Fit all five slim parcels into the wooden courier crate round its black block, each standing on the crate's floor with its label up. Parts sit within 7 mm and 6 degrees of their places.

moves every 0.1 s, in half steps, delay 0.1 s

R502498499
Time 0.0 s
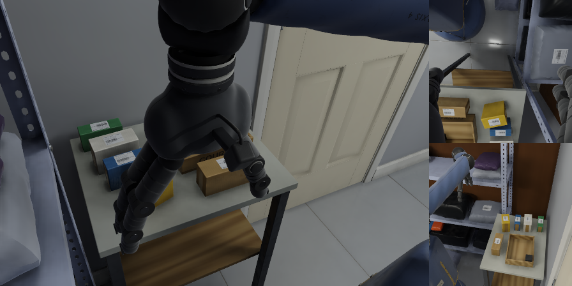C538 R500582323500600500410500456152t500408677i515590678m485590678e609534368

hold
R501498502 B500500502
R498498505500502500500 B499499504
R497498508 B499498506
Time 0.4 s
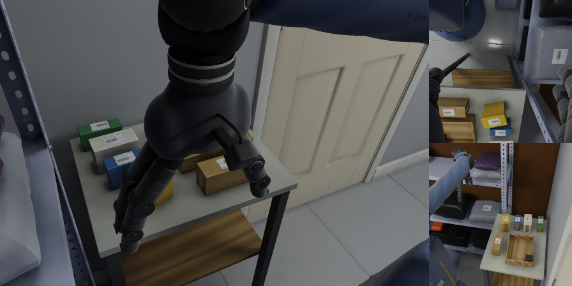C538 R499582323500600500410500456152t500408677i515590678m485590678e609534368

R498498510500504500500 B499498507
R497498515 B499498509
R496500518500504500500 B499498511
R495498521501504502500 B498497512
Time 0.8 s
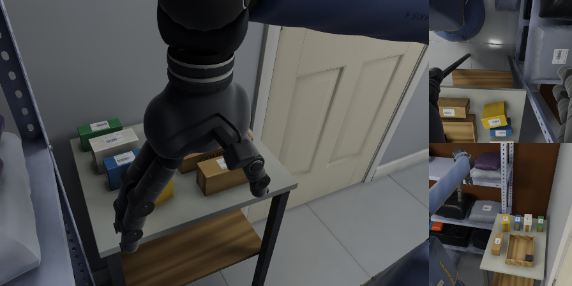C538 R499582323500600500410500456152t500408677i515590678m485590678e608534370

R493498522501506502500 B498497514
R496498522500506500500 B498496516
R492500529500508500500 B498496517
R492498531500508500500 B498496518
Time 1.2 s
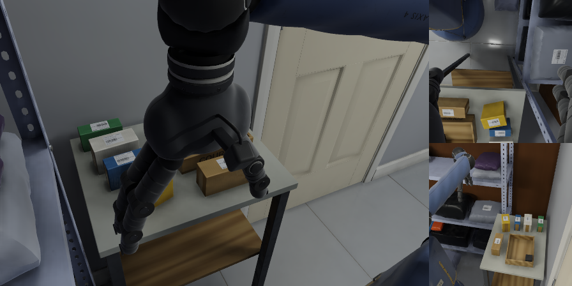C538 R500582323500600500410500456152t500408677i515590678m485590678e608534371

R492498531502508499500 B497496519
R491500534502508499500 B497495520
R491498534501508502500 B497495522
R491498539501508502500 B497495523
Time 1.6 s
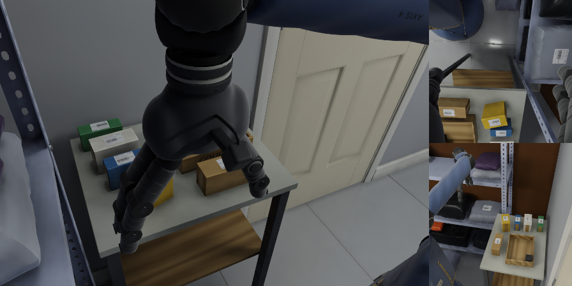C538 R499582323500600500410500456152t500408677i515590678m485590678e607535372

R490498537500510500500 B497494523
R489498540500510500500 B497494523
R490498541500510500500 B497494524
R491498539500510500500e505498509 B497494525
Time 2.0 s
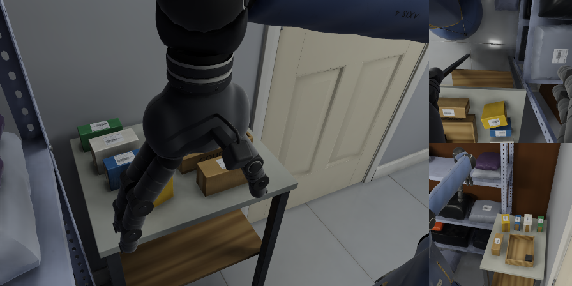C538 R500582323500600500410500457152t500408677i515590678m485590678e606535375

R490498541502510499500 B497494525
R490498541503508501500 B496494525
R487500540501508502500 B496494524
R491498539500510500500 B497495524
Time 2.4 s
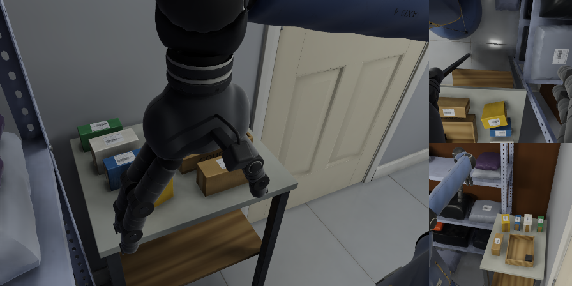C538 R500582323500600500410500456152t500408677i515590678m485590678e606534376

R490498541500510500500 B497495524
R487500540500510500500 B497494524
R492498536501508502500 B497494523
R490496537501508502500 B497495522
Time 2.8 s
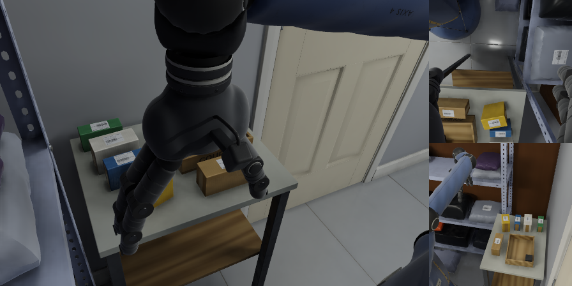C538 R500582323500600500410500456152t500408677i515590678m485590678e605535378

R490496532502508499500 B497495521
R490498532502508499500 B497495520
R492500531500508500500e507498505 B498496519
R494498528501508502500e509496504 B498496518
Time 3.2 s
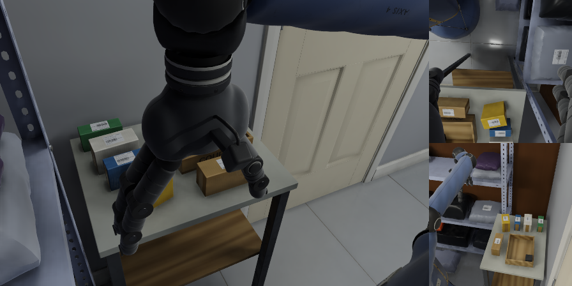C538 R500581323500600500410500456152t500408677i515590678m485590678e604534379

R493498526501506502500e503498505 B498496517
R492498524500506500500e499500507 B498496516
R493500522500506500500e499500507 B498497514
R495500521e499500507 B498497512
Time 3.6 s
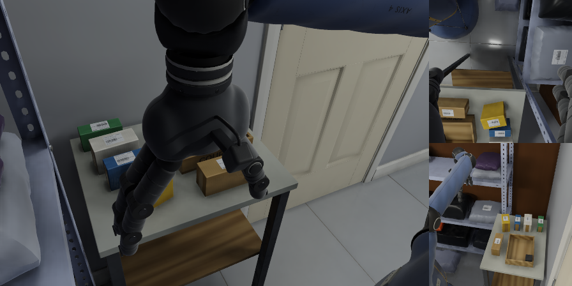C538 R500582323500600500410500456152t500408677i515590678m485590678e603534380

R497498515500504500500 B498497510
R498498513 B499498509
R498498510503502501500 B499499507
R497498506503502501500 B499499505
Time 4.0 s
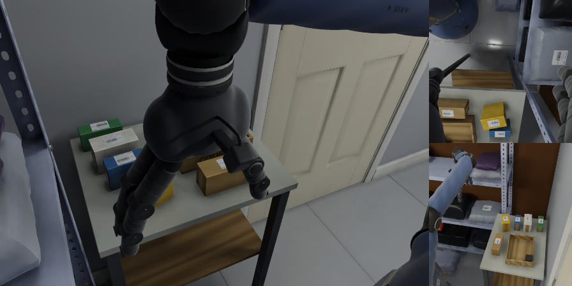C538 R500582323500600500410500456152t500408677i515590678m485590678e603534380

R501498502500502500500 B500499503
R501498502
hold
hold
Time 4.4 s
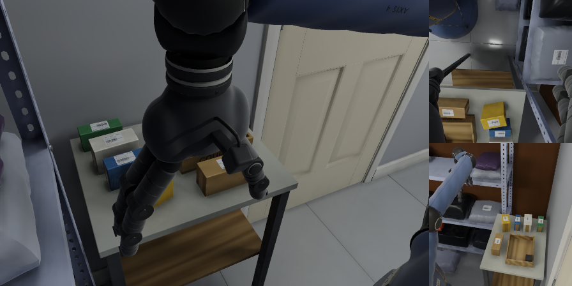C538 R500582323500600500410500456152t500408677i515590678m485590678e603534381

hold
R502498499
hold
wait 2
R502492499e498494501
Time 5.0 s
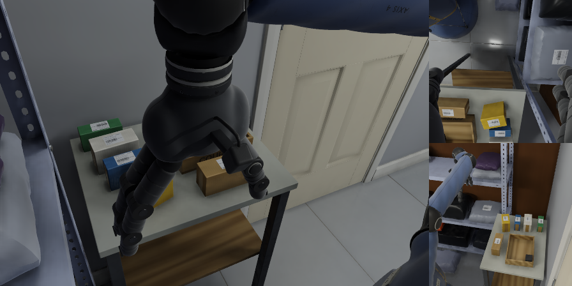C538 R500582323500600500410500456152t500408677i515590678m485590678e603534381

R502478499e498480501
R501462497e496466502
R501450497e494460505
R501446497e493460508
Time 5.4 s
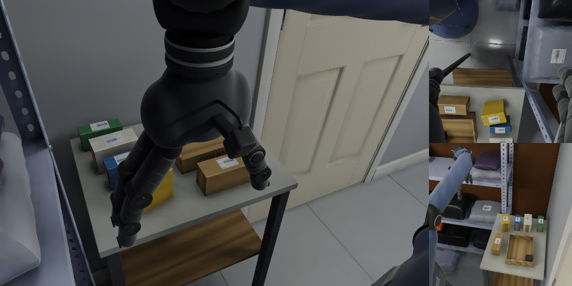C538 R500574323500600500410500456152t500408677i515590678m485590678e603528381

R502452499e494460505
R504454498e496458502
R504454498e498456501
R502454499e498458501
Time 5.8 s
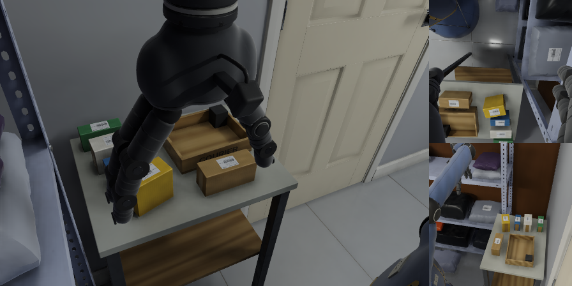C538 R500564323500600500410500456152t500408677i515590678m485590678e602519382

R502456499e498460501
R501458497e496460502
R501464497e498458496
R501474497e503460489
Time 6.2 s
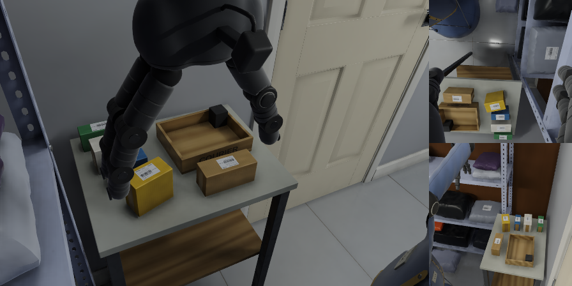C538 R500556323500600500410500456152t500408677i515590678m485590678e602510382

hold
hold
hold
hold
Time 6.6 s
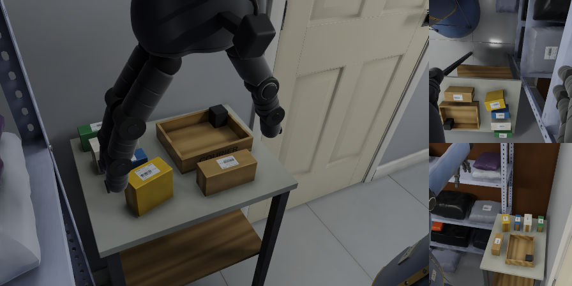C538 R500555322500600500410500456152t500408677i515590678m485590678e603507380

hold
R499502507500508500500
R493510517500520500500t500503500i500497500m500497500
R484518529500534500500t500505502i500496501m500496501
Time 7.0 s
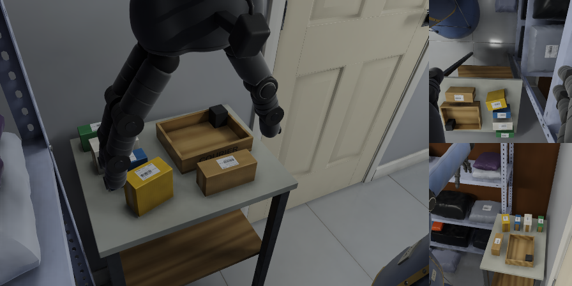C538 R499556324500600500407500462152t500409677i515589678m485589678e604506380

R478524536500544500500t500503500i500498500m500498500
R476528544501550502500t500503501i500498501m500498501
R475530547501552502500t500510503i500492503m500492503
R475532547503554501500t500503499i500497499m500497499
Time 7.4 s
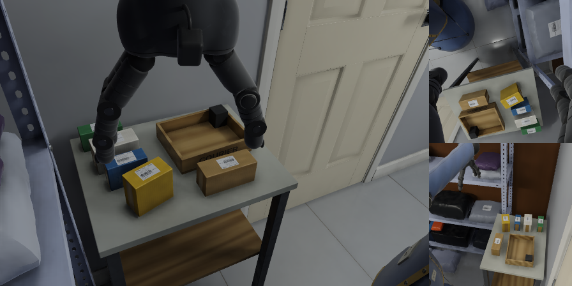C538 R493562334500600500400500497147t500415679i515585680m485585680e606506377

R475532547503556501500
R475532547501556502500t500498498i500501498m500501498
R475530547501554502500t500502499i500497499m500497499
R475532547501552502500t500504500i500496500m500496500
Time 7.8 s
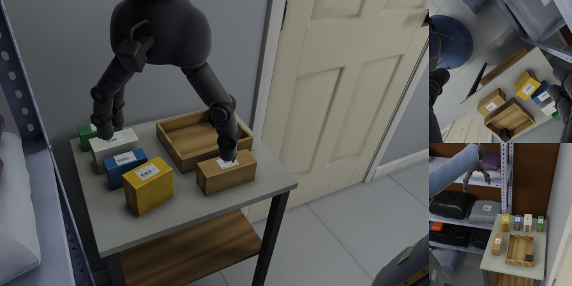C538 R487569344501600500407501538142t500417677i515582678m485582678e607506375

R473532548501554502500t500504500i500496500m500496500
R473532548503554501500t500503500i500495500m500496500
R475532547503554501500m500496500
R475532547503554501500t500502500i500496500m500496500
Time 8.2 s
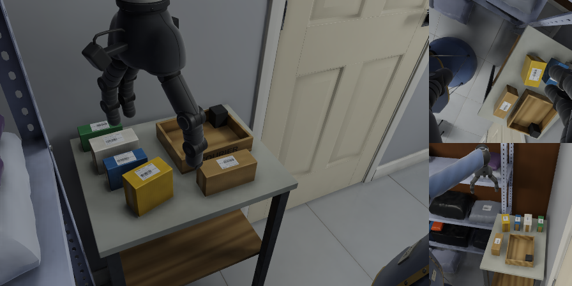C538 R481576355501600500430501571131t500422677i515575678m485576678e605506375

R475532547501554502500t500502500i500496500m500496500
R475532547501554502500t500503500i500496500m500496500e492502511
R477530546503554501500t500507500i500496500m500496500e493502517
R477530546503554501500t500503500i500495500m500495500e487504518
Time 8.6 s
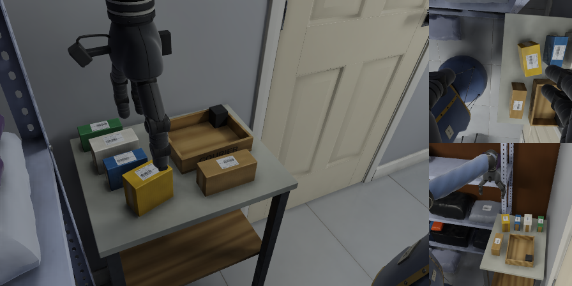C538 R475584366501600499464501593122t500426677i515571678m485571678e603507378

R474532545503554501500t500502499e481508519
R472532546503554501500t500502499e475510522
R474532545503554501500t500503500e473512526
R475532547503554501500i500497500m500497500e469516527
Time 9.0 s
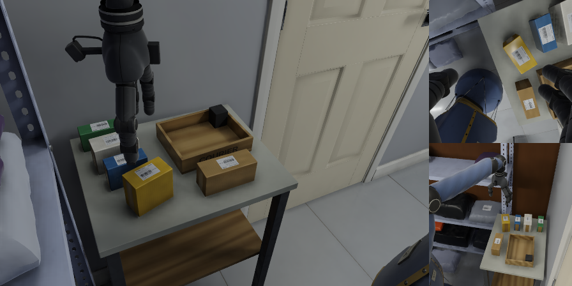C538 R469591376501600499504501600115t500430677i515567678m485568678e598509385

R475532547503554501500t500506501i500494500m500493500e466518529
R474532545503554501500t500501500i500499500m500499500e460522532
R475532543503554501500i500502500m500502500e457524534
R475530543503554501500e457526529
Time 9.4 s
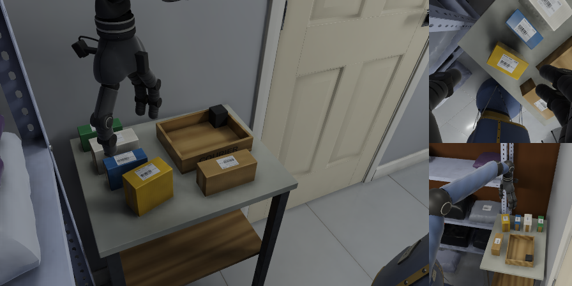C538 R463598387500600499544501590110t500432677i515565678m485565678e590513393

R478528541503554501500i500502500
R481524533503554501500
R485522524502554499500
R488524520504546498500
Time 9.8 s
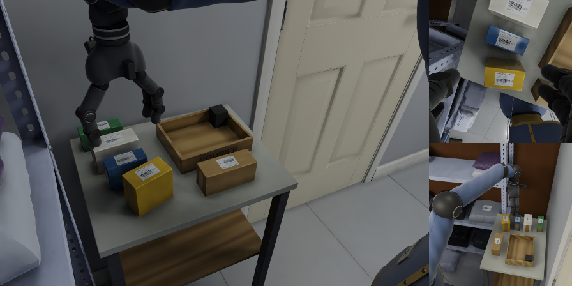C538 R459604395500600499576501565112t500432677i515566678m485566678e584517398

R487534523502536499500
R483560527503520501500
R484582529e458538549
R490574519500500500500
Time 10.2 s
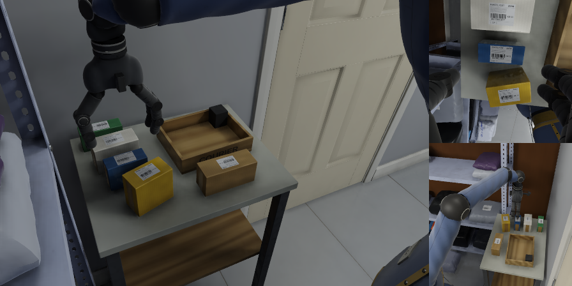C538 R455617401500600500586500551113t500432677i515567678m485566678e577523405

R497548508500500500500
R502520499
hold
hold
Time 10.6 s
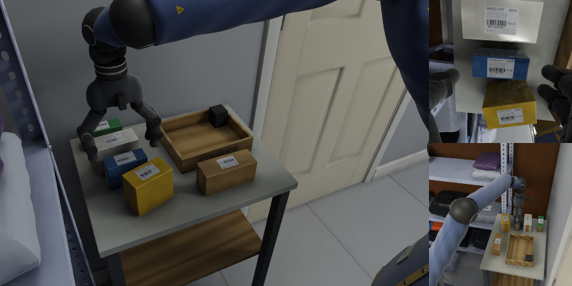C538 R455623402500600500586500551113t500432677i515567678m485566678e575525409

hold
hold
hold
R503496496
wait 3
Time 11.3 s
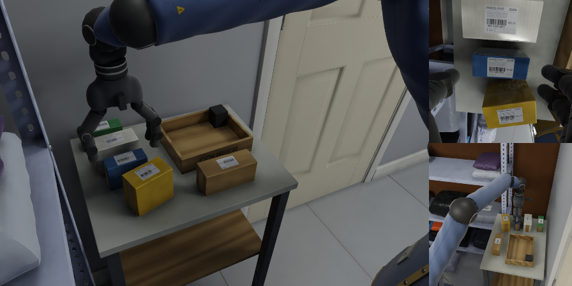C538 R455623402500600500586500551113t500432677i515567678m485566678e575525409

R500510500
R498522501500502500500
R499534503
R499538503
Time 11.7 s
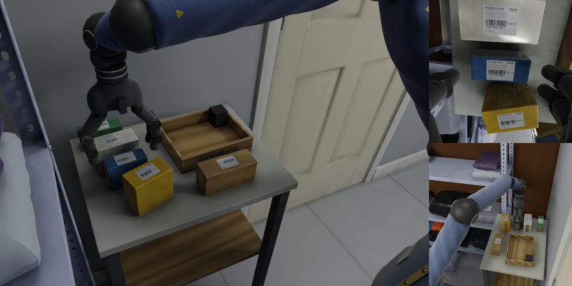C538 R454628403500600500587500550113t500432677i515567678m485566678e574527411

R502534499
R501524497t500505500i500496500m500496500
R501514497t500513500i500489500m500488500
R501508497i500488500m500488500
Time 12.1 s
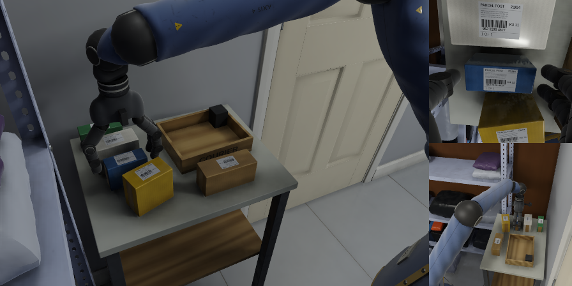C538 R454634403500600499587500550102t500437677i515562678m485562678e572529414

Ri500488500m500488500
Rt500493500i500501500m500499500
Rt500502500i500496500m500495500
Rt500512500i500491500m500490500
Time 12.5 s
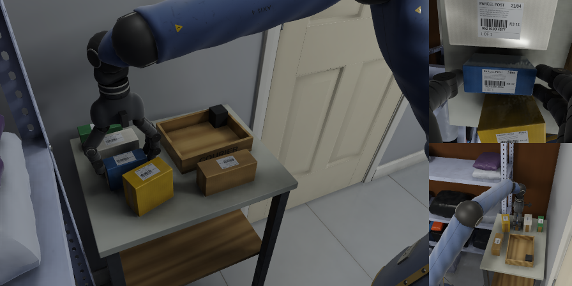C538 R454634403500600499587500550095t500438677i515556678m485556678e572529414

Rt500519499i500485499m500485499
hold
Rt500521498i500482498m500481498
Rt500522498i500481498m500481498
hold
Ri500482499
R502494499
R502478499
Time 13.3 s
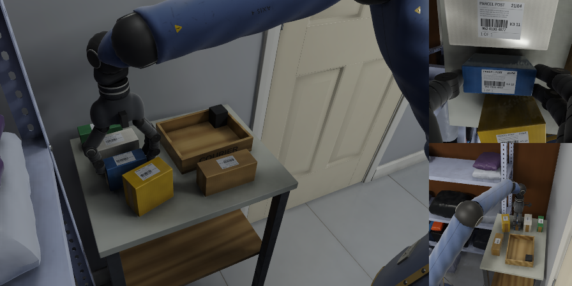C538 R455634403500600499587500550091t500441677i515554678m485554678e573529414

R502454499
R505426506
R512406514500502500500
R521410523500508500500
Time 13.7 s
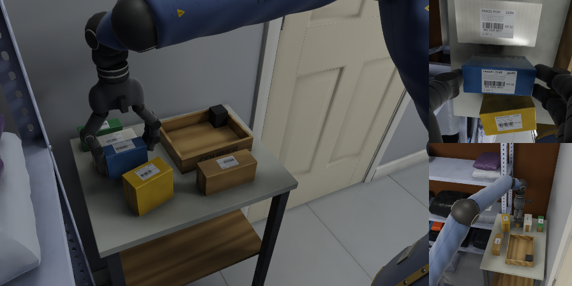C538 R456620405500600500587500549091t500441677i515554678m485554678e577524410

R527428531500514500500
R522456529501528497500
R517476523501540497500
R515490515501544497500
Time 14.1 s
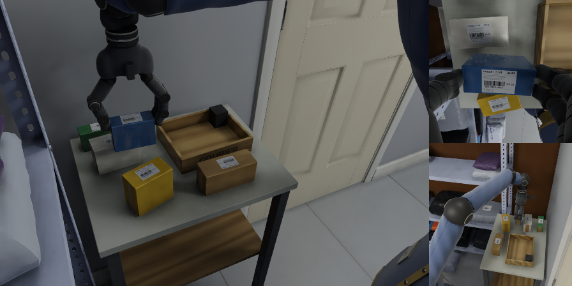C538 R460610411500600499595500532091t500441677i515554678m485554678e582521410

R516492517500546500500
R518492518500546500500
R518494522502546499500
R521498523501546497500
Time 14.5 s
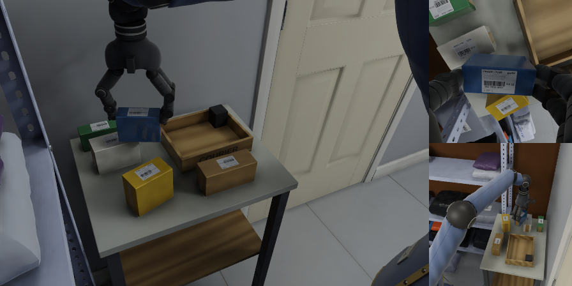C538 R464609415499600499600501498091t500441677i515554678m485554678e584521417

R522502525501546497500
R525504530502546499500
R526506529500544500500
R528506533500544500500
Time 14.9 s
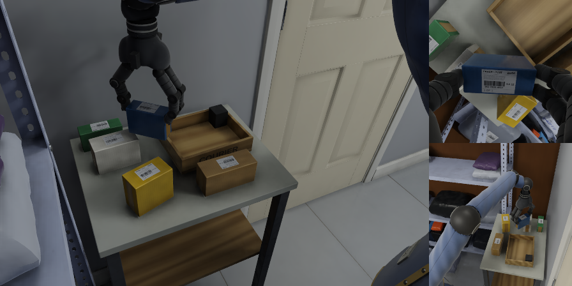C538 R469610422499600499593501464091t500441677i515554678m485554678e587522427

R526508532501544497500
R525508530501546497500
R525508530501546497500
R526506529500546500500
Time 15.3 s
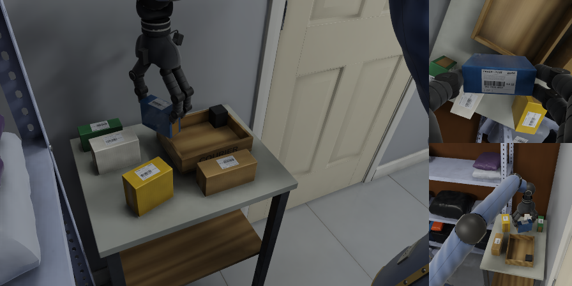C538 R474612429499600499576500435091t500441677i515554678m485554678e590525437

R523504526500544500500
R518504522501540497500e507510526
R514508513501536497500e508498507
R513516511502522499500e512498510
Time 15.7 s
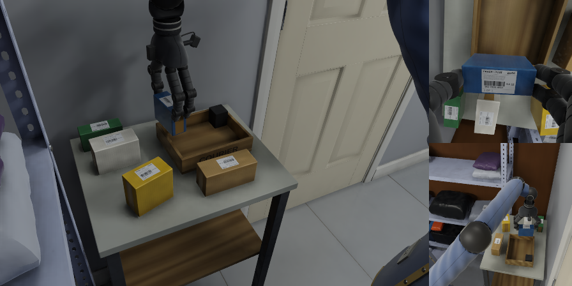C538 R478614435499600499552499415091t500441677i515554678m485554678e593526443

R514522513e509506522
R509518509e503510519
Re499506507
R501496497500500500500
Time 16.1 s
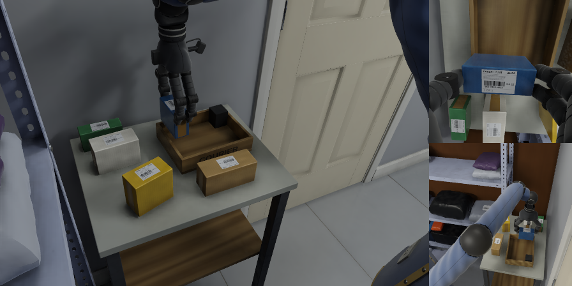C538 R480618437499600499550500413091t500441677i515554678m485554678e595526446

hold
R501498497
R502502495501500502500
R503506492
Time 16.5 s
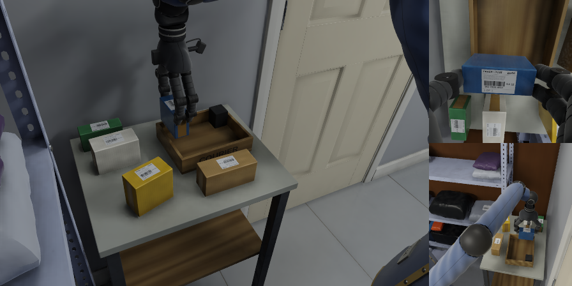C538 R480618436498600499549500413091t500441677i515554678m485554678e595526447

R503512494501500502500
R501518497
R499528498
R496534497
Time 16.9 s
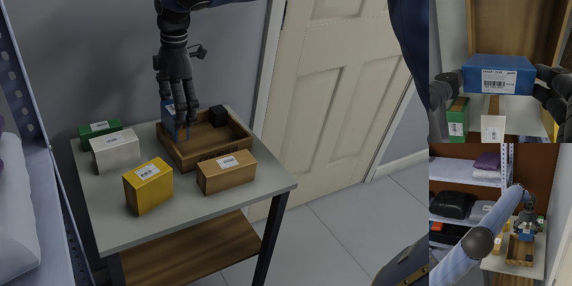C538 R480623436498600499549501413091t500441677i515554678m485554678e595528450

R496534497
R497530499
R497522499
R499516498
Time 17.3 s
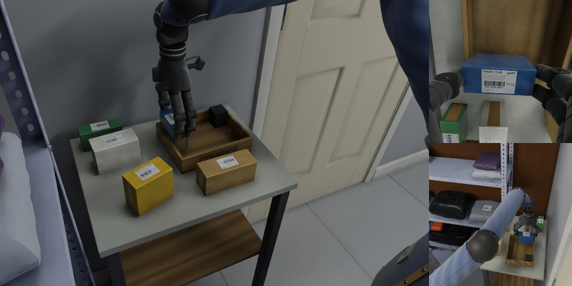C538 R479630436498600499549501413091t500441677i515554678m485554678e593532453

R501506497
R501500497
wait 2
Rt500511500i500491500m500491500
Rt500501500i500499500m500499500
Rt500499500i500501500m500501500
Rt500498500i500503500m500503500
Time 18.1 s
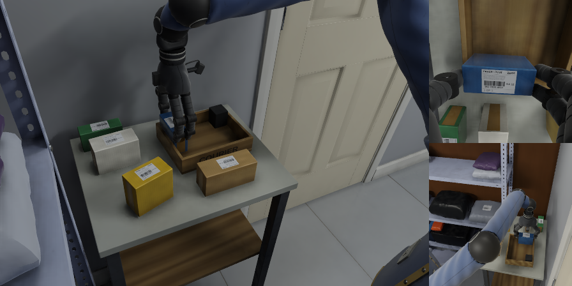C538 R479631436498600499549501413095t500438677i515556678m485556678e593532454

Rt500497500i500504500m500504500
Rt500493500i500509500m500510500
Rt500492500i500510500m500510500
Rt500496500
hold
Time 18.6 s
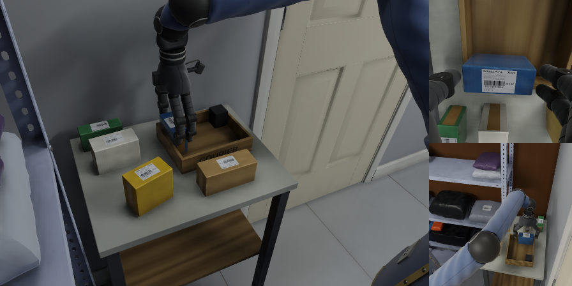C538 R479631436498600499549501413112t500431677i515566678m485566678e593532454

hold
R501498497
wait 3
R495480496
R492462493501502502500t500498500i500503500m500503500e497488477
R485462488502514504500e497490481
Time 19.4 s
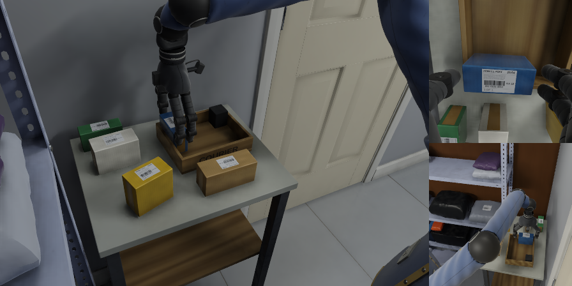C538 R478629436497600499549501413113t500432677i515567678m485567678e593531452

R478472484502528508500t500498500
R473484483503540510500
R472492481505548513500t500496500i500503500m500503500
R468496478505550513500t500497500
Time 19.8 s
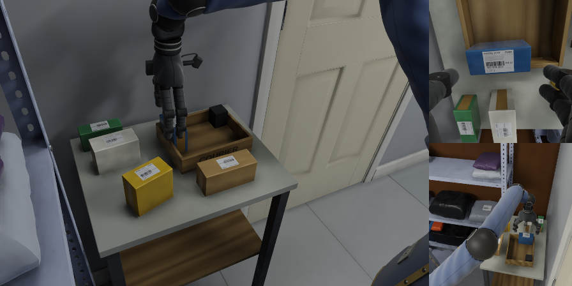C538 R473624433492600502528504404117t500429677i515569678m485569678e591532452

R465494476505552513500
R461494473506552515500e473510487
R461496473506552515500t500498500i500503500m500503500e473506478
R462496475506552515500e474494459
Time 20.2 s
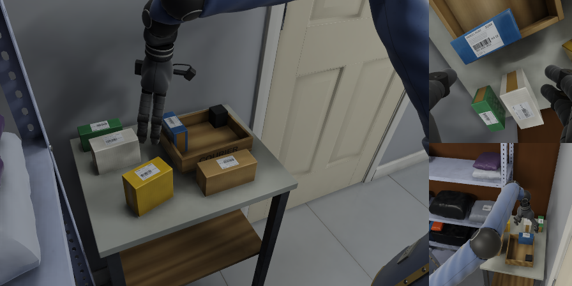C538 R465623429483598510489508401122t500427677i515572678m485572678e586534449

R461496473506550515500t500498500m500502500e470492452
R461494473506550515500e465500455
R461496473506552515500e462500445
R462496475506552515500e462496432
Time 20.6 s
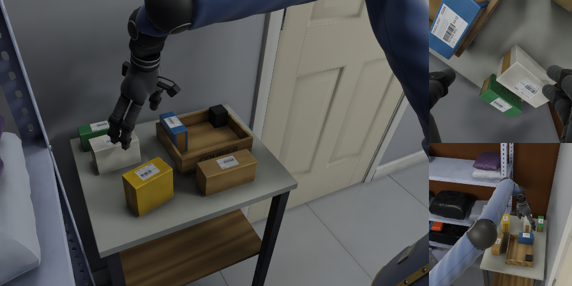C538 R457623424479596520451508413127t500424677i515574679m485574678e579532438

R459494474506552515500e458502432
R461494473506550515500e454506434
R465498476505546513500e458504425
R472496481503534510500e468504435
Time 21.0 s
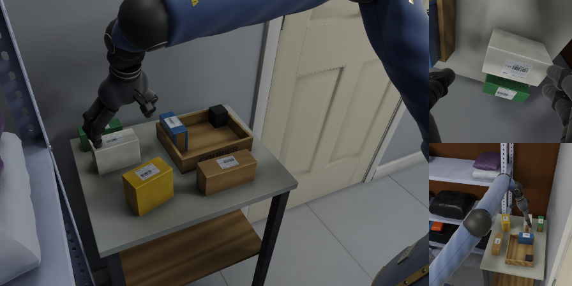C538 R448622419479593531422503438127t500424677i515574679m485574678e571532422

R482494487504522507500
R492496493503512505500
R498500496501504502500
hold
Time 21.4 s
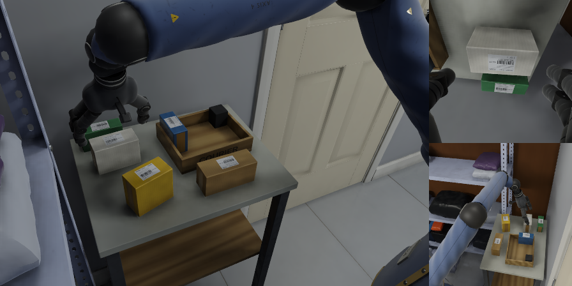C538 R445622417480591536413500451127t500424677i515574679m485574678e568533417

hold
R501508497
R499520498
R499532498
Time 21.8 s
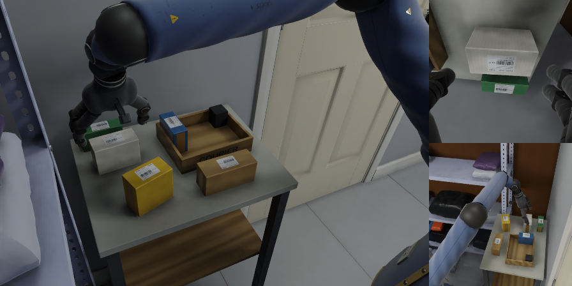C538 R445623417480591535413500450127t500424677i515574679m485574678e568534417

R499536498
R501532497
R501524497t500505500i500497500m500496500
R503514496t500513500i500489500m500489500
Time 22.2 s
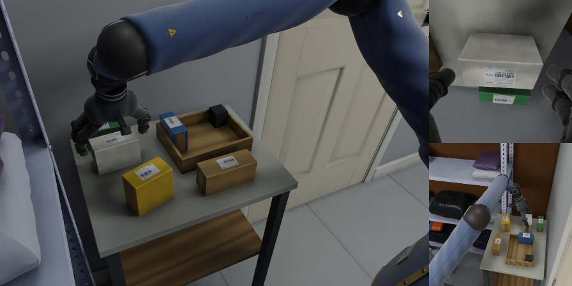C538 R444631417480591535413500451127t500425677i515574679m485574678e566536420

R501506497m500488500
Ri500489500m500488500
Rt500492500i500489500m500501500
Rt500500501i500497500m500495500
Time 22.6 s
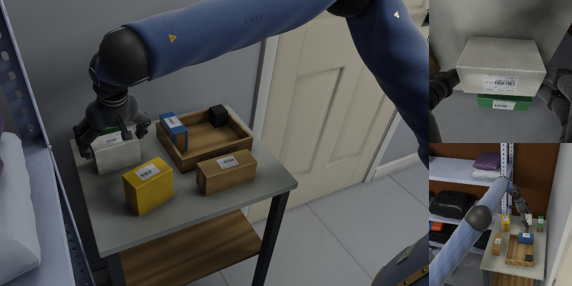C538 R444633417480591535413500450107t500434677i515564678m485564678e565537421

Rt500512501i500494500m500490500
R502498499t500523500i500492500m500484500
Rt500520501i500490501m500487501
Rt500523499i500484499m500481499
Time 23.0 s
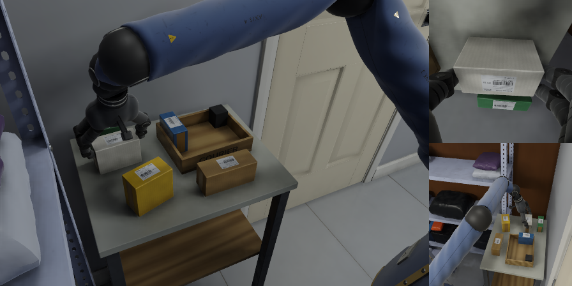C538 R444633417480591535413500450105t500434677i515561678m485561678e565537421

Rm500480499
hold
Ri500484500
R501494497
R501478497
R504456500e510484485
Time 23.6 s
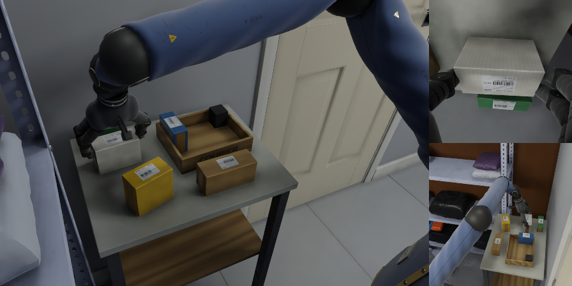C538 R444632417480591535413500450104t500434677i515561678m485561678e566536421

R515426503e525470483
R529408508500498500500e536464488
R546410514500494500500e554460508
R559430521500488500500e565460529
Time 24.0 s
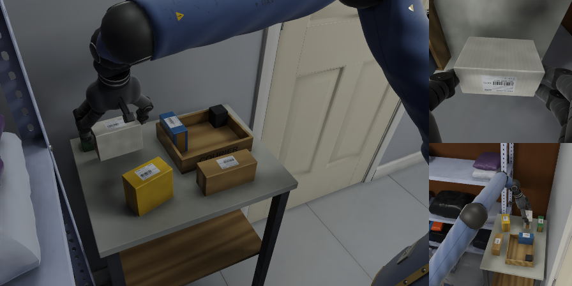C538 R448617418479591535414500449104t500434677i515561678m485561678e575528419

R556454520500474500500
R547474516499462498500
R541486514499456498500
R544490515500454500500
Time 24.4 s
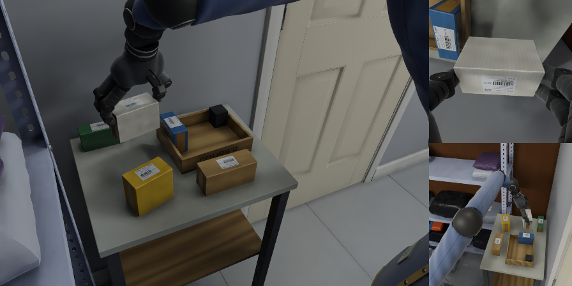C538 R459609423472591530427500432104t500434677i515561678m485561678e591522432

R558492520500454500500e583490576
R567494524499454498500e591494579
R572496526497454499500e593502582
R573500527497454499500
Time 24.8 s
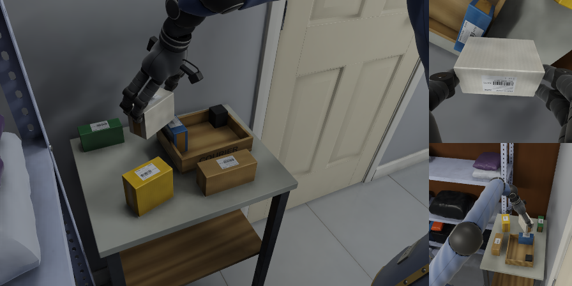C538 R472608427464591519454501411104t500434677i515561678m485561678e610520449

R576500528500454500500
R575498526499454498500
R576500528499454498500e591520570
R576500528499456498500e587526567
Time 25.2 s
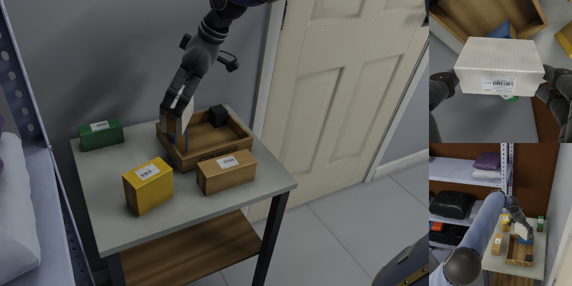C538 R488608433460591506487501401104t500434677i515561678m485561678e631523465

R577498525499454498500e578546581
R575500526497454499500e574554581
R574502529497454499500e575546565
R570498526499456498500e568536548
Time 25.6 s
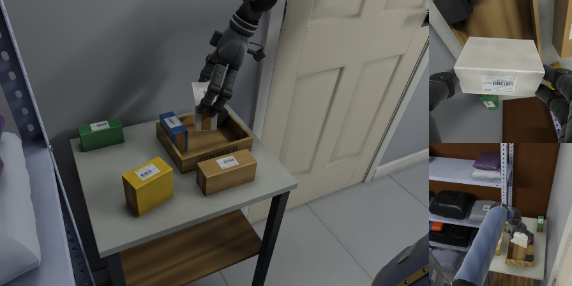C538 R504609440460591492521501402104t500434677i515561678m485561678e648532480

R558498520499460498500e547540543
R541502514499464498500e525544543
R531514511501478497500e515534533
R524520508
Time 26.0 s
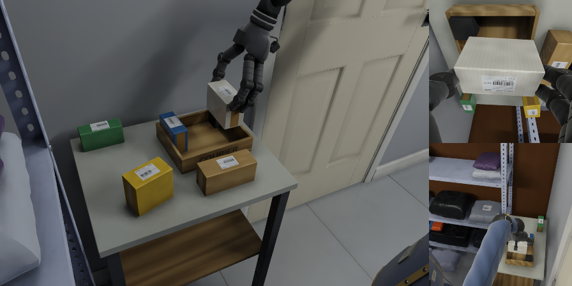C538 R515610444464591481548501412104t500434677i515561678m485561678e656540488

R514514502
hold
hold
hold
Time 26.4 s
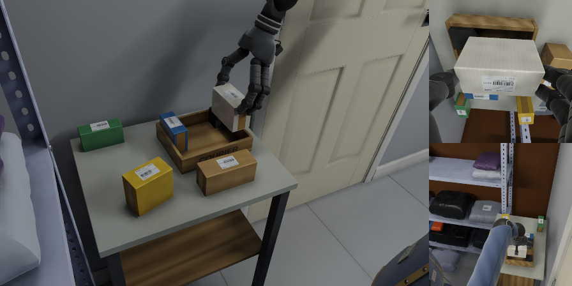C538 R518613445465592481549501413104t500434677i515561678m485561678e657541489

R502504495500502500500
R503510492499502503500
R503518494
R503524496
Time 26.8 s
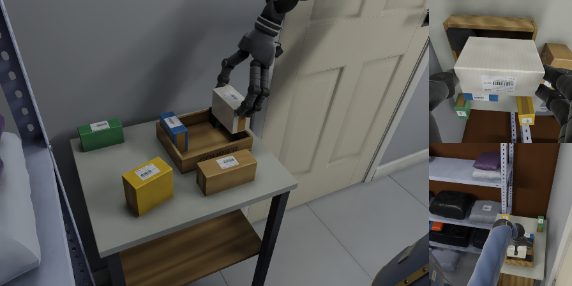C538 R518615444464591481548501412104t500434677i515561678m485561678e658543491

R501532497
R501540497e497518515
R504542498e498518514
R504538498e501518515
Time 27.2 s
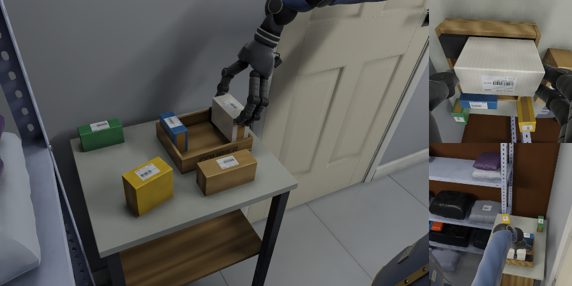C538 R518623444464591481548501412104t500434677i515561678m485561678e657546493

R505530497
R504520498
R501510497
hold
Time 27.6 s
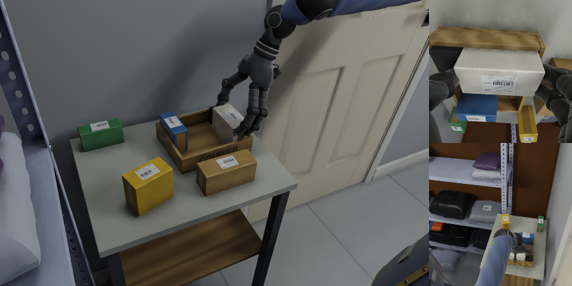C538 R519630444463591481548501412104t500434677i515561678m485561678e657548495

hold
Rt500516500i500488500m500485500
Rt500505500i500496500m500495500
Rt500499500i500501500m500501500
Rt500498500i500502500m500502500
Rt500497500i500503500m500503500
Rt500497500i500504500m500504500
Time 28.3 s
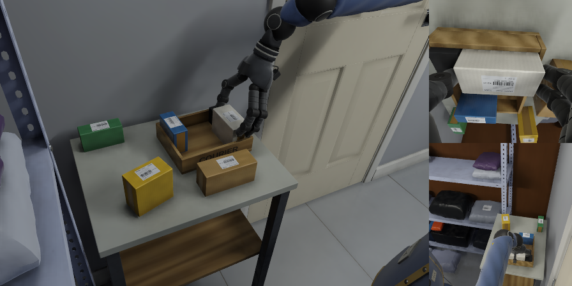C538 R519630444463591481548501412110t500431676i515563678m485564678e657548495

Rt500491500i500511500m500511500
Rt500494500
Rm500506500
Ri500502500
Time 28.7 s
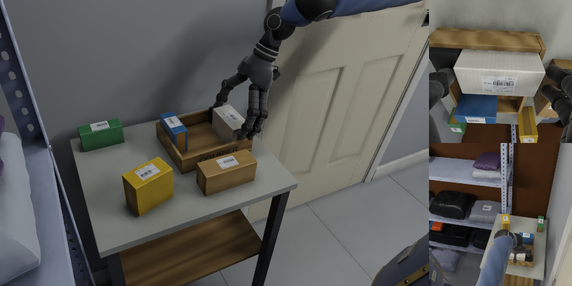C538 R519630444463591481548501412127t500424676i515574678m485574678e656548495

hold
hold
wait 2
R499480498
R492458497
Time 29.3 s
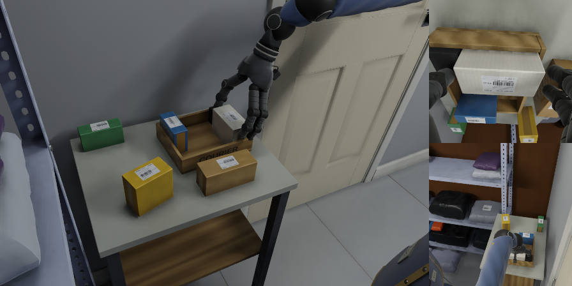C538 R519629444463591481548501412127t500424676i515574678m485574678e657548495

R469440493e482474478
R443436491502500499500t500506500i500496500m500496500e456462467
R419454488509502500500t500509500i500494500m500495500e425456456
R402478486517504502500t500505501i500496501m500496501e405456448
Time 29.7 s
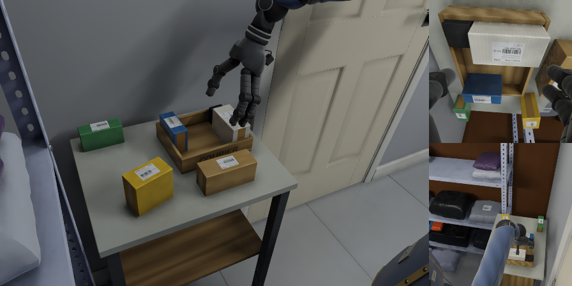C538 R508617443464592483548503412119t500429676i515571678m485571678e647540488

R394496483519504501500t500499500i500497500m500497500e394464445
R392502484517502502500t500506500i500490500m500490500e393474446
R392504487515502503500t500509500i500489500m500489500e395482446
R392504489515502503500t500509500i500488500m500488500e397486446
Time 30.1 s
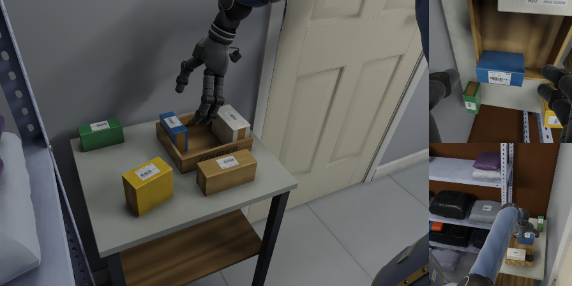C538 R485617441463593495546513412104t500436677i515562678m485562678e625533475

R393504486515504503500t500507500i500488500m500488500e397490441
R393504486515504503500t500505500i500488500m500488500e397496437
R393504486515502503500t500506500i500488500m500488500e398500434
R393506486515502503500t500507500i500495500m500495500e399506431
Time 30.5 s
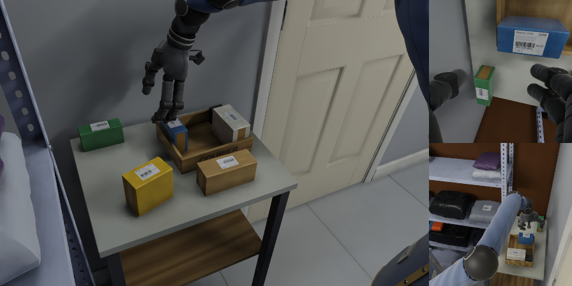C538 R462618438463593505545522413082t500443677i515547678m485547678e602531460

R391504485515502503500t500508500i500495500m500495500e399510429
R393504486515502503500t500511500i500496500m500496500e399516424
R398506486515504503500t500503500e406520423
R406508488515504503500t500509499i500490499m500490499
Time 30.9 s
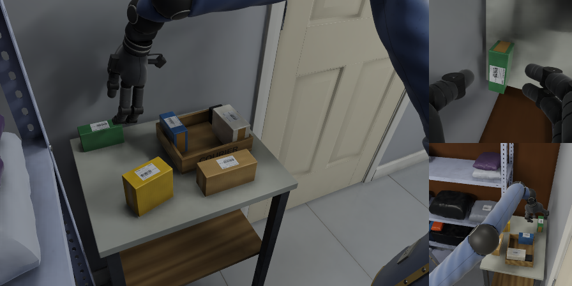C538 R439620436463592514543531415067t500453677i515542678m485542678e581534443

R432516491511502503500t500502500i500499500m500499500
R464522496t500509499i500495499m500495499
R487514500t500501500i500504500m500504500
Ri500503500m500503500
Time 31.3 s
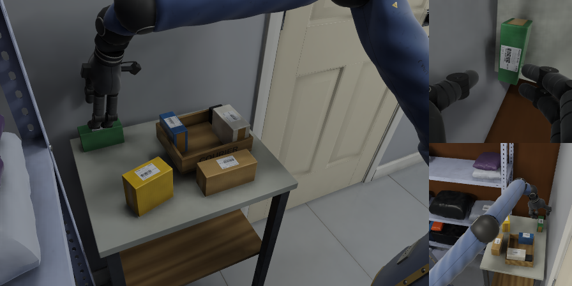C538 R429623435462591519542535416056t500460676i515538678m485538678e572537437

hold
Rt500498500
R501500497
R502516499
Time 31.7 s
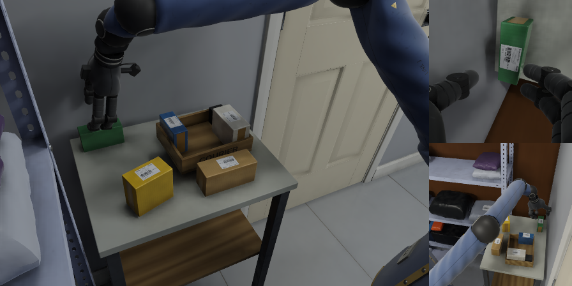C538 R429624434461590519542535416061t500457676i515541678m485541678e572537437

R502532499
R502546499500498500500
R503550496
R501546497
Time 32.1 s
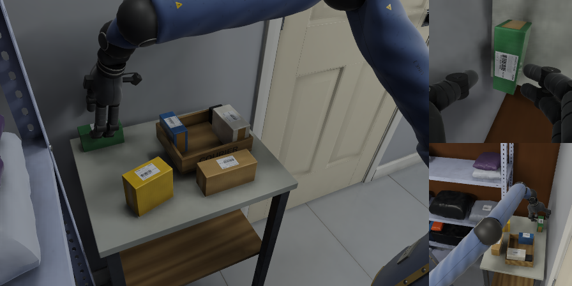C538 R429633435461590518543535417061t500457676i515541678m485541678e571541441

R501536497t500504500i500496500m500496500e488516506
R501522497t500512500i500488500m500488500
R501508497
R501500497t500512500i500488500m500488500
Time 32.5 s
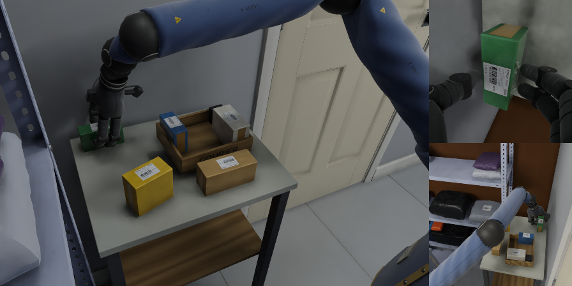C538 R429639435461590518543535417044t500466676i515532678m485532678e570543442

Rt500500501i500499500m500501500
Rt500506498i500495498m500498499
Rt500515495i500489497m500492497
Rt500519493i500485496m500487496
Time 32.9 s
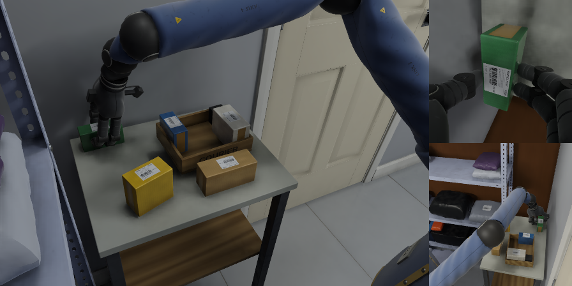C538 R429639435461590518543535417040t500468676i515532678m485529677e570543442

Ri500485496
Rt500518494i500483495m500486496
Rt500517495i500482495
R499496498
R502480499
R504456500
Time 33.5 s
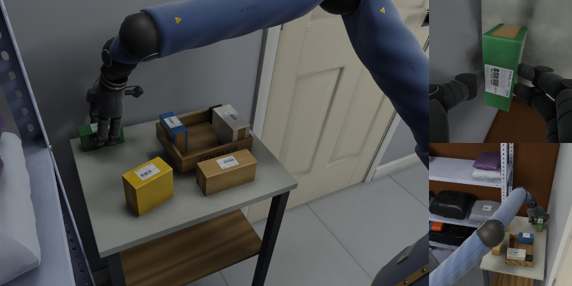C538 R429638435461590518543535417038t500470675i515531678m485529677e570542442

R516424501
R529406503
R551408512e552456500
R572424517e567456512
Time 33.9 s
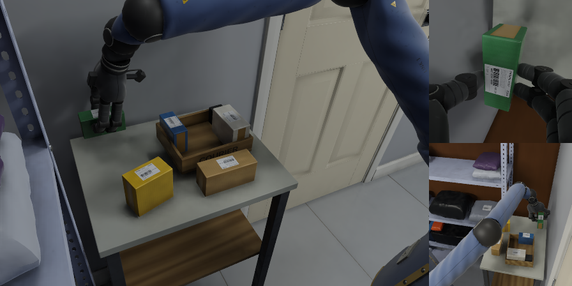C538 R434622436461590518543535417038t500470675i515531678m485529677e579534441

R591444522498498496500e578462533
R601466524495498496500e584472549
R606484526495498496500e588480556
R608496525e588486556
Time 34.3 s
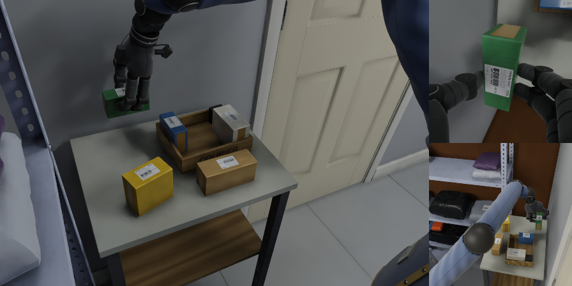C538 R453613441461591516544534417038t500470675i515531678m485529677e598527450

R608498525498498496500e590490555
R607498523497498495500e588494551
R605498524495498496500e588498547
R598498523495498496500e583502547
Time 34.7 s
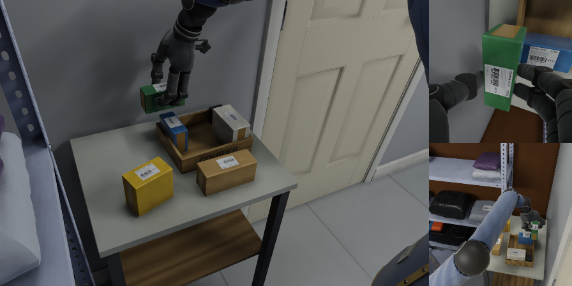C538 R476613447463592514545532417038t500470675i515531678m485529677e619525461

R576498516497498495500e559516548
R550500510e530526545
R524502503e510520528
hold
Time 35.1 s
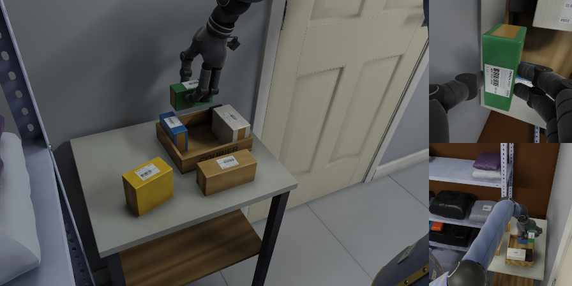C538 R491613451464592512547530417038t500470675i515531678m485529677e629528470

hold
hold
R502502499497498499500
R501510497496498497500
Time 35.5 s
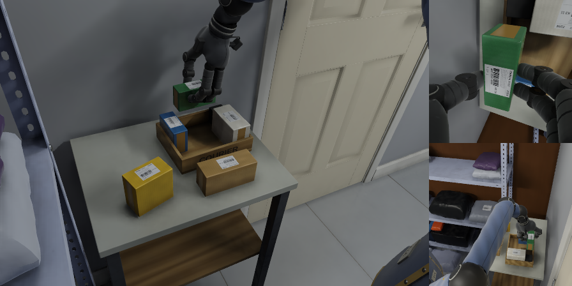C538 R491613451464593512547529417038t500470675i515531678m485529677e629528470

R501520497
R498528496
R501536497
R501542497
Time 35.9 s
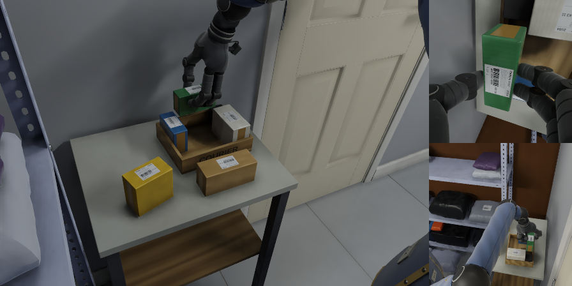C538 R491618451465593511548527417038t500470675i515531678m485529677e627531473

R501544497e490518519
R499544498e491518518
R499546498e490520519
R500546500e488522520
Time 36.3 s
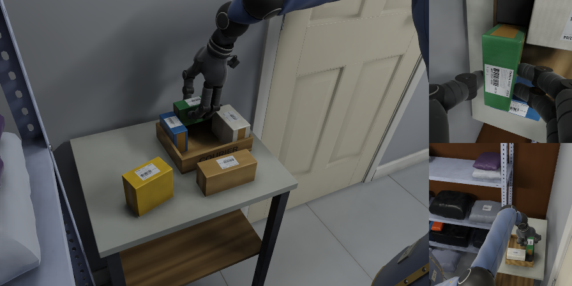C538 R491629451465593511548527417037t500470675i515531678m485529677e624534476

R500534500e490518516
R501522497e495514512
R501510497e497508508
hold
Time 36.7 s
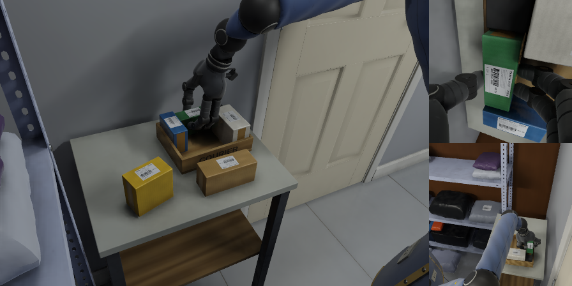C538 R491636451465593511548527417037t500470675i515531678m485529677e623537478

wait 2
Rt500508498i500491498m500493499
Rt500501500i500499500m500499500
Rt500499500i500501500m500501500
Rt500498500i500503500m500503500
Rt500497500i500504500m500504500
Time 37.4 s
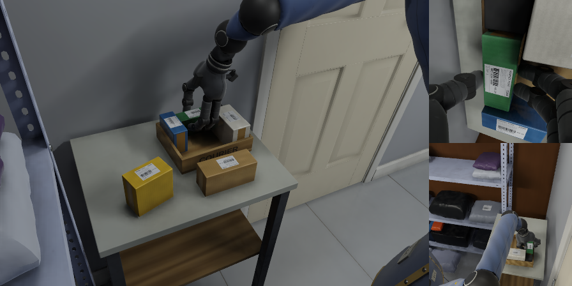C538 R491636451465593510548527417042t500468676i515533678m485531678e623537478

Rt500492500i500508500m500509500
Rt500491500m500509500
hold
Rt500497501
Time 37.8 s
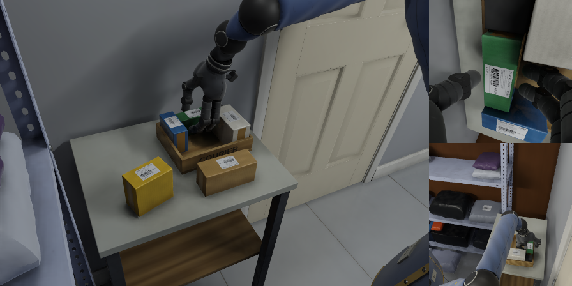C538 R491636451465593510548527417059t500459676i515540678m485540678e623537478

hold
hold
Rt500499500
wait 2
R500478496
R503454492
R509428479
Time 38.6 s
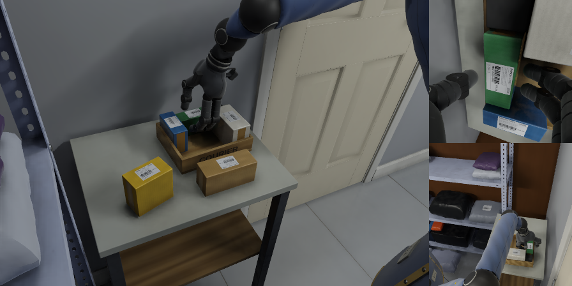C538 R491632451465593510548527417061t500457677i515541678m485541678e624535477

R516416467500498500500t500498500i500503500m500502501e526468473
R519432463505484502500e529468474
R518460466512468501500i500502500m500502500
R514482475516456501500
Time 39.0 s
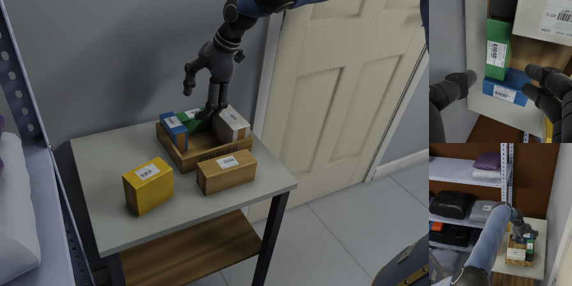C538 R495619444463592510557531424065t500455677i515543678m485543678e630529472

R510488481517450502500
R509492482517448502500e526498502
R509492482519448501500e525496500
R508492480519448501500e524498503
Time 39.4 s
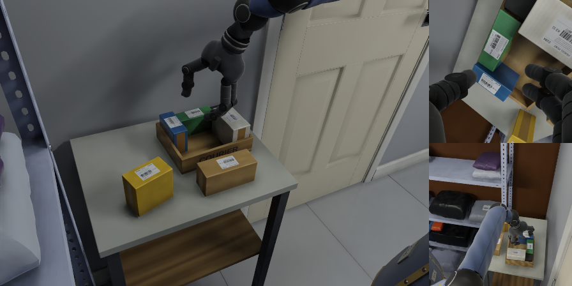C538 R497617440459591508580540456065t500455677i515543678m485543678e635527471

R510494481517448502500t500498500i500502500m500502500e523504510
R512496480517448502500e518520529
R513494477517448502500i500502500e512526536
R514498475517448502500
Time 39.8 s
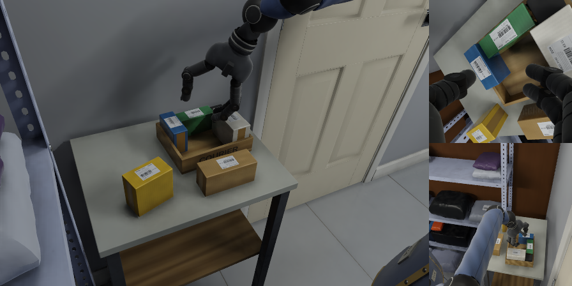C538 R499616436455589504589545495068t500454677i515545678m485545678e639529475

R515498472519448501500
R516498469519448501500
R516498469517448502500e521502505
R516500469517448502500
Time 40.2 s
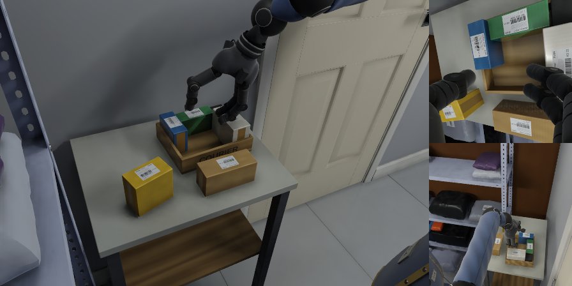C538 R502616430453588499582544535069t500454677i515545678m485545678e643529476

R517500468517448502500
R517498468517448502500
R516498469519448501500e513500500
R516500469519448501500e512496496
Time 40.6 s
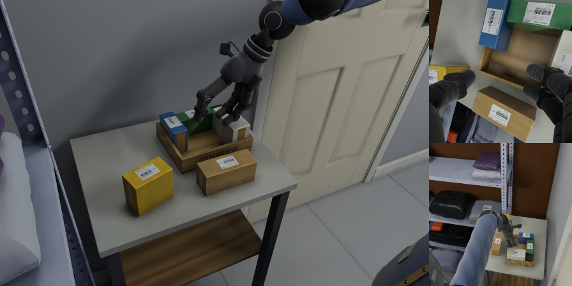C538 R506617424453588493561538569069t500454677i515545678m485545678e647529476

R515500468517448502500e508502503
R516498469516448501500e498518522
R516500471518448500500e492522524
R514500470519448501500e497510511
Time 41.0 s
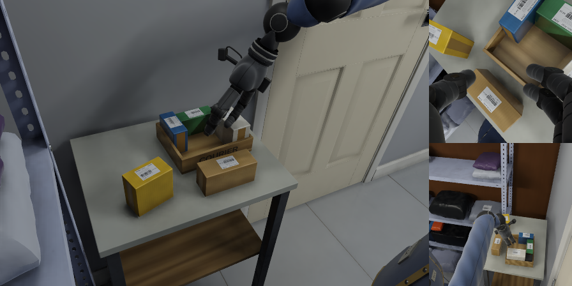C538 R509617418456589488529527592069t500454677i515545678m485545678e647531478

R515498468517448502500e503498496
R516498467517448502500
R516500469519448501500
R512500476518448500500
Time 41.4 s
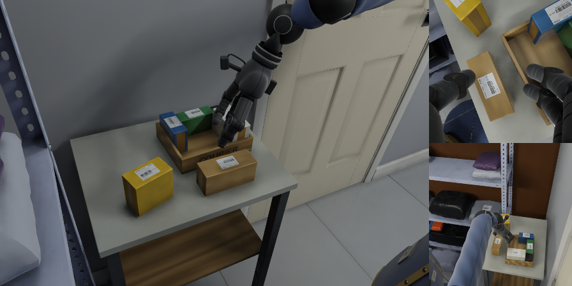C538 R512618411460590484491513599069t500454677i515545678m485545678e647529475

R509502479516450501500
R510510477514454502500e496490488
R513518473514462502500
R510526477509478500500
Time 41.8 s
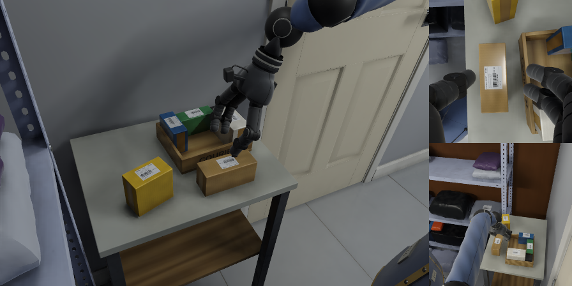C538 R515620407465592483458501591069t500454677i515545678m485545678e645526472

R506532486
R503522494
R503506496
hold
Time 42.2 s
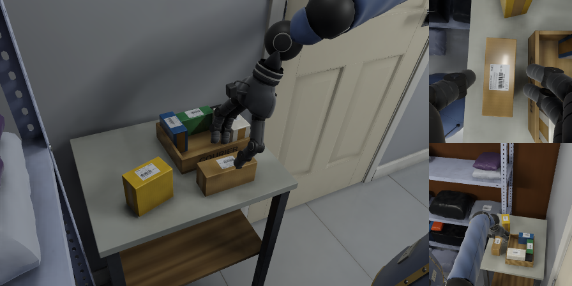C538 R516625405466592483456500590069t500454677i515545678m485545678e644527473

hold
R499510498
R498522496
R500534496
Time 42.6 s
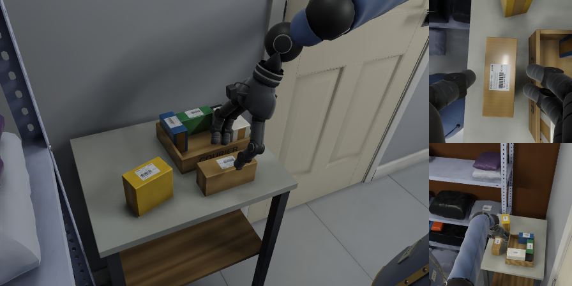C538 R516627405466592483456501590069t500454677i515545678m485545678e642528473

R500536496
R501532497
R501524497t500504500i500496500m500496500e493508508
R501516497t500512500i500488500m500488500e497504504
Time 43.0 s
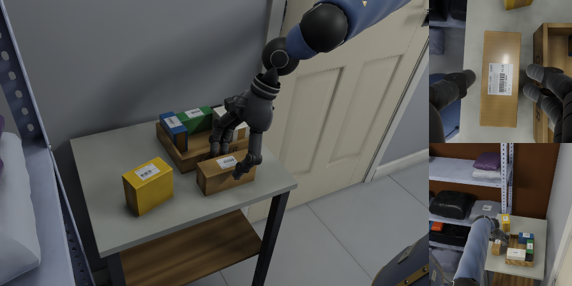C538 R516635405466592482456501590068t500454677i515544678m485544678e639530475

R501508497t500512500i500488500m500488500
Rt500512500i500488500m500488500
Rt500503499i500498499m500498499
Rt500510497i500493498m500493498
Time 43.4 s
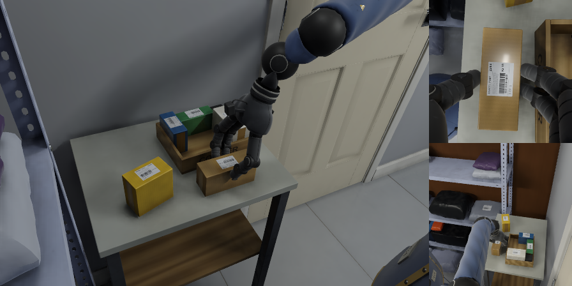C538 R516636405466592483456501590051t500463677i515536678m485536678e639530475

Rt500518494i500488496m500487496
Rt500520494i500486496m500485496
Rt500520494i500484496m500484496
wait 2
R501482497
R499462498
R496436502
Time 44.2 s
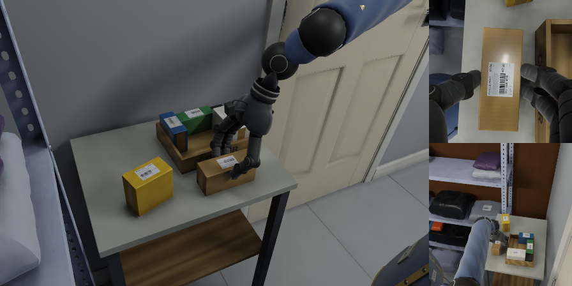C538 R516634405466592483456500590049t500464676i515535678m485535678e640529475

R493416508e530482484
R487406518e529480482
R478410527e518484484
R465428545500496500500e503490489
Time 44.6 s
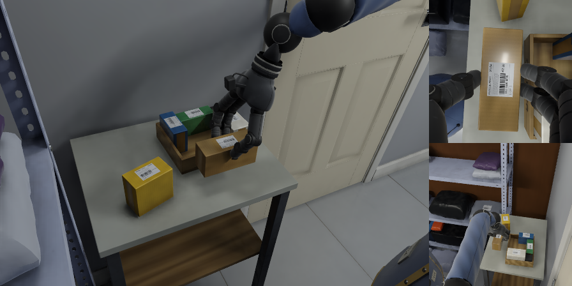C538 R514616408465592482456500590049t500464676i515535678m485535678e646525471

R455450560499494498500e487496493
R450470569501494497500
R451486566501494497500
R467504544
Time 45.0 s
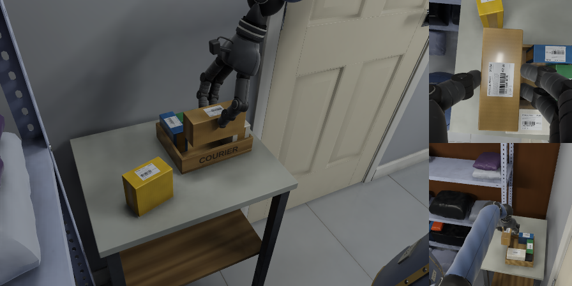C538 R504607421468593481452502588049t500464676i515535678m485535678e641525470

R483514523
R494510505
hold
R501498497
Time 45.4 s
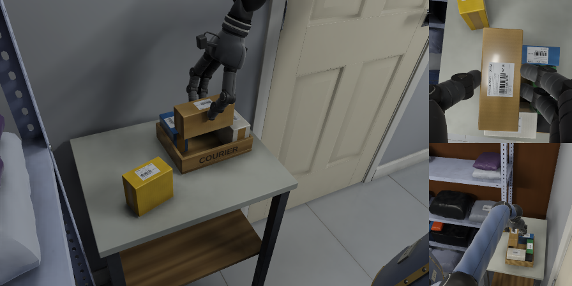C538 R500610427468593480451502587049t500464676i515535678m485535678e639526471

hold
R501498497
R503504496504500503500
R503510496
R503516496
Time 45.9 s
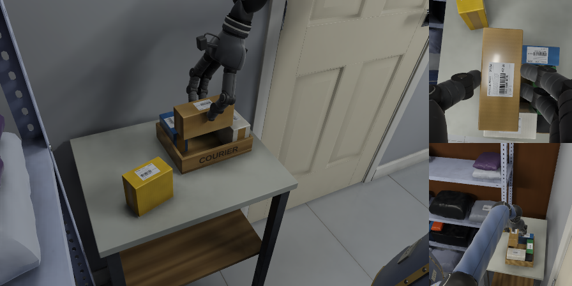C538 R500611426467593482451500587049t500464676i515535678m485535678e640526471

R501526497
R499536498
R499542498501500502500
R501544497e492514515
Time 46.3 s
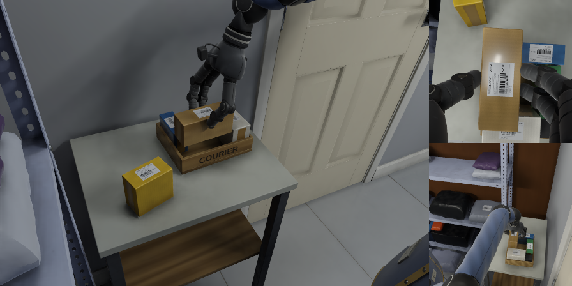C538 R500618426467593482451500587049t500464676i515535678m485535678e638528474

R503544496
R502546495
R501544497
R501534497
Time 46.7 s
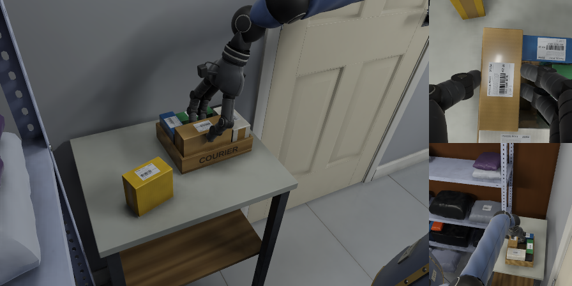C538 R500628426466592482451499587049t500464676i515535678m485535678e635531476

R503522496
R503508496
R501500497
hold
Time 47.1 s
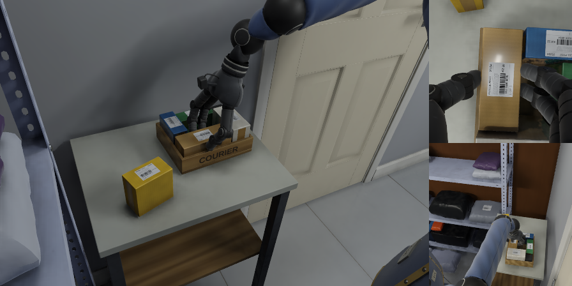C538 R500633426466592482451499587049t500464676i515535678m485535678e635533478

hold
R501498497t500515497i500488498m500488498
Rt500505499i500496499m500496499
Rt500499500i500501500m500501500
Rt500498500i500502500m500502500
Rt500497500i500503500m500503500
Rt500496500i500504500m500504500
Rt500491500i500508500m500508500
hold
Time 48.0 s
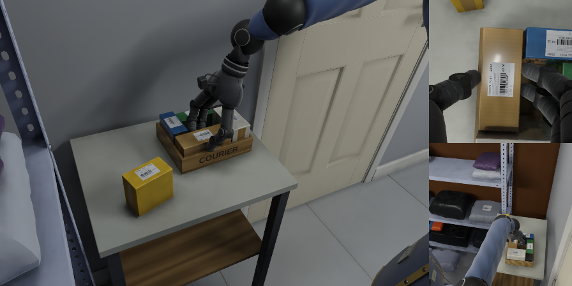C538 R500633426466592482451499587058t500459676i515540678m485540678e634533478

hold
hold
hold
hold
R501478497
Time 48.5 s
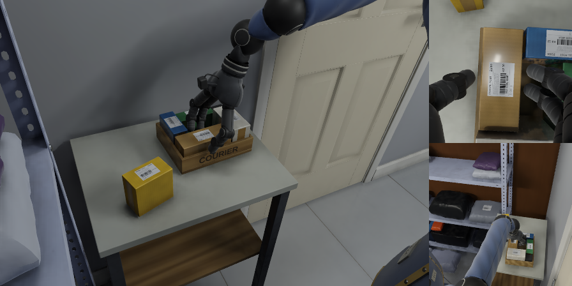C538 R500633426466592482451499587070t500453676i515546678m485546678e634533478

R496456493
R481444472500496500500e490480472
R461448448500492500500
R444464428500488500500
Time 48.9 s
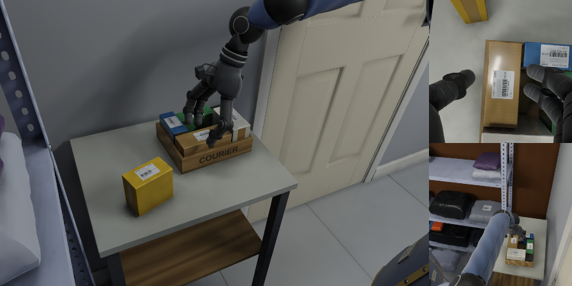C538 R496623421467592481449499586070t500453676i515546678m485546678e632529472

R435480414500484500500
R430490410498484501500
R432490409498484501500e420496459
R434490413498484501500e422498455
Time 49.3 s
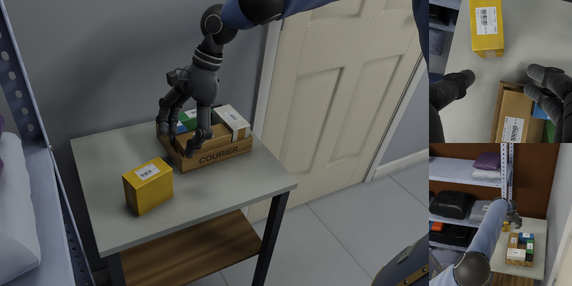C538 R482620402470593477439500579070t500453676i515546678m485546678e615527462

R438488415498486501500e428502457
R452492435499490503500
R468494456499492503500
R486496478
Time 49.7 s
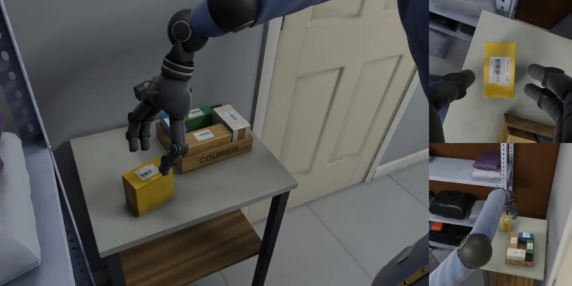C538 R472619388472592474432500574070t500453676i515546678m485546678e603526453

hold
hold
hold
R499510498
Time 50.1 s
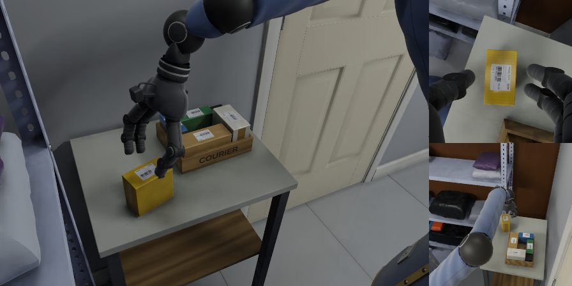C538 R471619387472592474432500573070t500453676i515546678m485546678e602527453

R499522498
R499532498
R499534498
R501532497
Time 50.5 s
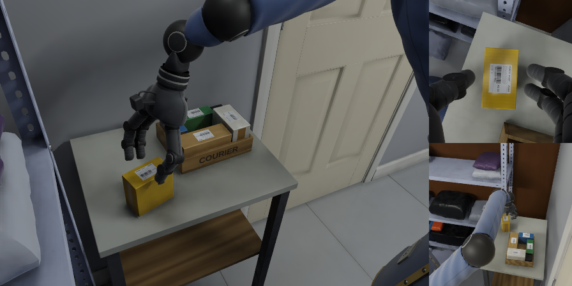C538 R471625388472592474432500573070t500453676i515546678m485546678e600529455

R501526497t500504500i500496500m500496500
R501516497t500512500i500488500m500488500
R501506497t500512500i500488500m500488500
R500500500t500512500i500488500m500488500
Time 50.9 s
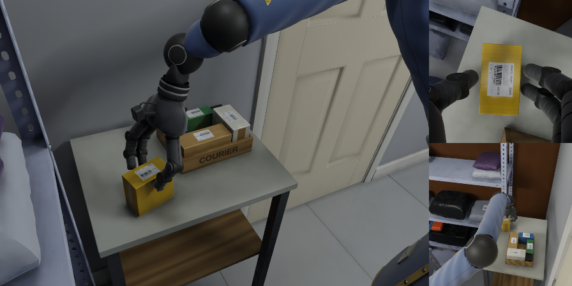C538 R471629387472592473432500573052t500462677i515537678m485537678e599530456

Rt500501500i500499500m500499500
R501500497t500507498i500495499m500496499
R501500497t500515495i500490497m500490497
Rt500520494i500486496m500486496
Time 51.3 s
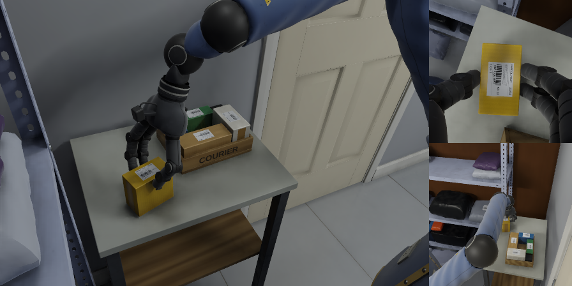C538 R471629388472592474432500573049t500464676i515535678m485536678e599530456

Ri500486496
Rt500520494i500484496m500484496
Rt500520495
R501494497
R501480497
R501460502
R506432511
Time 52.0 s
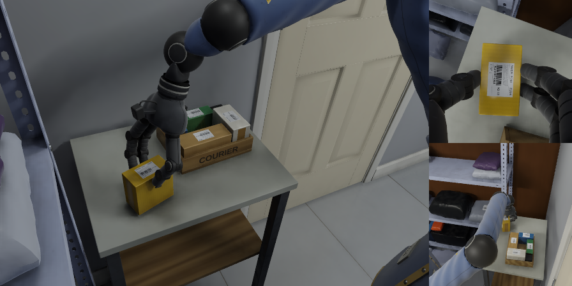C538 R471626388472592474432500573049t500464676i515535678m485535678e600529456

R514414522500502500500
R524416542500504500500
R533428559500506500500
R540450576499510498500e563486521
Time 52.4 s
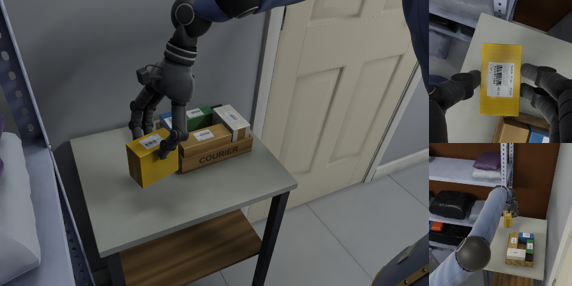C538 R476609397470592474434500575049t500464676i515535678m485535678e611525457

R545468585499514498500
R548482588501514497500
R547490590502512499500
R546492589502512499500
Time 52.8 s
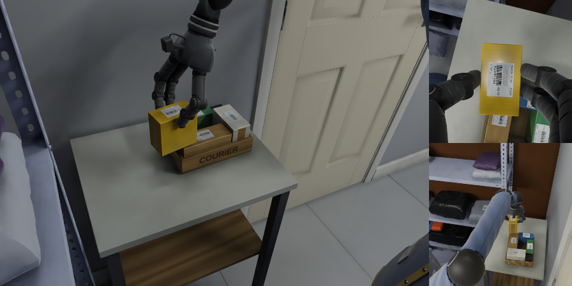C538 R485605416469592476442501581049t500464676i515535678m485535678e625524464

R547492590501512497500
R546490584501512497500
R541492578502510499500
R532492560502508499500
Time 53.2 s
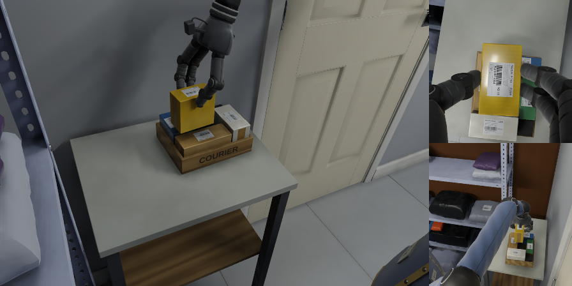C538 R495604435467592479449501586049t500464676i515535678m485535678e638526470

R520494539
R510496515
R504498503502502499500
hold
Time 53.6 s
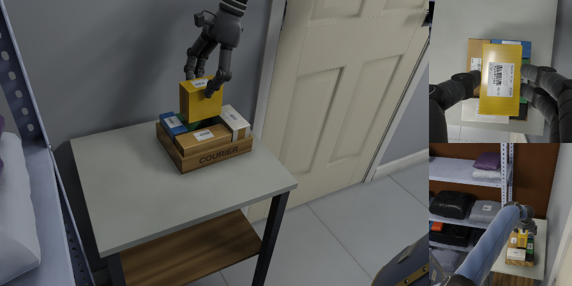C538 R498603441467592480451501587049t500464676i515535678m485535678e641526471

R501496497
hold
R501502497503500501500e500498496
R501508497
R503516496
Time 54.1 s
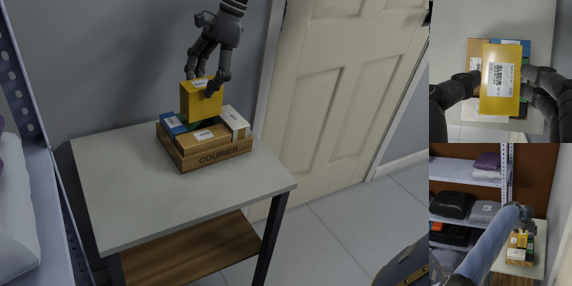C538 R498604441467592481451500587049t500464676i515535678m485535678e641525470

R501526497
R501536497
R500542496
R501544497
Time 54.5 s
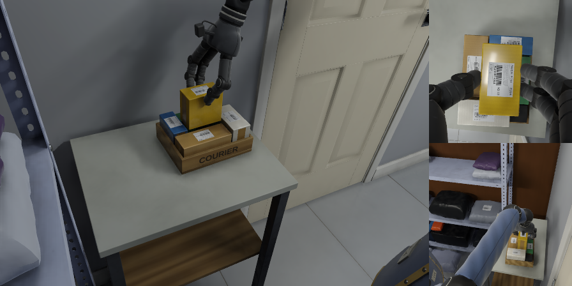C538 R498611441467592481451500587049t500464676i515535678m485535678e640528474

R501544497
R501544497
R501544497
R501534497e492510511
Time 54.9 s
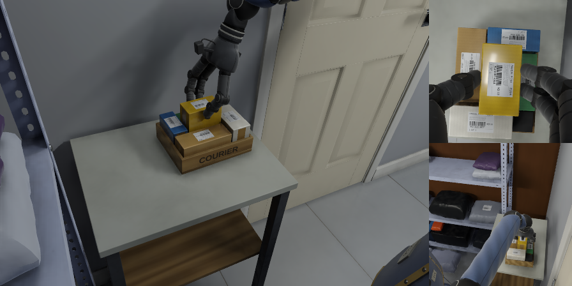C538 R498622441467592481451500587049t500464676i515535678m485535678e638532477

R501522497e496506505
R501508497e498506505
hold
hold
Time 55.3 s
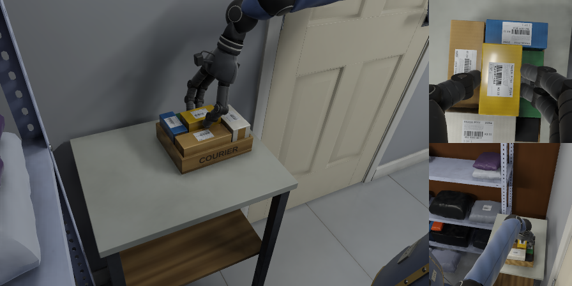C538 R498626441467592481451500587049t500464676i515535678m485535678e638532478

R501498497
Rt500515496i500488498m500488498
Rt500505499i500496499m500496499
Rt500499500i500501500m500501500
Rt500498500i500502500m500502500
Rt500497500i500503500m500503500
Rt500496500i500504500m500504500
Rt500491500i500508500m500508500
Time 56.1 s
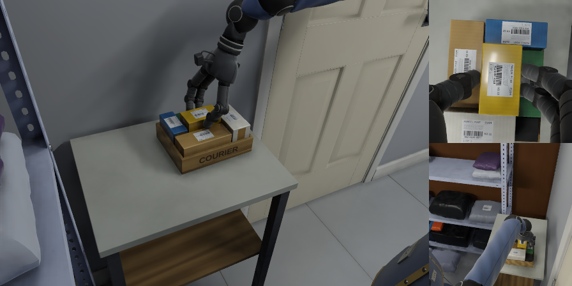C538 R498626441467592481451500587055t500461676i515538678m485538678e638532478

hold
hold
hold
hold
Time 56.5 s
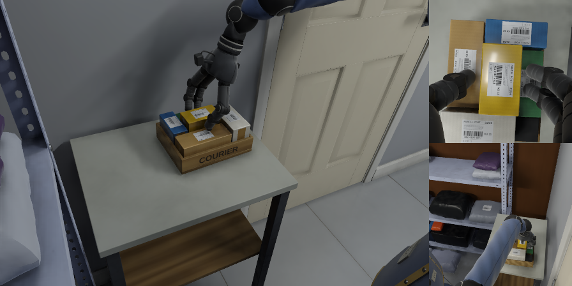C538 R498626441467592481451500587071t500453676i515546678m485545678e638532478

Ri500501500
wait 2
R501482497
R501462497
R503436494
R508416489t500496500i500504500m500505500
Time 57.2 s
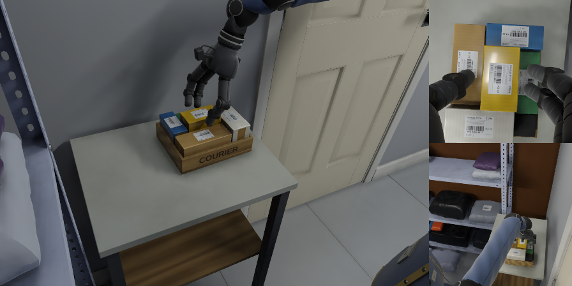C538 R498619441467592481451500587071t500453676i515546678m485546678e640530476

R522410477t500494500i500507500m500507500
R534414466t500497500i500504500m500504500
R544426459t500493500i500507500m500507500e538486487
R547438455e535498502
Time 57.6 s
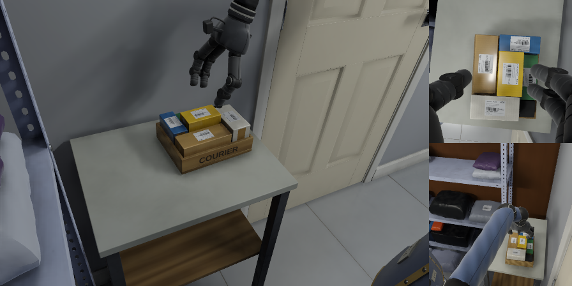C538 R505601435466592481451500587082t500447676i515552678m485552678e648525471

R538458464e525502505
R525472475e516498501
R512486485
hold
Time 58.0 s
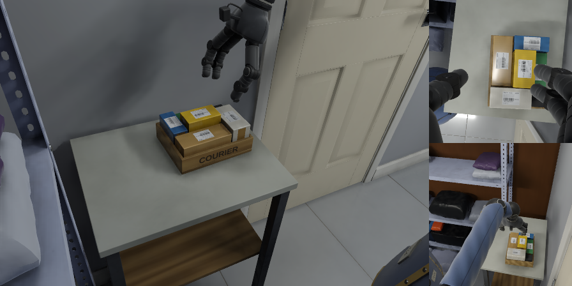C538 R511595430466592481451500587091t500443676i515556678m485556678e652525471

hold
hold
hold
hold
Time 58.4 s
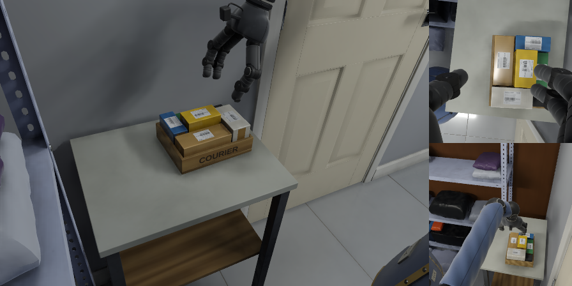C538 R511595430467592481451500587091t500443676i515556678m485556678e652525471

hold
hold
hold
hold
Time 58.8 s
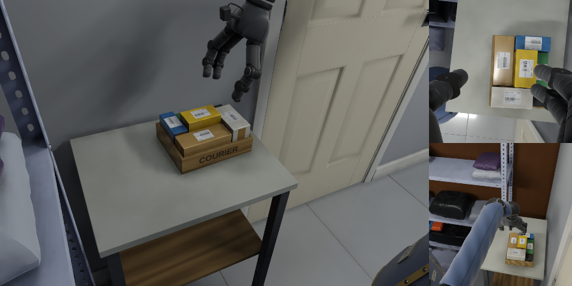C538 R511595430467592481451500587091t500443676i515556678m485556678e652525471

hold
hold
hold
hold
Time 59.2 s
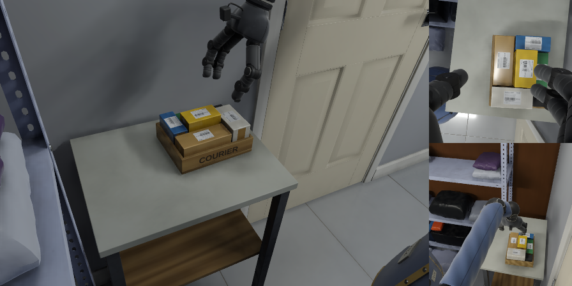C538 R511595430467592481451500587091t500443676i515556678m485556678e652525471

done
